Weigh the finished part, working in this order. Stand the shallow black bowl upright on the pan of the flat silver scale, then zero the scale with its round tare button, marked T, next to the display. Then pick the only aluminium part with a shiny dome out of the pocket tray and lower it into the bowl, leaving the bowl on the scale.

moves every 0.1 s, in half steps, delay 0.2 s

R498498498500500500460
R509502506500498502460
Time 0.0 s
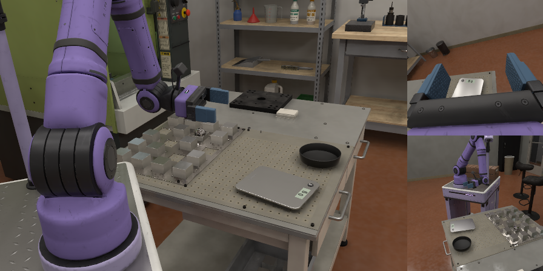C524 R512593494593507464464512408094e448491480

R526510515501494506460
R550520527500488512478
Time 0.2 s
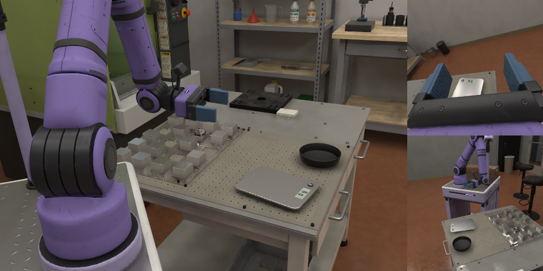C524 R512593494593507464464512408077e448491480

R568528541501482516500
R581534547500480520500
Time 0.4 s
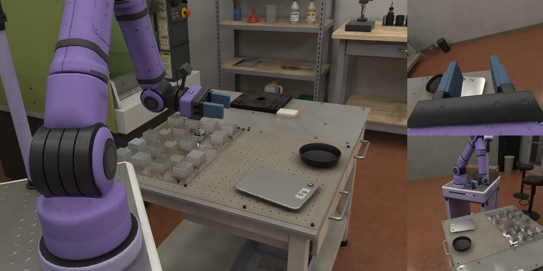C524 R516595497594510467466511407044e450492481

R584534550500478522500
R586534552502476523500
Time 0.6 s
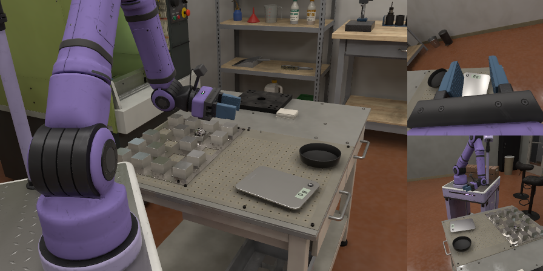C524 R525598502595517474472509404044e454493481

R584534552502478521500
R584534550500478520500
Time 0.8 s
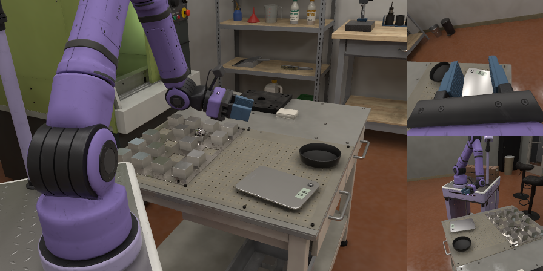C524 R535603507595525482479507402044e460494482

R586536552500476522500
R586536552502476523500
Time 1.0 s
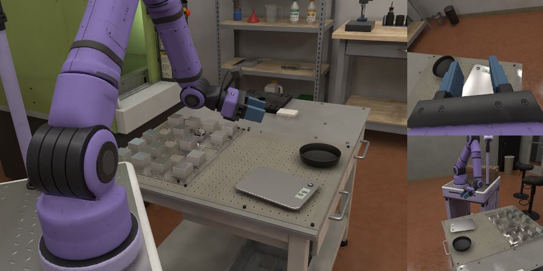C524 R546608514594534491488505401044e468497483

R584534552502478523500
R582536550500478522500
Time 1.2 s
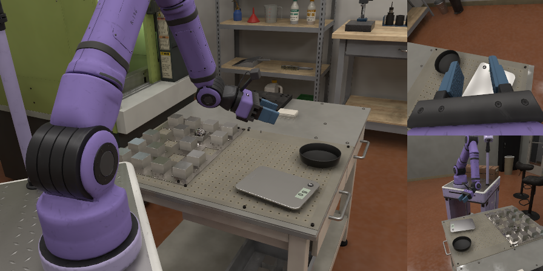C524 R556612520591542499497505400044e475500483

R580538549500476522500
R578546549502476523500e562542505
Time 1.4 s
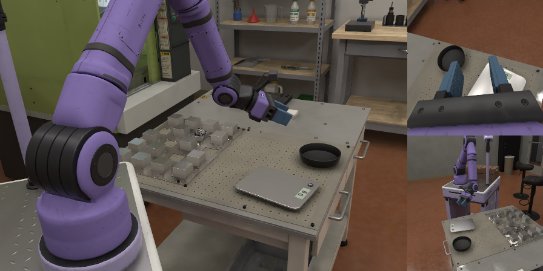C524 R563615525588547504502504400044e479501483

R576552549502476523500
R573558546502476523500
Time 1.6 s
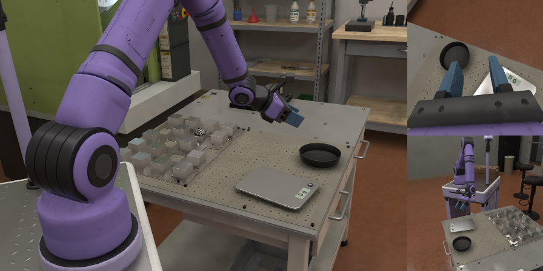C524 R572620530583555511510505401044e485505484

R570564541502476523500
R562564538500478520500
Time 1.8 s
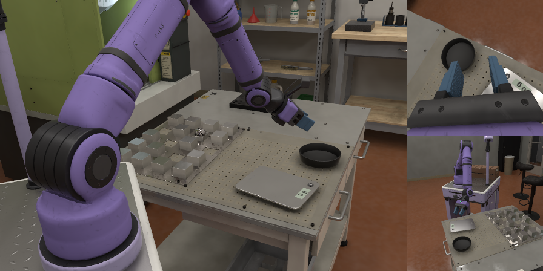C524 R581626535577561518518506402044e492510485

R557566533501480518500
R544556526501482516500
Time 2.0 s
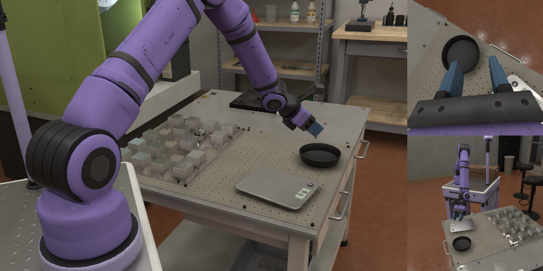C524 R588634539570568524526508404044e500517485

R533542518502486513500
R518524511502492509500
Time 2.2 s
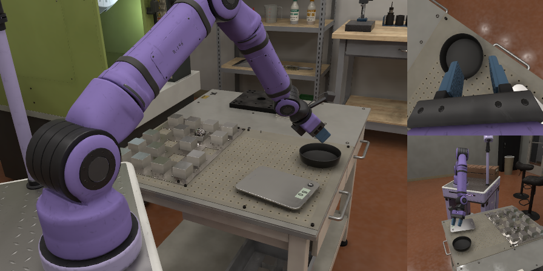C524 R595642543562573530533510406044e509527486

R506508503
hold
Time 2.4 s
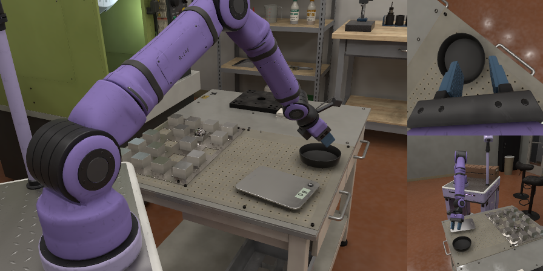C524 R598645544559575532535512407044e511530486

hold
hold
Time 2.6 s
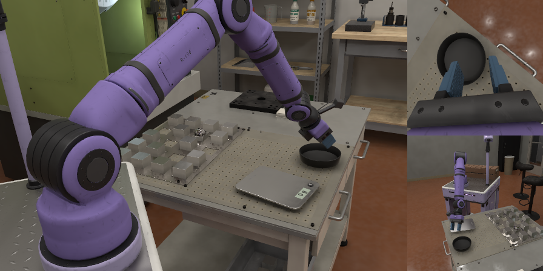C524 R598646545558575532536512407044e512531485

hold
hold
R498496500
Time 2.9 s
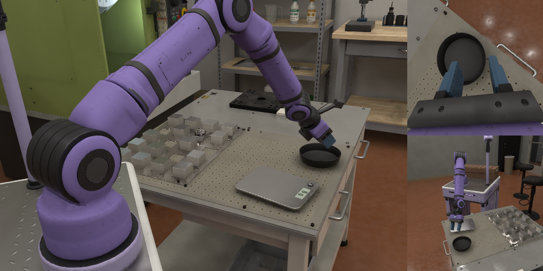C524 R598646545558575532536513407044e513531485

hold
hold
hold
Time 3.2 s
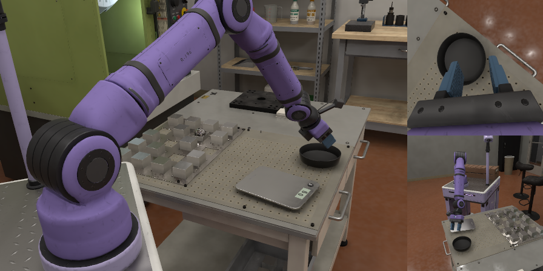C524 R598646545558575532536513407044e513531485

R506512499
R516530501
R524546502
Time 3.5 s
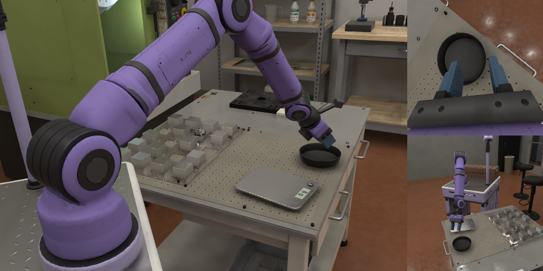C524 R598646545558575532536513407044e513532485

R526552505
R522548502
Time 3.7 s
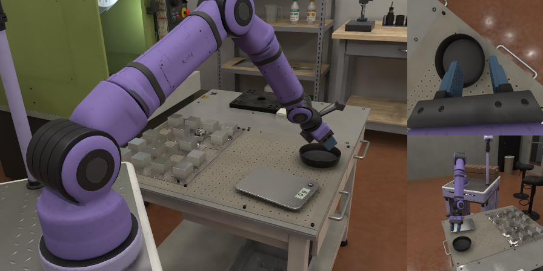C524 R600649545558575532536512407044e514534486

R516540501
R512536502
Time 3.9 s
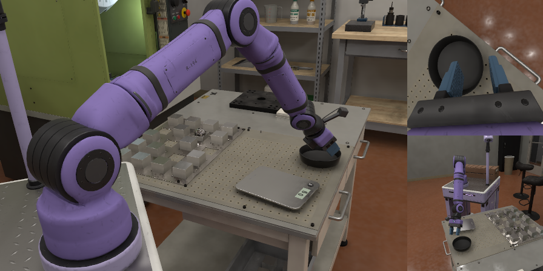C524 R603655546558575532536512407044e517540486

R509534504
R508530501
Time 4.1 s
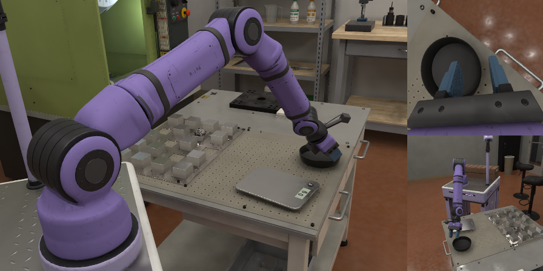C524 R605660546558575532536512407044e520545486

R506524503
R502514500
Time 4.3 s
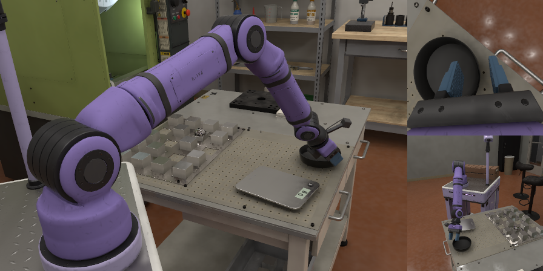C524 R606664546558575532536512407044e521549487

hold
hold
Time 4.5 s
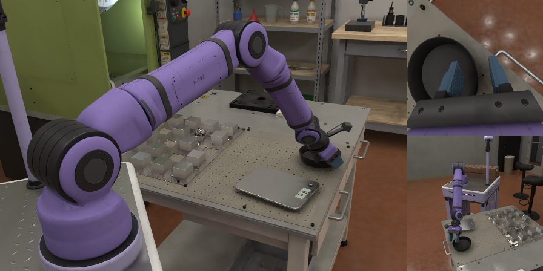C524 R607668546558575532536512407044e522552487

R498498498498500500460
R498498498498500500460
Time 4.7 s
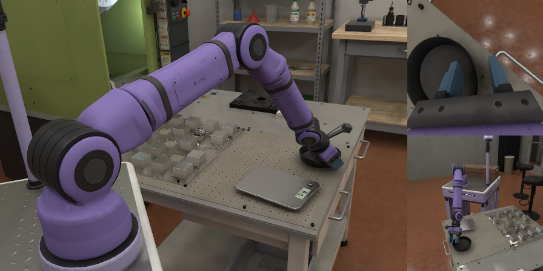C524 R607668547558575532536512407044e522553487

R498498500500500500460
R498496500500500500479
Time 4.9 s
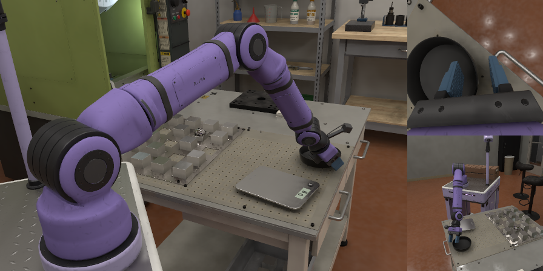C524 R607668546558575532536512407043e522553488

hold
hold
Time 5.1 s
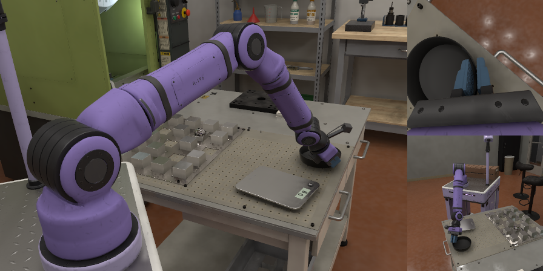C524 R607668546558575532536512407007e521553488

hold
hold
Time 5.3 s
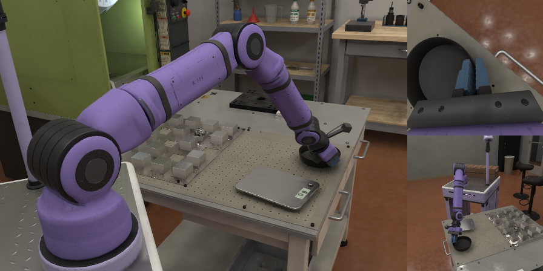C524 R607668547558575532536512407007e521553489

R498478498
R498456498
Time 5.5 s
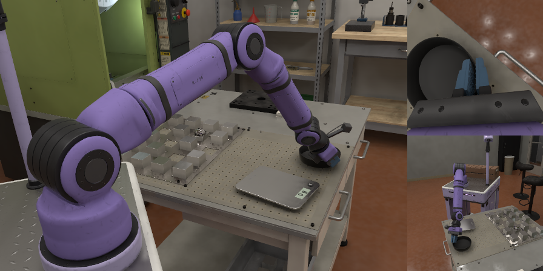C524 R607668547558575532536511407007e521553489

R495436495
R486428487
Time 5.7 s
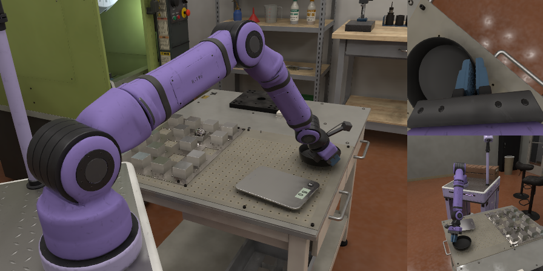C524 R607665547558575532536511407007e520552489

R470432474
R455444459502502500500e507420450
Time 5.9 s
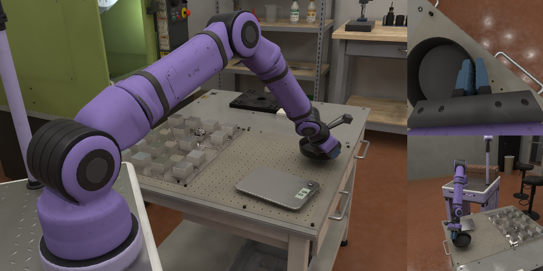C524 R606658546558575532536511407007e518547489

R439466446e520426435
R426484438500500500500e526438427
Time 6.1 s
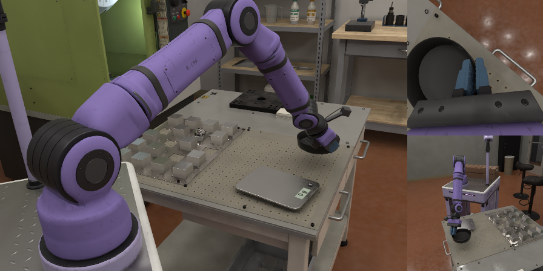C524 R603651543558575532536512407007e517538486

R421494433
R421498433
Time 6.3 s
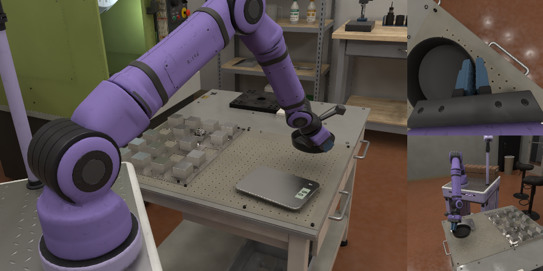C524 R594648535558575531535512407007e520527475

R423500433
R421500431
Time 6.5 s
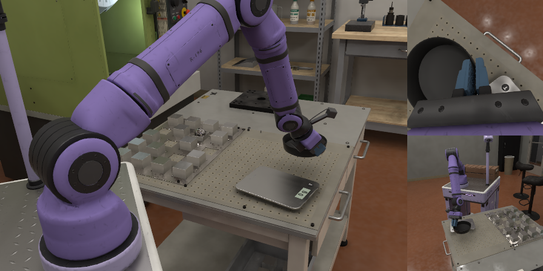C524 R587648529558575531535512407007e522524471

R421500431
R423502433
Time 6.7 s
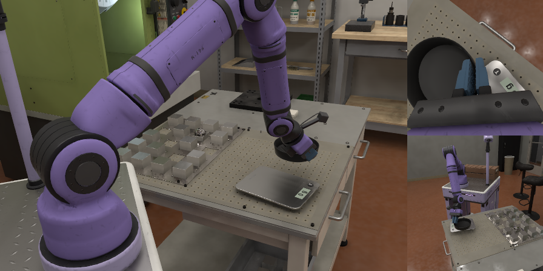C524 R579648522558575532535512407007e523520465

R428510438
R439520446
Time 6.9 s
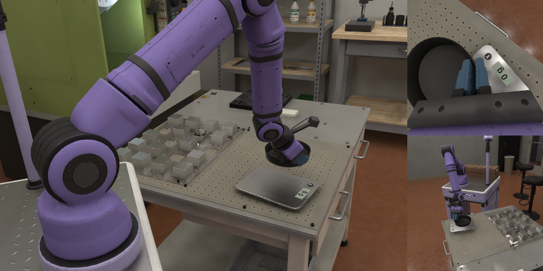C524 R568649513558575532535512407007e524515458

R456536463e516522503
R475546479500502500500e520538514
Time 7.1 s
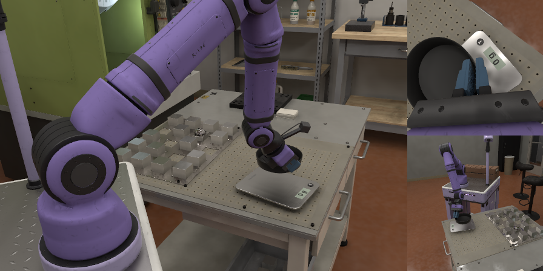C524 R563650508558575532535512407007e525515456

R487544492
R496532497
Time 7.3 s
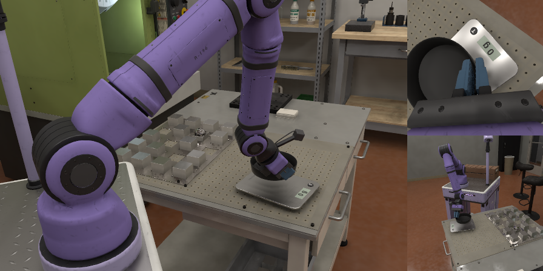C524 R559654505558575532535512407007e526516456

R498516500
hold
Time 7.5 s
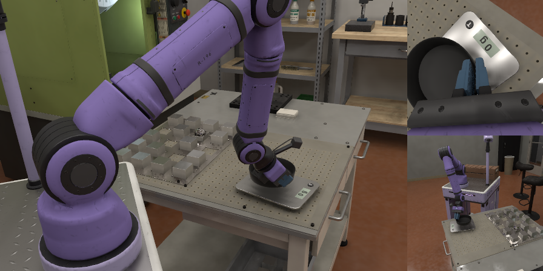C524 R558660504558575531534512407007e530522458

hold
hold
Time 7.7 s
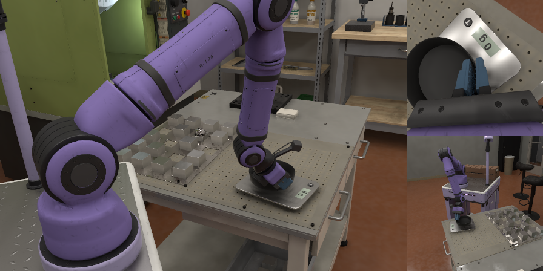C524 R558661504558575531534512407007e530523458

R500498502
R501502504
R501504506
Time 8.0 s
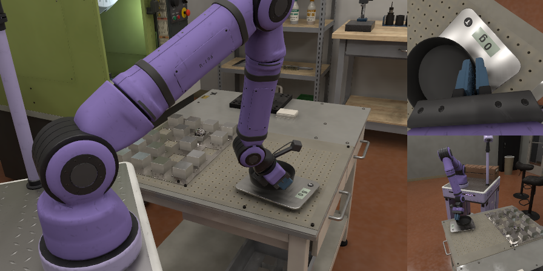C524 R558661504558575531534512407007e530523458

R501506506
R501506504
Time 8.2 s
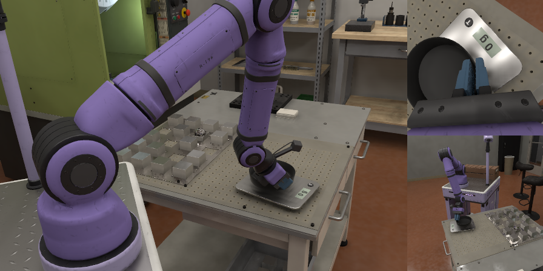C524 R558661505558575531534512407007e530524458

R502506502
R500506502
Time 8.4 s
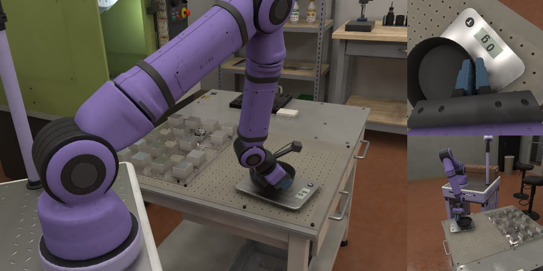C524 R559662506558575531534512407007e530525459

R498506500
R498506500
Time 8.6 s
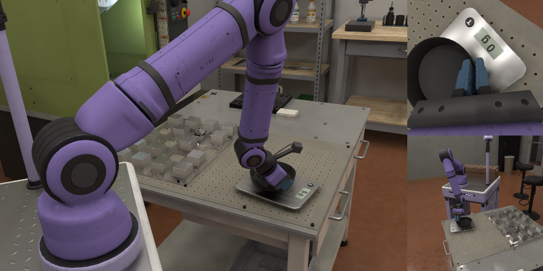C524 R559663506558575531534512407007e531526460

R498498500
hold
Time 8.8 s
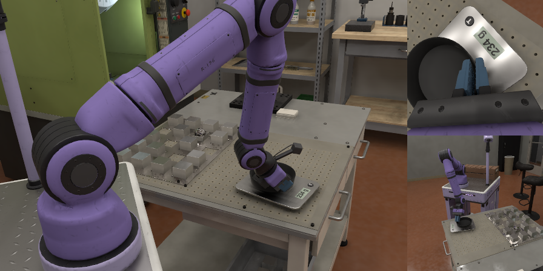C524 R559664506558575531534512407007e531526460

hold
hold
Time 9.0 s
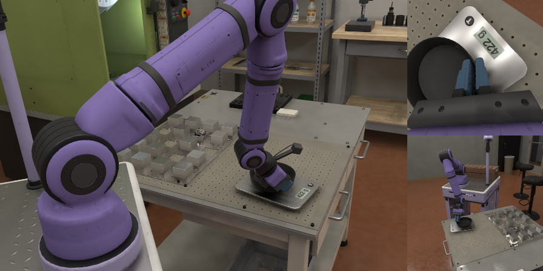C524 R559664506558575531534512407007e531526460

hold
hold
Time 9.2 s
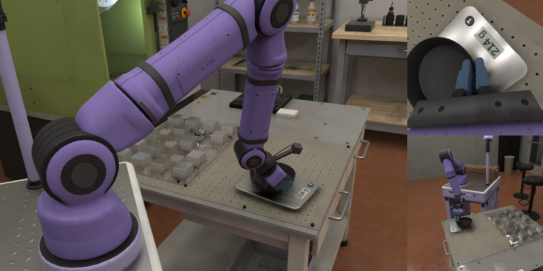C524 R559664506558575531534512407007e531526460

R500498500500500500519
hold
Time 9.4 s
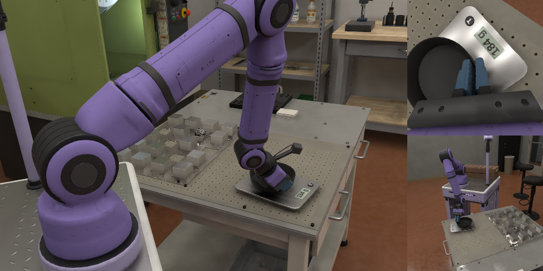C524 R559664506558575531534512407007e531526460

hold
hold
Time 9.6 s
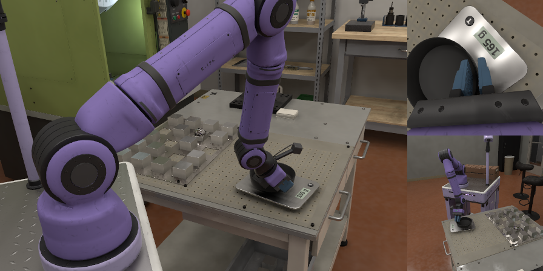C524 R559664506558575531534512407024e531526460

R498496498
R496480497498498502500
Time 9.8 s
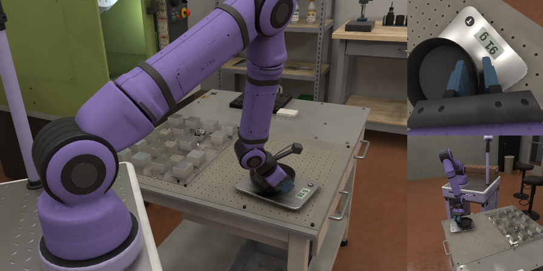C524 R559664506558575531534512407026e531526460

R496458499495494503474
R502444502493492505500
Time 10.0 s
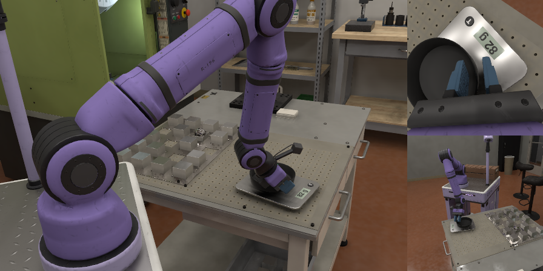C524 R559663506558575531534512407026e531526460

R508442503491492506500
R530456516488492508500
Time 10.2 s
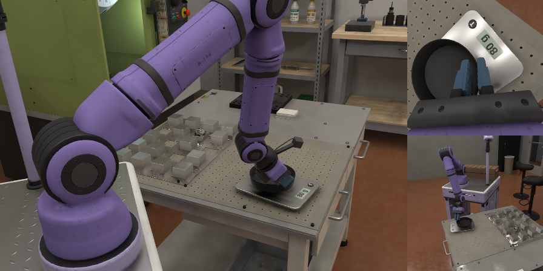C524 R559658506556577531537510408003e529522459

R556478527486490510500
R573494534488490510500
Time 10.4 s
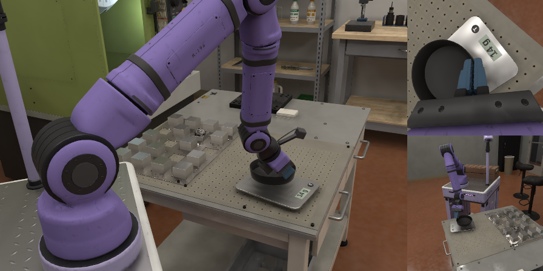C524 R560652507553579529539508408003e525515458

R575502536488490508500
R567512533491492506500
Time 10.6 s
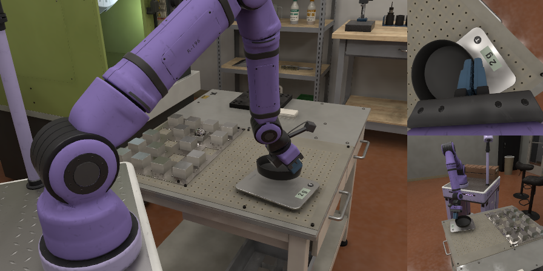C524 R568651510549583527543504410003e521513460

R552520526493494505500
R532536514495496503500
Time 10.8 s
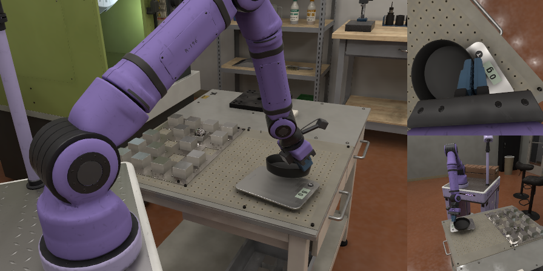C524 R577652514545586525546502411003e519516466

R513548506498498502500
R502546500
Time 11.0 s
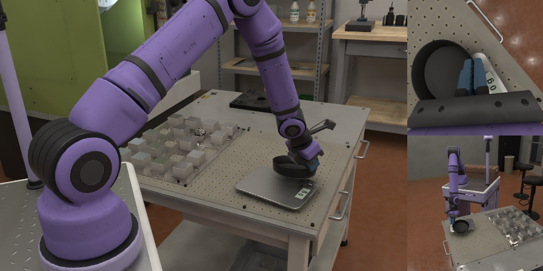C524 R582655517543587524548500412003e518520471

R500536498
R496534499
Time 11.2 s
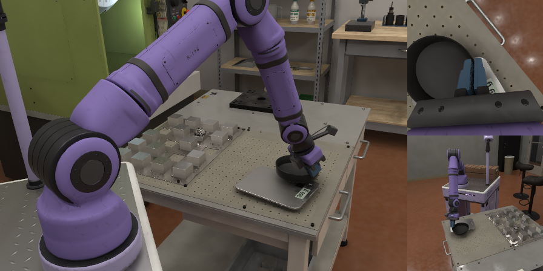C524 R583660517543587523548500412003e520525474

hold
hold
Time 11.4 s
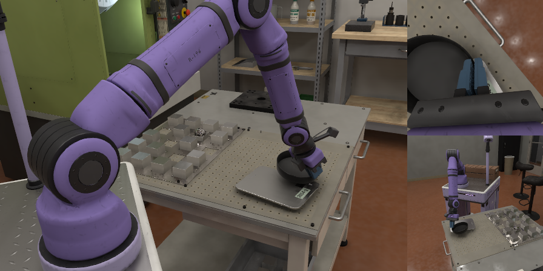C524 R584661516543587524548500412004e522526473

hold
R496506501
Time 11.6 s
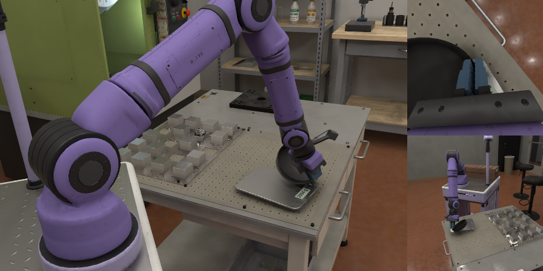C524 R583663517542587524548500412005e523528473

R498498500
R498492502502500500500
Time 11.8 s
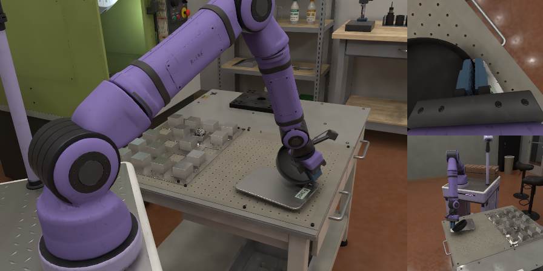C524 R583663517542587524548500412005e523528473

R498488502
R496484501504500501500
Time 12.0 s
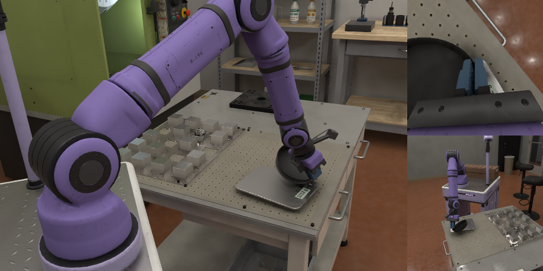C524 R583662517542588524549501413005e522527473

R493484503506500503500
R492488499508500503500
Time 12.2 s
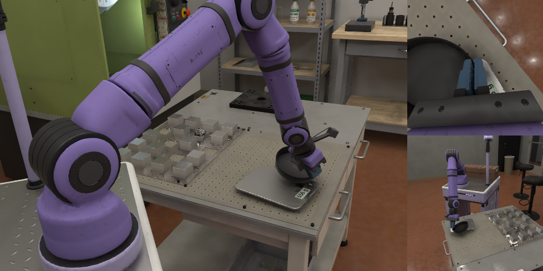C524 R583661518542587525549502413003e523526472

R486488497508500503500
R483488491509500506500
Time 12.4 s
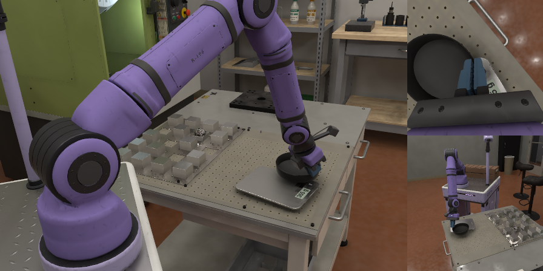C524 R583659518540587527549505413003e524525469

R478488488509500506500e525490454
R471490482
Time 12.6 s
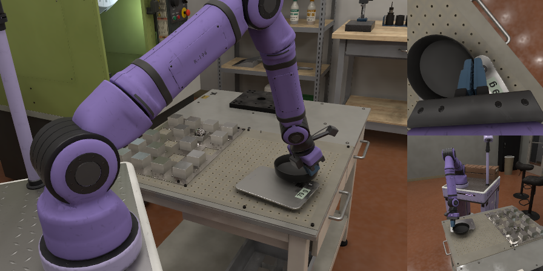C524 R581659518539587530548508413002e526524466

R461494479
R461496479502500500500
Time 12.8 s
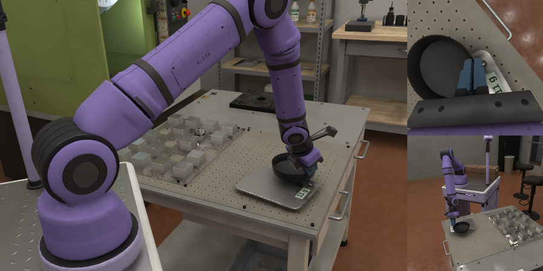C524 R579658516538587532548511413002e528523460

R462496477
R462496477
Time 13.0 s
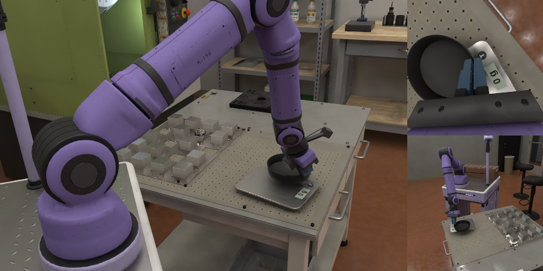C524 R574657513538587533548512413002e530521456

R461498479
R465498481
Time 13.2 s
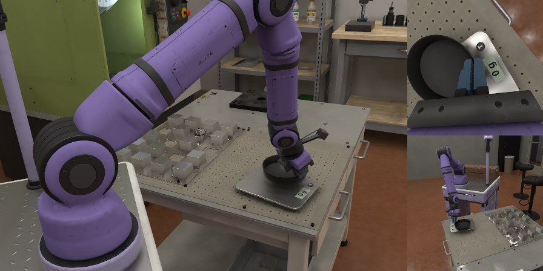C524 R570657511538587533548512413002e530520454

R473498483
R478498488
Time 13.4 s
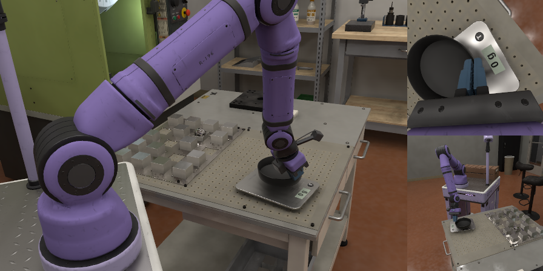C524 R566657509538587533548512413002e531519452

R483498491
R491498494
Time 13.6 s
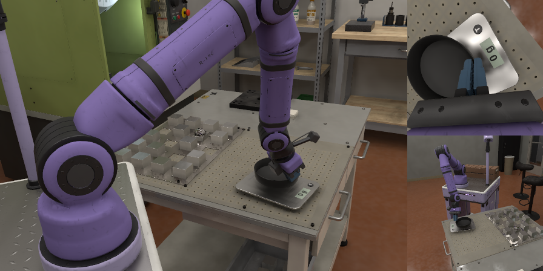C524 R564657507537587533548512413002e531519450

R496496497
hold
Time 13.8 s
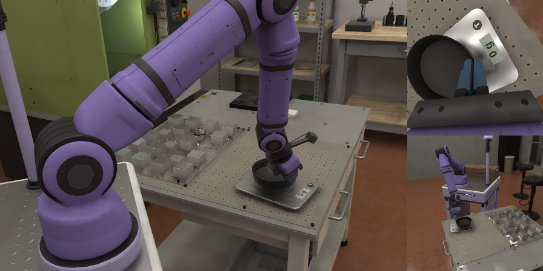C524 R562657507537587533548512413002e531518450

hold
R498498500
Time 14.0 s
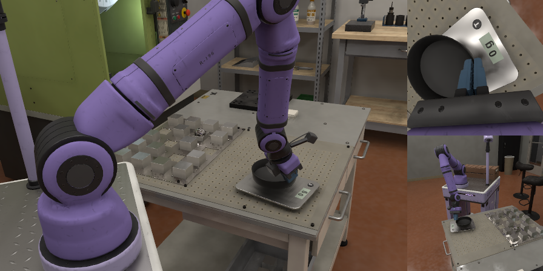C524 R562657507537587533548512413002e531518449

R496502497
R492504497
R491506494
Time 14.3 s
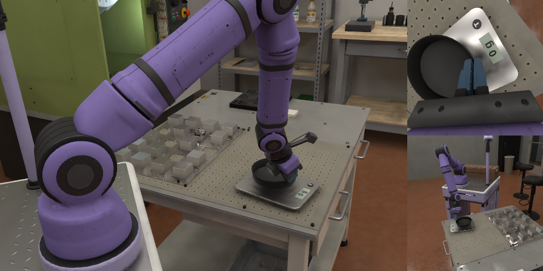C524 R562657507537587533548512413002e531518449

R492506497
R494508497
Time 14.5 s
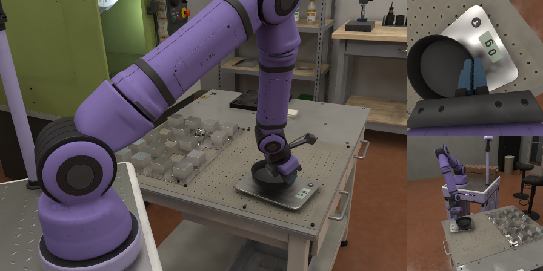C524 R561658506537587533548512413002e532519449

R494508497
R496506497
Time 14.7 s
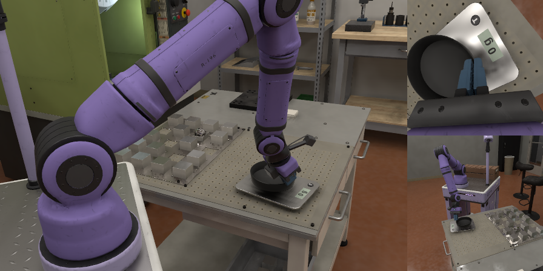C524 R561659506537587533548512413002e533519449

R498498500
hold
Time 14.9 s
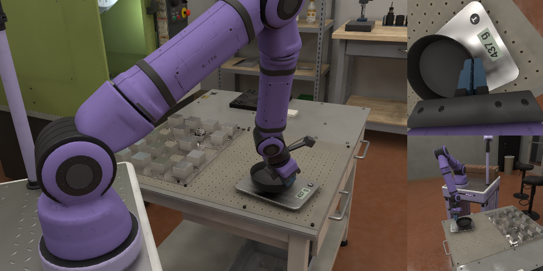C524 R561660505538587533548512413002e533520449

hold
hold
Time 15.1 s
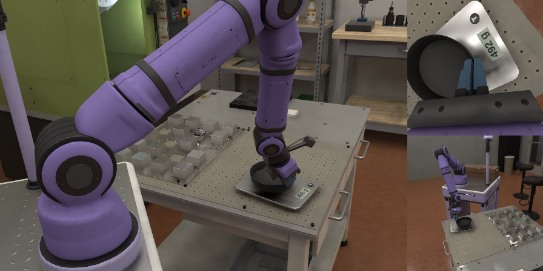C524 R561660506537587533548512413002e533520448

hold
hold
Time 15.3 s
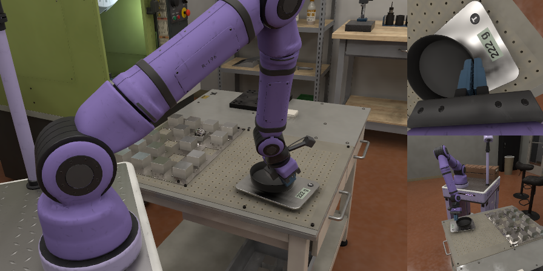C524 R561660506537587533548512413002e533520449

R498498500500500500524
hold
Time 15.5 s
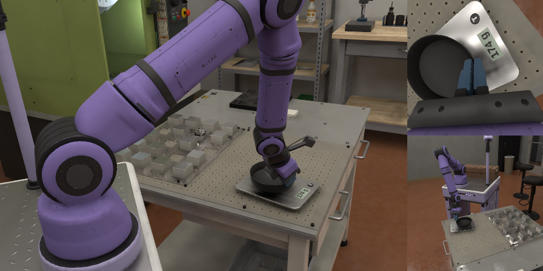C524 R561660506537587533548512413002e533520449

hold
hold
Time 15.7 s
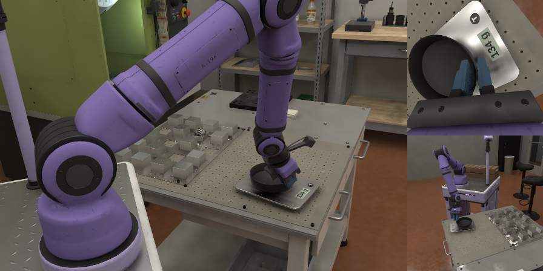C524 R561660506537587533548512413024e533520449

R498488500
R500470500496496497500
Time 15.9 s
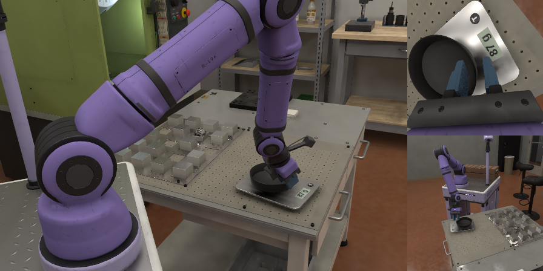C524 R561660506537587533548512413026e533520449

R513462508495492495500
R538470523493488495500
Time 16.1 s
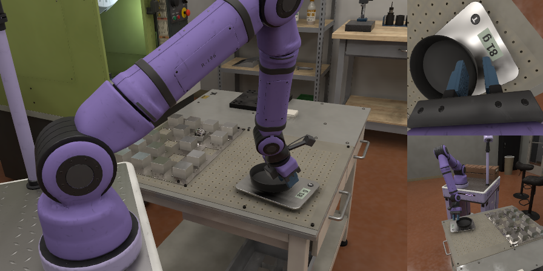C524 R561658506537587533548512413026e533519449

R559486531492486497473
R568494539493486495500
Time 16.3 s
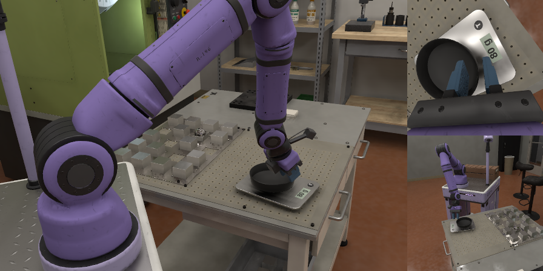C524 R563654507538587532552509415026e529516450

R565502536493488495500
R557510533493490495500
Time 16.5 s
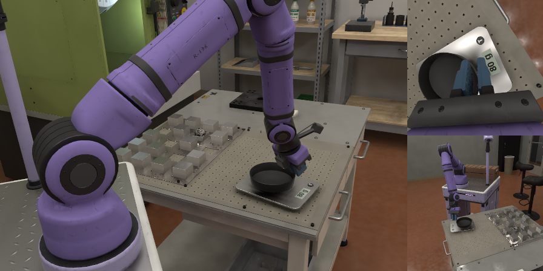C524 R571653511537587532557506418001e527516454

R542522524494492497500
R522538512
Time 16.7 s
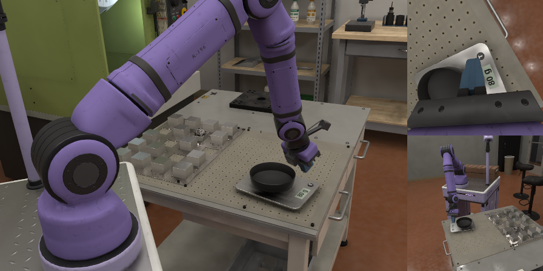C524 R578654515537587531561502420000e525518460

R508544503500500498500
R500538500
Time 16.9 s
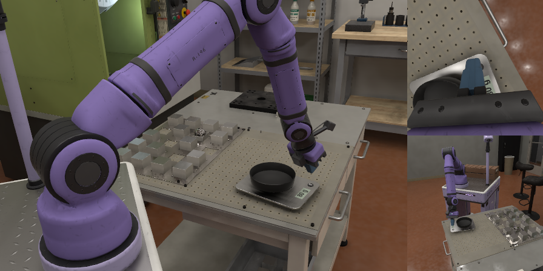C524 R582657517537588530563500422000e525522464

R498524500
R498508500
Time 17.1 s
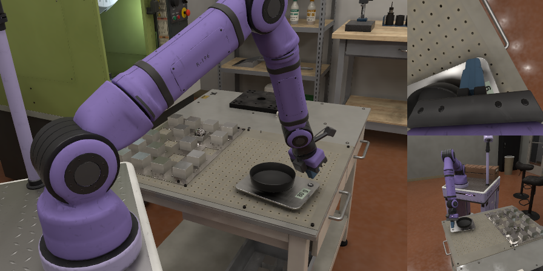C524 R582663517538588530563500422000e528526465

hold
hold
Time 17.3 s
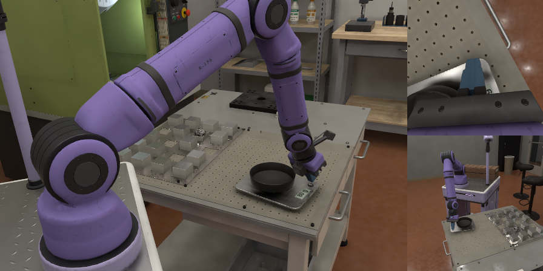C524 R582665518538587530562500422000e529529465

R498500498
R499502496
R499504496
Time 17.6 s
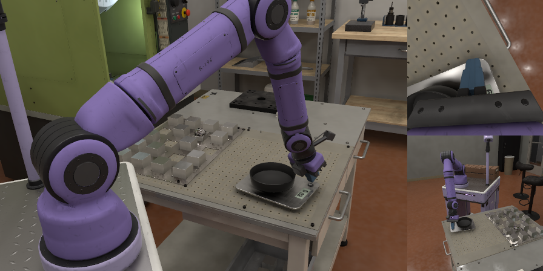C524 R582665518538587530562500422000e530529465

R497506495
R497508495
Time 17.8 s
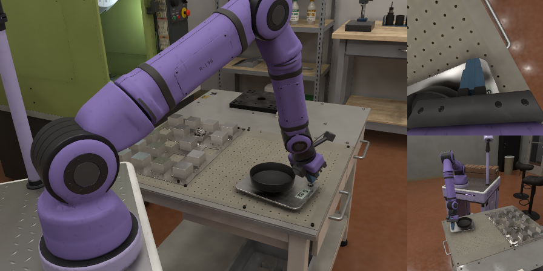C524 R582665517538587530562500422000e530530464

R499506496
R498502500
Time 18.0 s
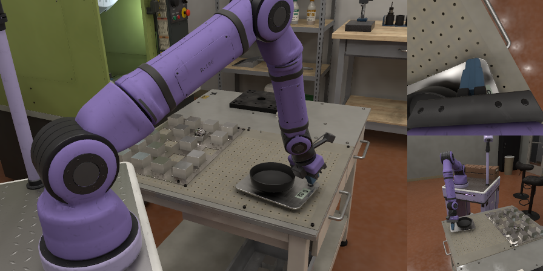C524 R582667517538587530562500422000e531530464

R498502500
R498504500
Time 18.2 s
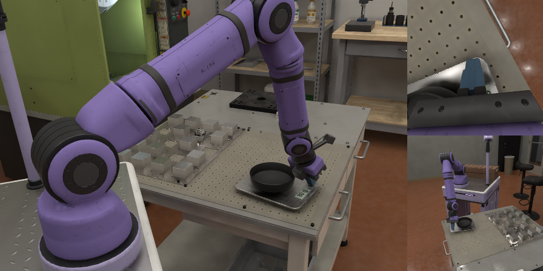C524 R582667516538587530562500422000e531531464

R498506500
R498498500
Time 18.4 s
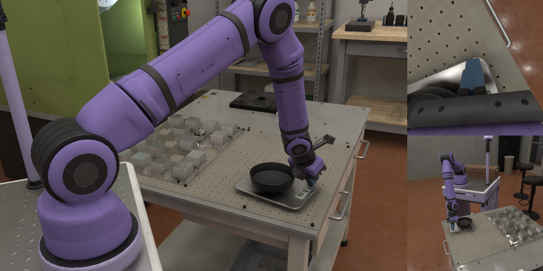C524 R582667517538587530562500422000e532531464

hold
hold
hold
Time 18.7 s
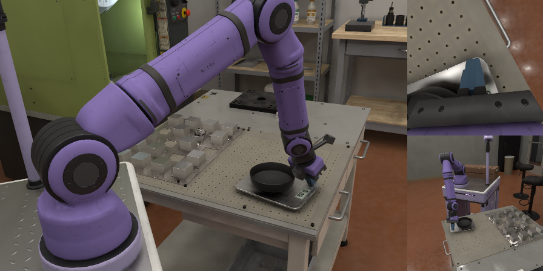C524 R582667516538587530562500422000e532531464

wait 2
R498488500
R498478500
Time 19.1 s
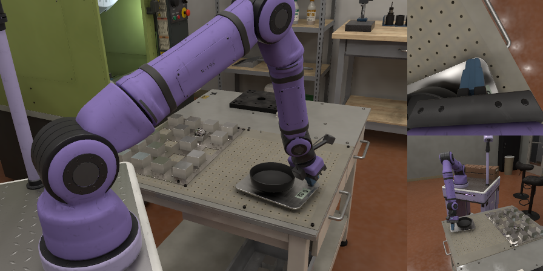C524 R582667516538587530562500422000e532531464

R500470500
R500468500
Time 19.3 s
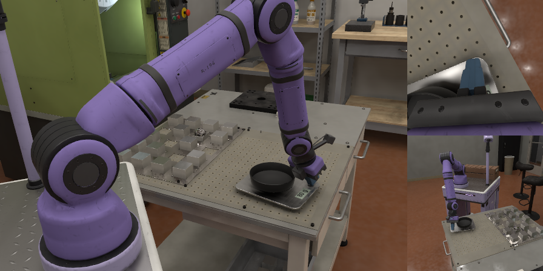C524 R582667516538587530562500422000e531530464

R498476500
hold
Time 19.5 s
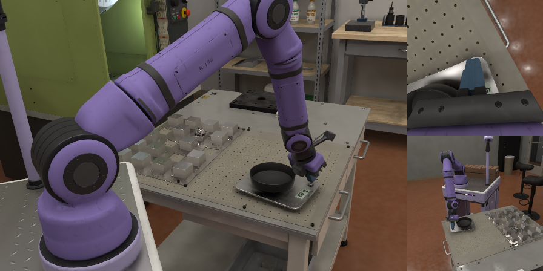C524 R582664517538587530562500422000e530528463

hold
hold
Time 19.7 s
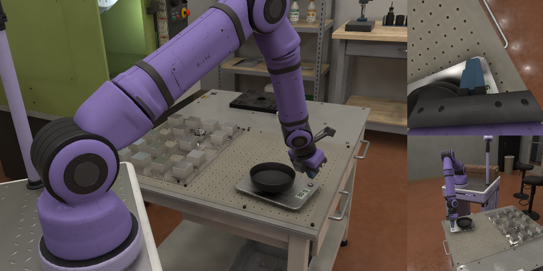C524 R582661517538587530563500422000e528526464

R500470500500498500500
R498442502500496500540
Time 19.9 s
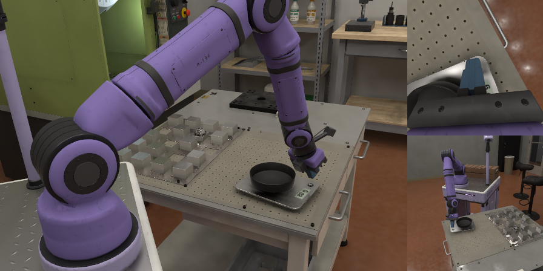C524 R582661517538587530562500422000e528526464

R488424510502494498540
R476426522502492498540
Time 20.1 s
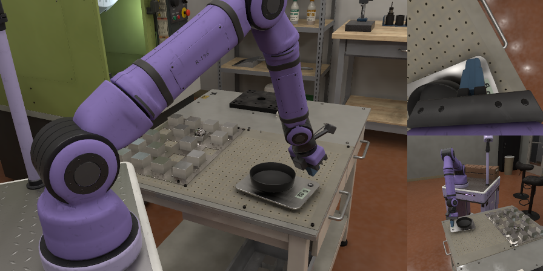C524 R582657517538587531563500423000e527524463

R457442547502490498540
R439468566502490498534
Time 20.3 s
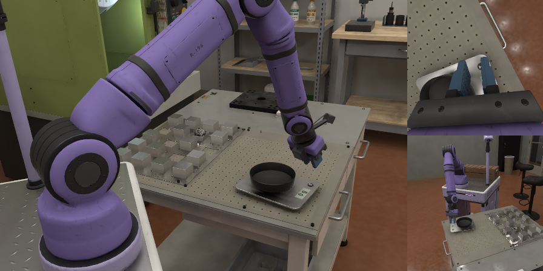C524 R581649518537587533565500424032e524518462

R429488576502492498500
R427496578500492498500
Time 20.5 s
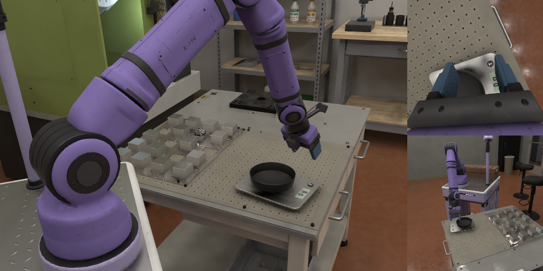C524 R575643525536586535568501427071e518513464

R425500578500492498500
R424500580502492498500
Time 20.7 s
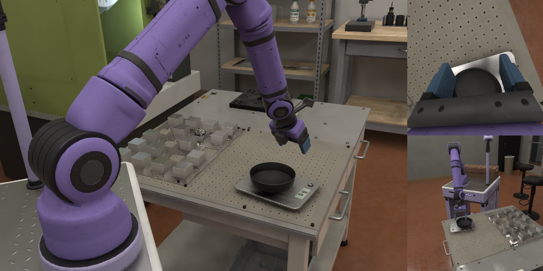C524 R568643533536586536570501429074e513512469

R427500576502492498500
R427500578502492498500
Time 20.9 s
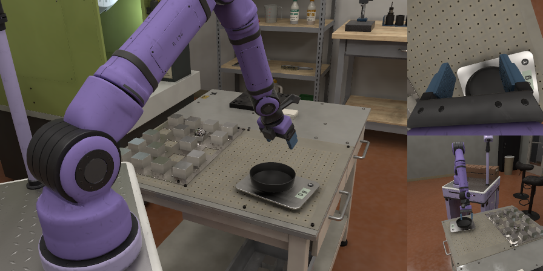C524 R560643542535586538572500431074e507513476

R424500580502492498500
R425502578502492498500
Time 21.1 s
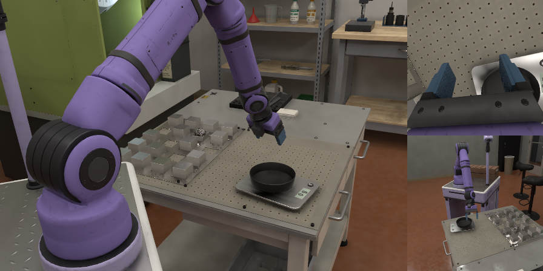C524 R552643551534585539575501433074e501514481

R425500578502492498500
R427500578502492498500
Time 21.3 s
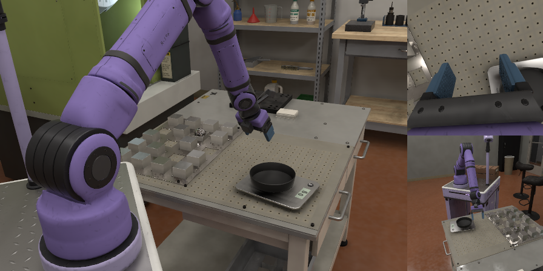C524 R544644560534585541577501436074e494515487

R426500580502492498500
R424500580502492498500
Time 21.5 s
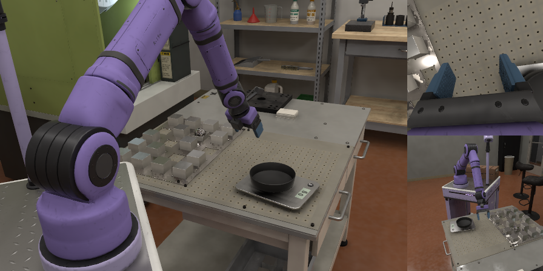C524 R536644568533584543579501438074e487517493

R427500576503492496500
R427500578503492496500e411538543
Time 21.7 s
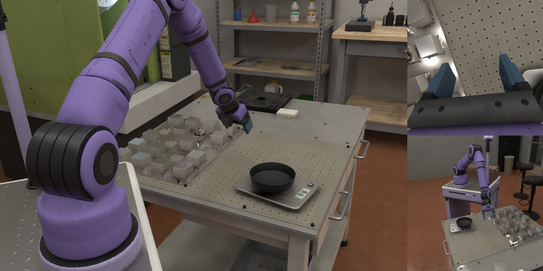C524 R528644577532584544580501441074e477520499

R429504576502494498500e416544539
R427506576502494498500e416548535
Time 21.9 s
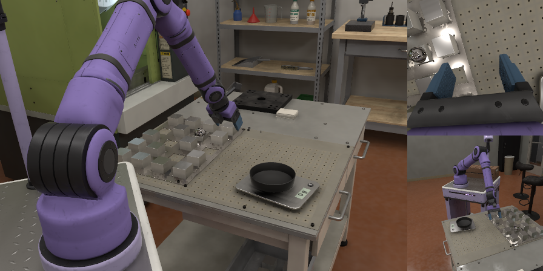C524 R520645586531583546582500443074e467523505

R427508576502492498500e419556534
R429512574502492498500
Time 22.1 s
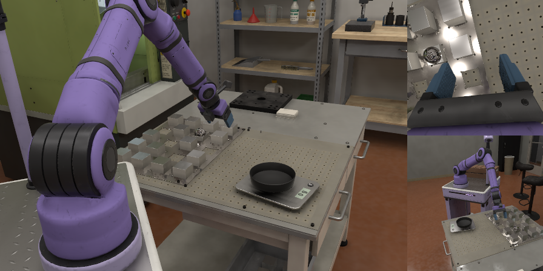C524 R512645595530583547584500445074e457528509

R432516571502492498500
R440516562502492498500
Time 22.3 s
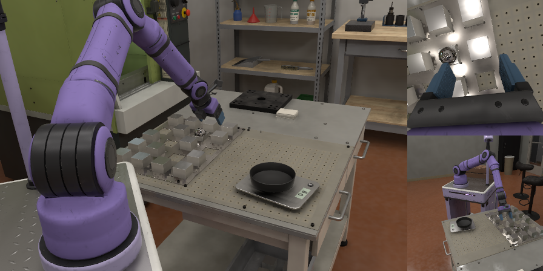C524 R502647606529582549586500448074e443538514

R450514550504494499500
R465510534
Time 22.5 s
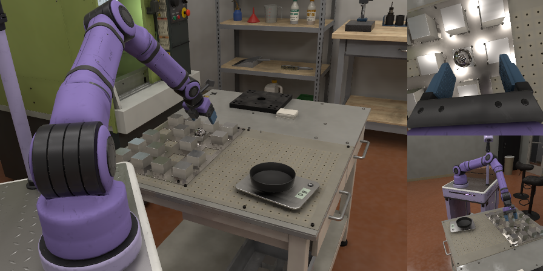C524 R497649612528582550587500450074e440542516

R483502517
hold
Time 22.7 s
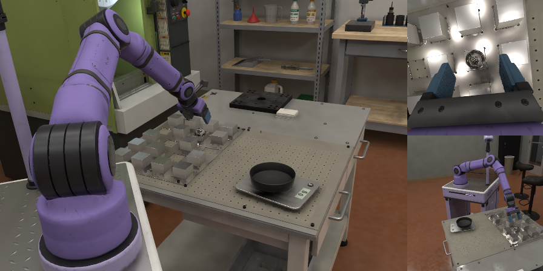C524 R492651617528581551588500452074e436547517

R498496498
hold
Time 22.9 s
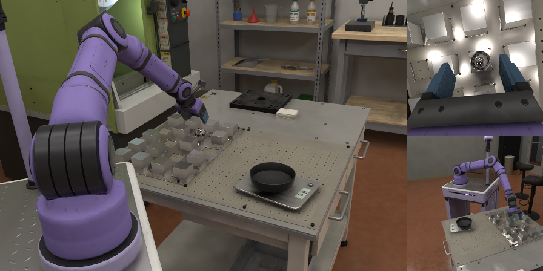C524 R491651618528581551588500452074e434550518

R498496498
hold
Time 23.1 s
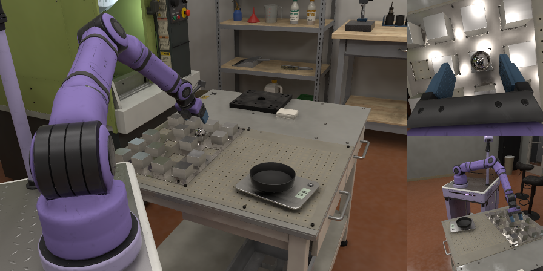C524 R491651618528581551588500452074e434550518

R500494498
R501494496
R501496496
hold
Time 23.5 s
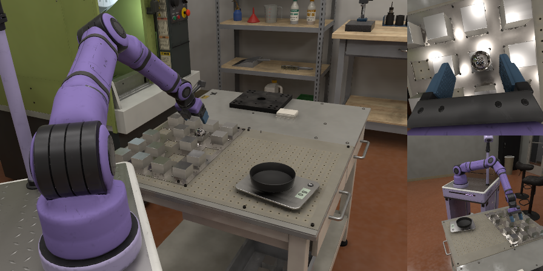C524 R491651618528581552588500452074e434550518

hold
hold
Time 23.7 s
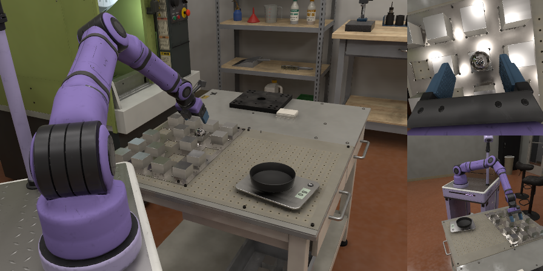C524 R491651618528581552588500452074e434550518

R506516503500498498500
R511536508
R513546506
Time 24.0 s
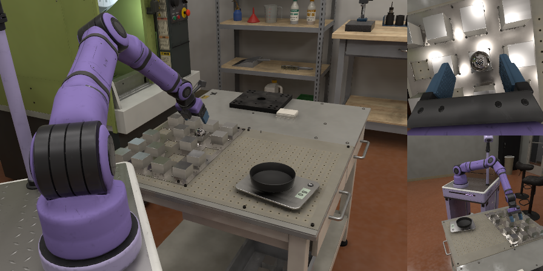C524 R491651618528581552588500452074e434550518

R509544506
R507544505
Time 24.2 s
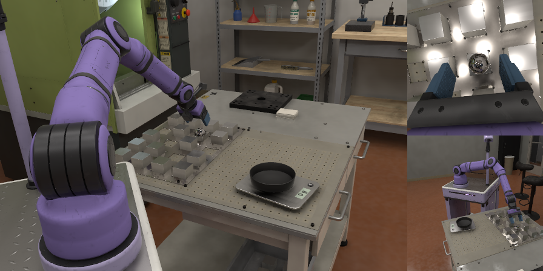C524 R492655619528581552588500453074e436554519

R503540507
R501534504
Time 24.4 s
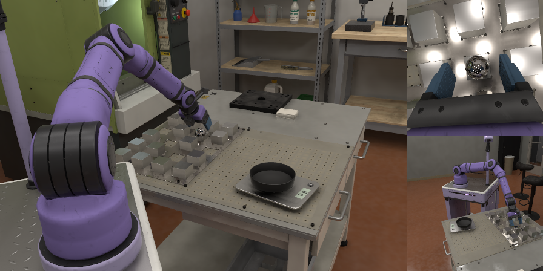C524 R494661620528581552588500453074e437558520

R502530500
R500514500
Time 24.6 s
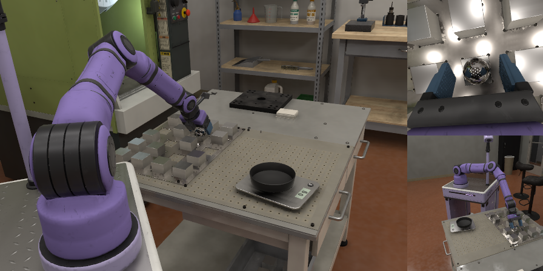C524 R494665621528581552588500453074e438563521

hold
R498496498
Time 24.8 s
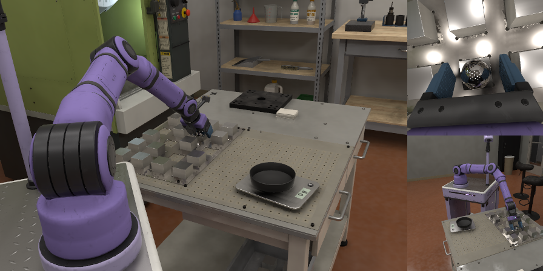C524 R494669622528581552588500453074e439566522

R498496498500500500460
R498496498500500500460
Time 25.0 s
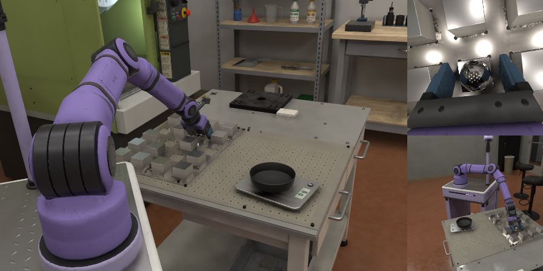C524 R494670622528581552588500453074e439567522

R498496498500500500460
R500498498500500500460
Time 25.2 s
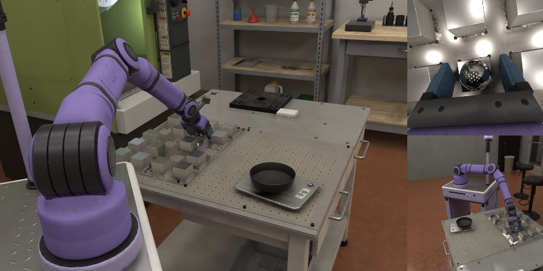C524 R494670621528581552588500453073e439567522

R500498498500500500490
R500498498500500500490
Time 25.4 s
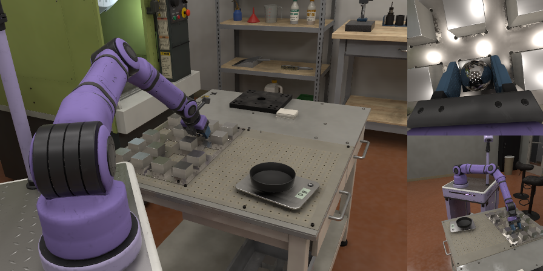C524 R494670621528581552588500453050e439567522

R498498498500500500490
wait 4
R500482498
R500466498
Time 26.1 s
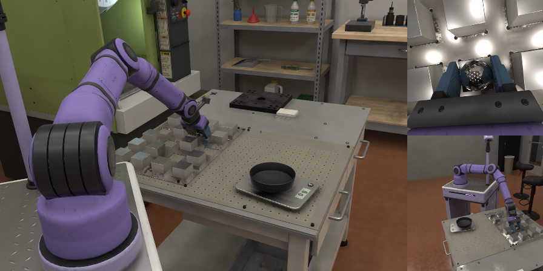C524 R494670622528581552588500453050e439567522

R500442498500502498500
R499428496500506498500
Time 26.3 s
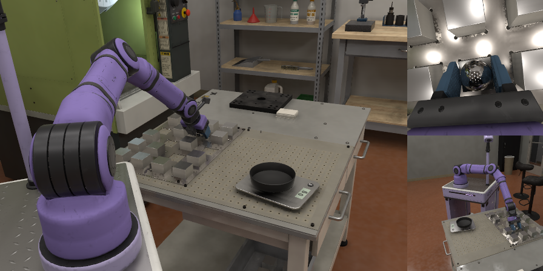C524 R495668622528581552588500453050e438565522

R499414494502508500500
R504414487500510500500e480446486
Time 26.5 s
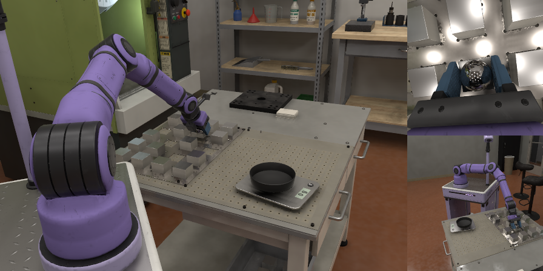C524 R495662621529581551588499452050e435561521

R518424467500510500500e487438483
R531438443500512500500e497430481
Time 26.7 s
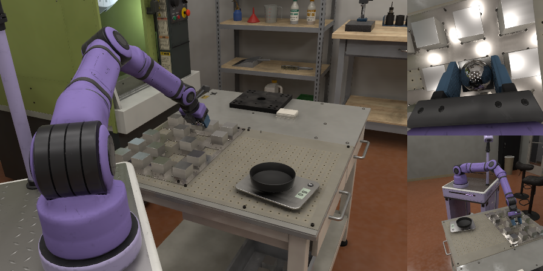C524 R495655621530581551586500450050e434557520

R542464424500512500500
R551484412500510500500
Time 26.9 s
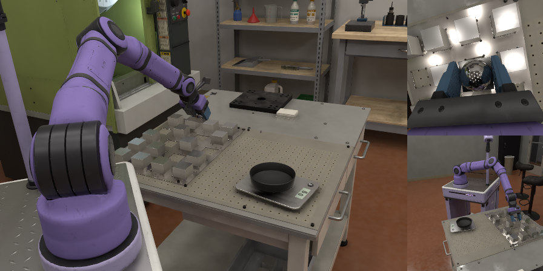C524 R497647618532581550584500446050e432551518

R554498406500510500500
R552498406500510500500
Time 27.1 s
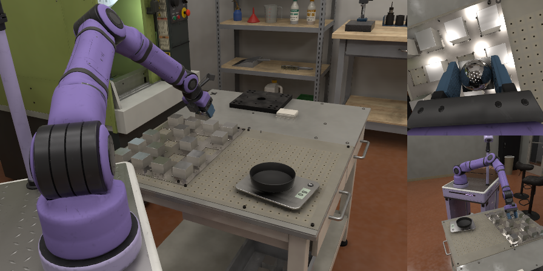C524 R503643608535581548581500442050e437538514

R552498406498510500500
R554498406498510500500
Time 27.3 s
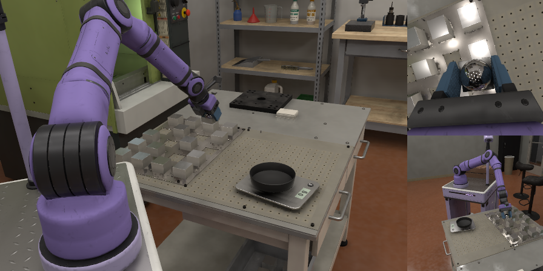C524 R507643600536581547579500439050e441534513

R552498406500510500500
R554498406500512500500
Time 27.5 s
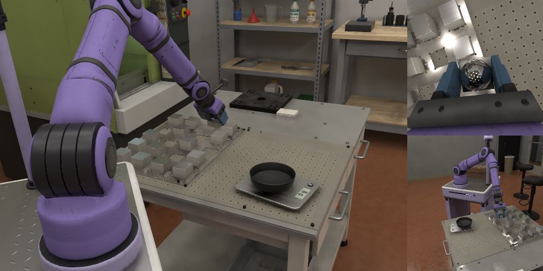C524 R515643588538581545577500436050e455524507

R551498408500510502500e586464455
R552498406500510500500e584468452
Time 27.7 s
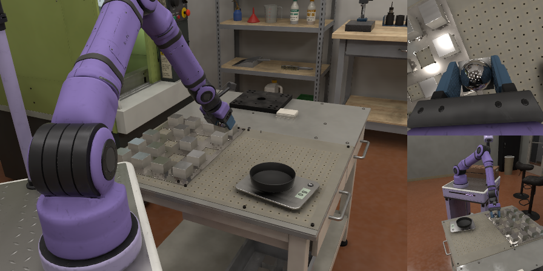C524 R519643580540581544575499433050e461521504

R553496408500510500500
R553498408500510500500
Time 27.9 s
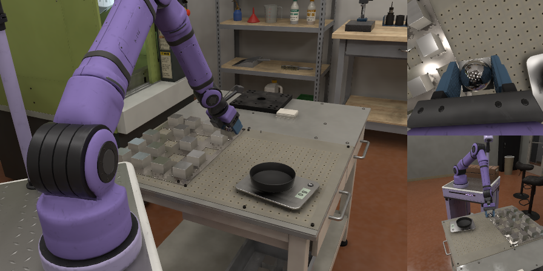C524 R525644570541581542572500430050e471517499

R554500406500510500500
R554498406500510500500
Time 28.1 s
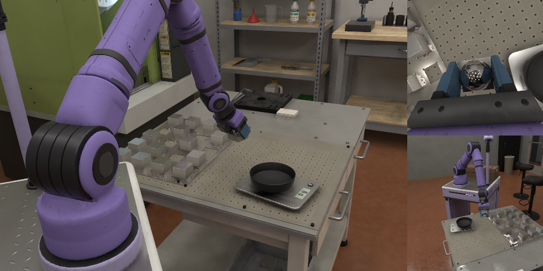C524 R531643560543581541569500428050e480513494

R554498406500510500500
R551500408500510500500
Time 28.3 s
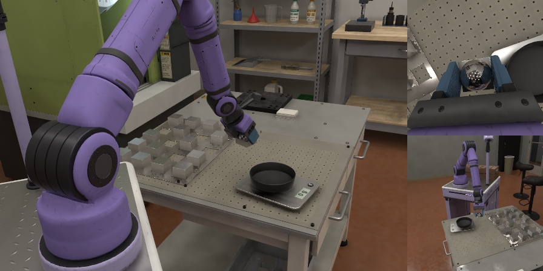C524 R537644550545581539566500425050e488511488

R548506417500510500500e548496458
R542514426500510500500
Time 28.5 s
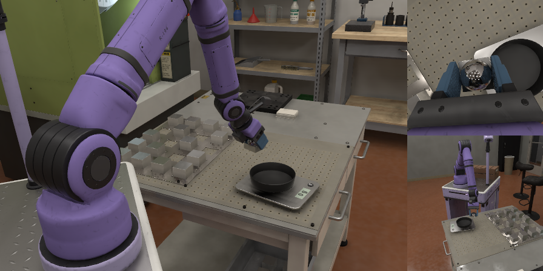C524 R543644539546581537563500422050e496509481

R530532447
R518544469500504500500e553536487
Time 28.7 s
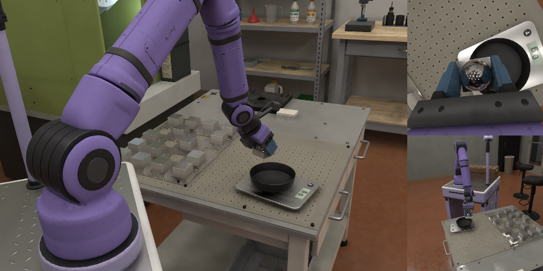C524 R548645530547581536560500420050e502509476

R506540487e546536492
R499528496500500500500e531528496
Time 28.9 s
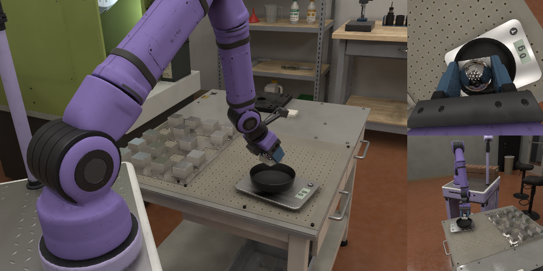C524 R552648524548581534558500419050e507511473

R496514499
R498502498
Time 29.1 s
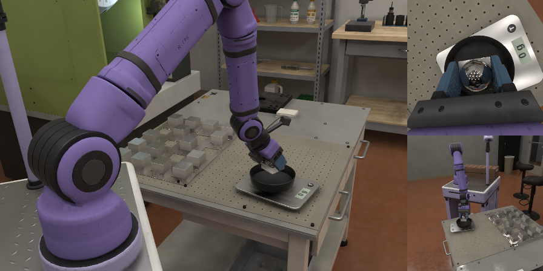C524 R553653522549581534557500418050e512515472

hold
hold
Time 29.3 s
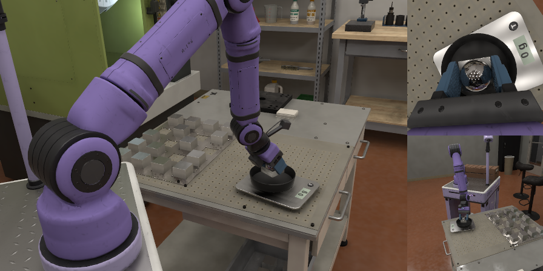C524 R553656522548581534557500418050e514517472

hold
hold
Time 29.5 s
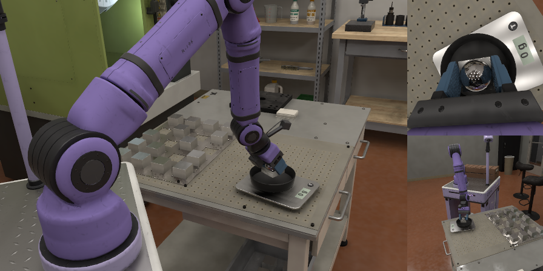C524 R553656522548581534557500418050e514517472

R498498502
R496498501
hold
R498498500
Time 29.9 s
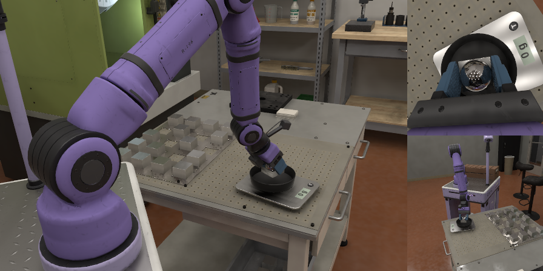C524 R553656522548581534557500418050e514517472

hold
hold
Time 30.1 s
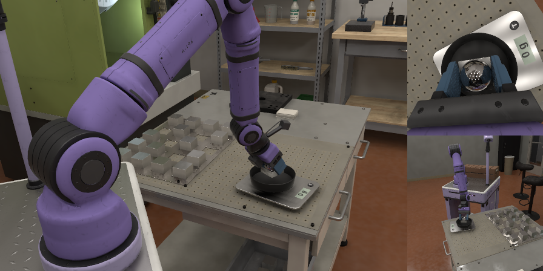C524 R553656522548581534557500418050e514517473

R498498498
R498502498
R498506498
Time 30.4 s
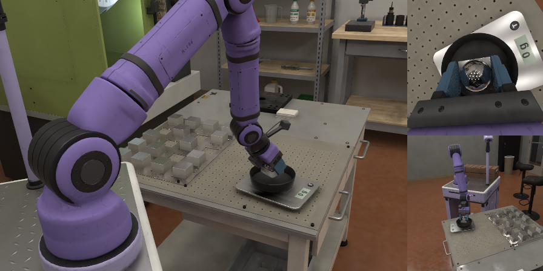C524 R553656522548581534557500418050e514517473

R498508500
R498508500
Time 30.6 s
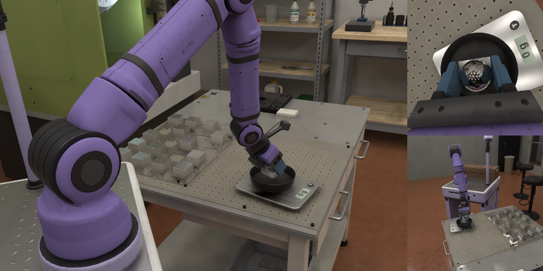C524 R553657522548581534557500418050e515517473

R498508500
R498508498
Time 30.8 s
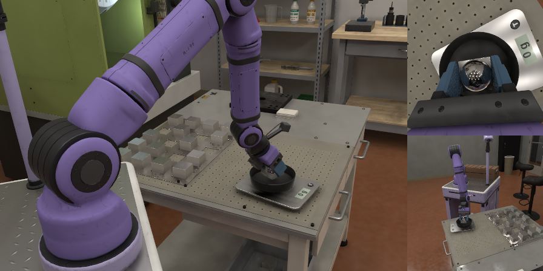C524 R553658522548581534557500418050e515519473

R498508498
R498508500
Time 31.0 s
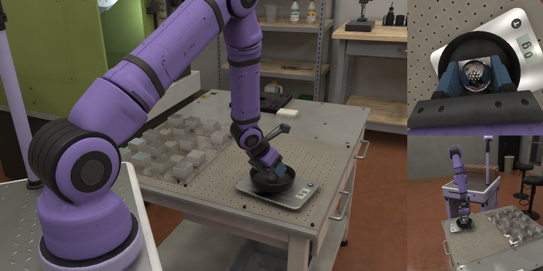C524 R553659522548581534557500418050e516520473

R498508500
R498508500
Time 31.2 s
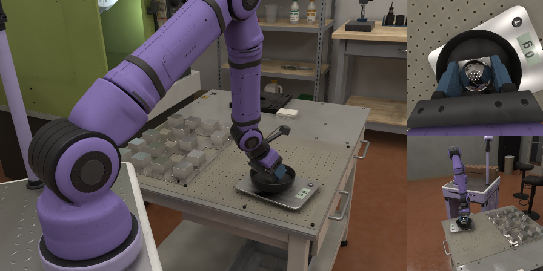C524 R553661522548581534557500418050e517521474

R500508498
R500508498
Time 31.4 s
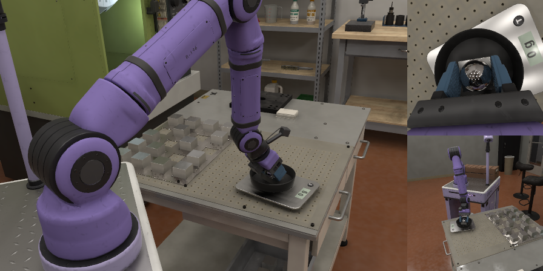C524 R553662522548581534557500418050e517522474

R498506498
R498504500
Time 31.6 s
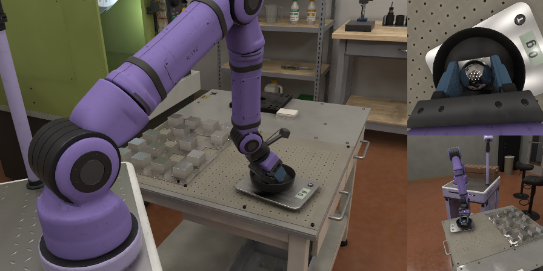C524 R553663522548581534557500418050e518524474

R498504500
R498504500
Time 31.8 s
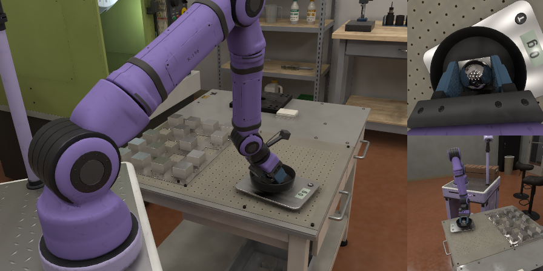C524 R553664522548581534557500418050e519524474

R498496498
hold
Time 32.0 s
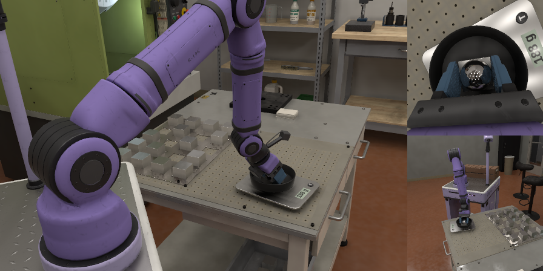C524 R553665522548581534557500418050e519525474

hold
hold
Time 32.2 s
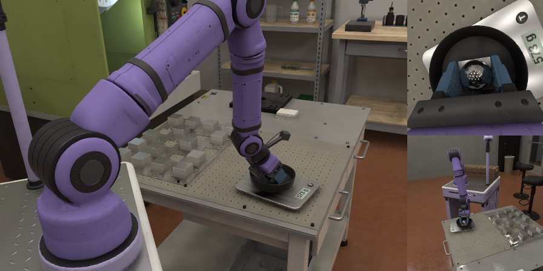C524 R553664522548581534557500418050e519524474

hold
hold
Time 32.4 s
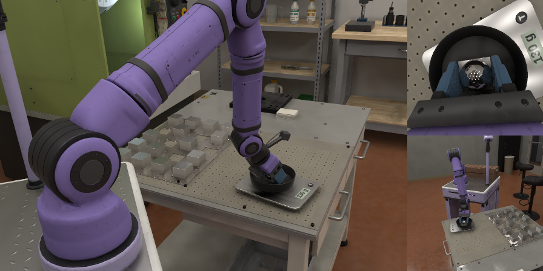C524 R553665522548581534557500418050e519524474

R498498500500500500520
hold
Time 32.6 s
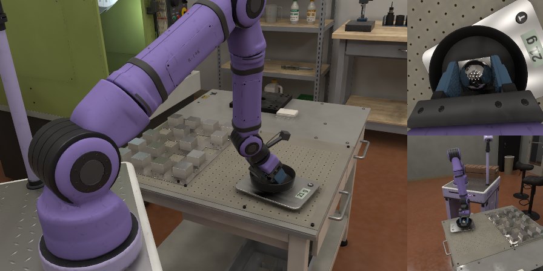C524 R553665522548581534557500418050e519524474

hold
hold
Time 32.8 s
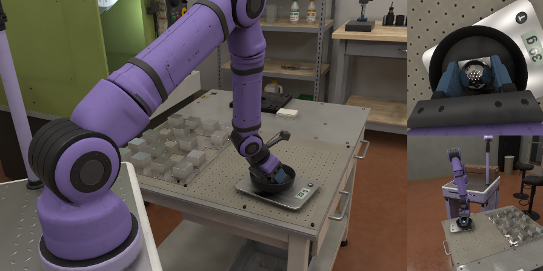C524 R553665522548581534557500418059e519524474

R498492498
R498474500
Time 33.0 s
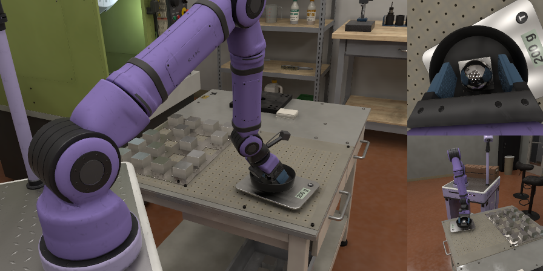C524 R553665522548581534557500418070e519524474

R498454500
R496438497
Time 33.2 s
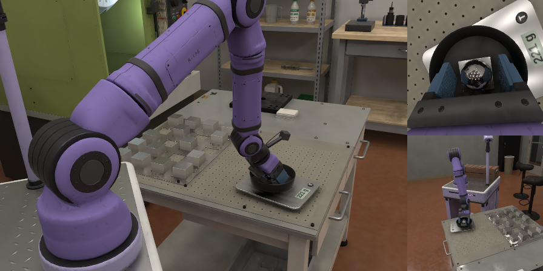C524 R553664522548581534557500418070e519524474

R493428493
R484424485
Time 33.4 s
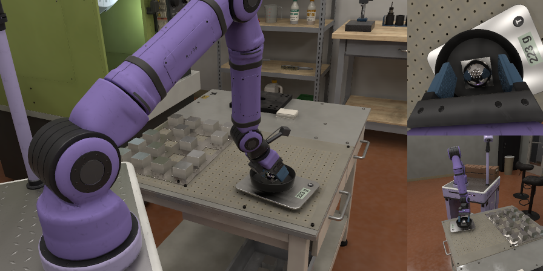C524 R553660522548581534558500418070e517520473

R476426475
R468432466
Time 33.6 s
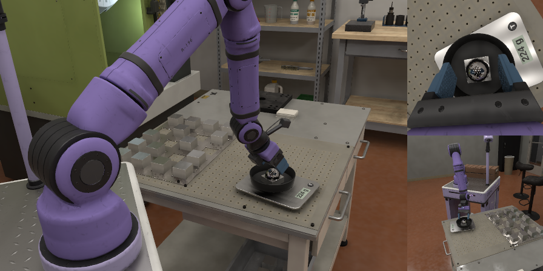C524 R552652522548581534557500418070e513514471

R463436459
R466448463e460450472
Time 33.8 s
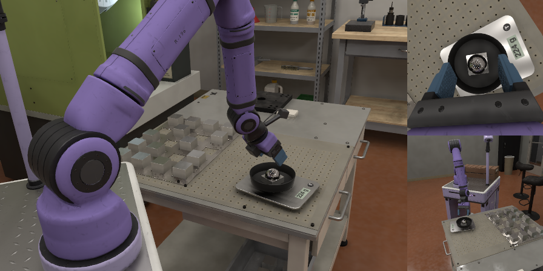C524 R550644519548581534557500418070e509506467

R474462473
R486480487
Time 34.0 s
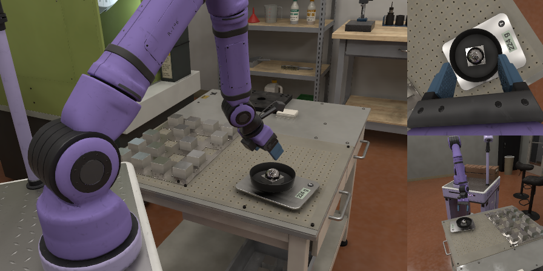C524 R546637515548581534558500418070e504499462

R497494495
hold
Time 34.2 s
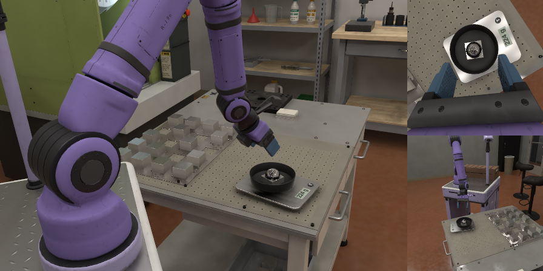C524 R543632511548581534557500418070e500494460

hold
hold
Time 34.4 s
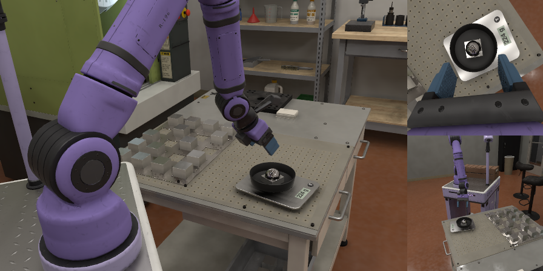C524 R543632511548581534557500418070e500494460

hold
hold
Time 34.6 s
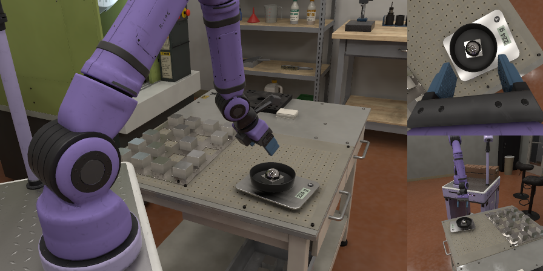C524 R543632511548581534557500418070e500494460

hold
hold
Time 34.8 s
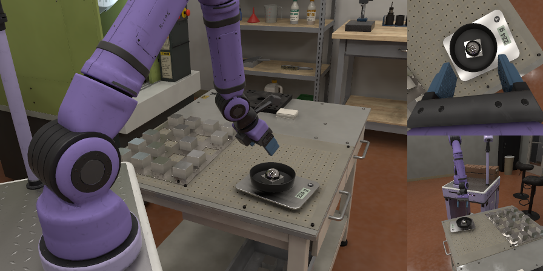C524 R543632511548581534557500418070e500494460

hold
hold
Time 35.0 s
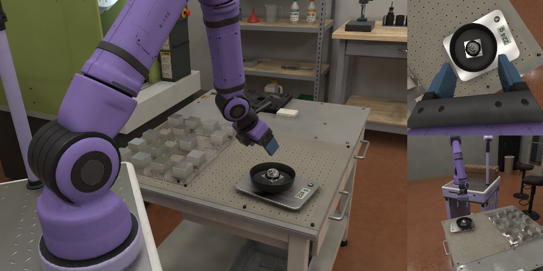C524 R543632511548581534557500418070e500495460

done
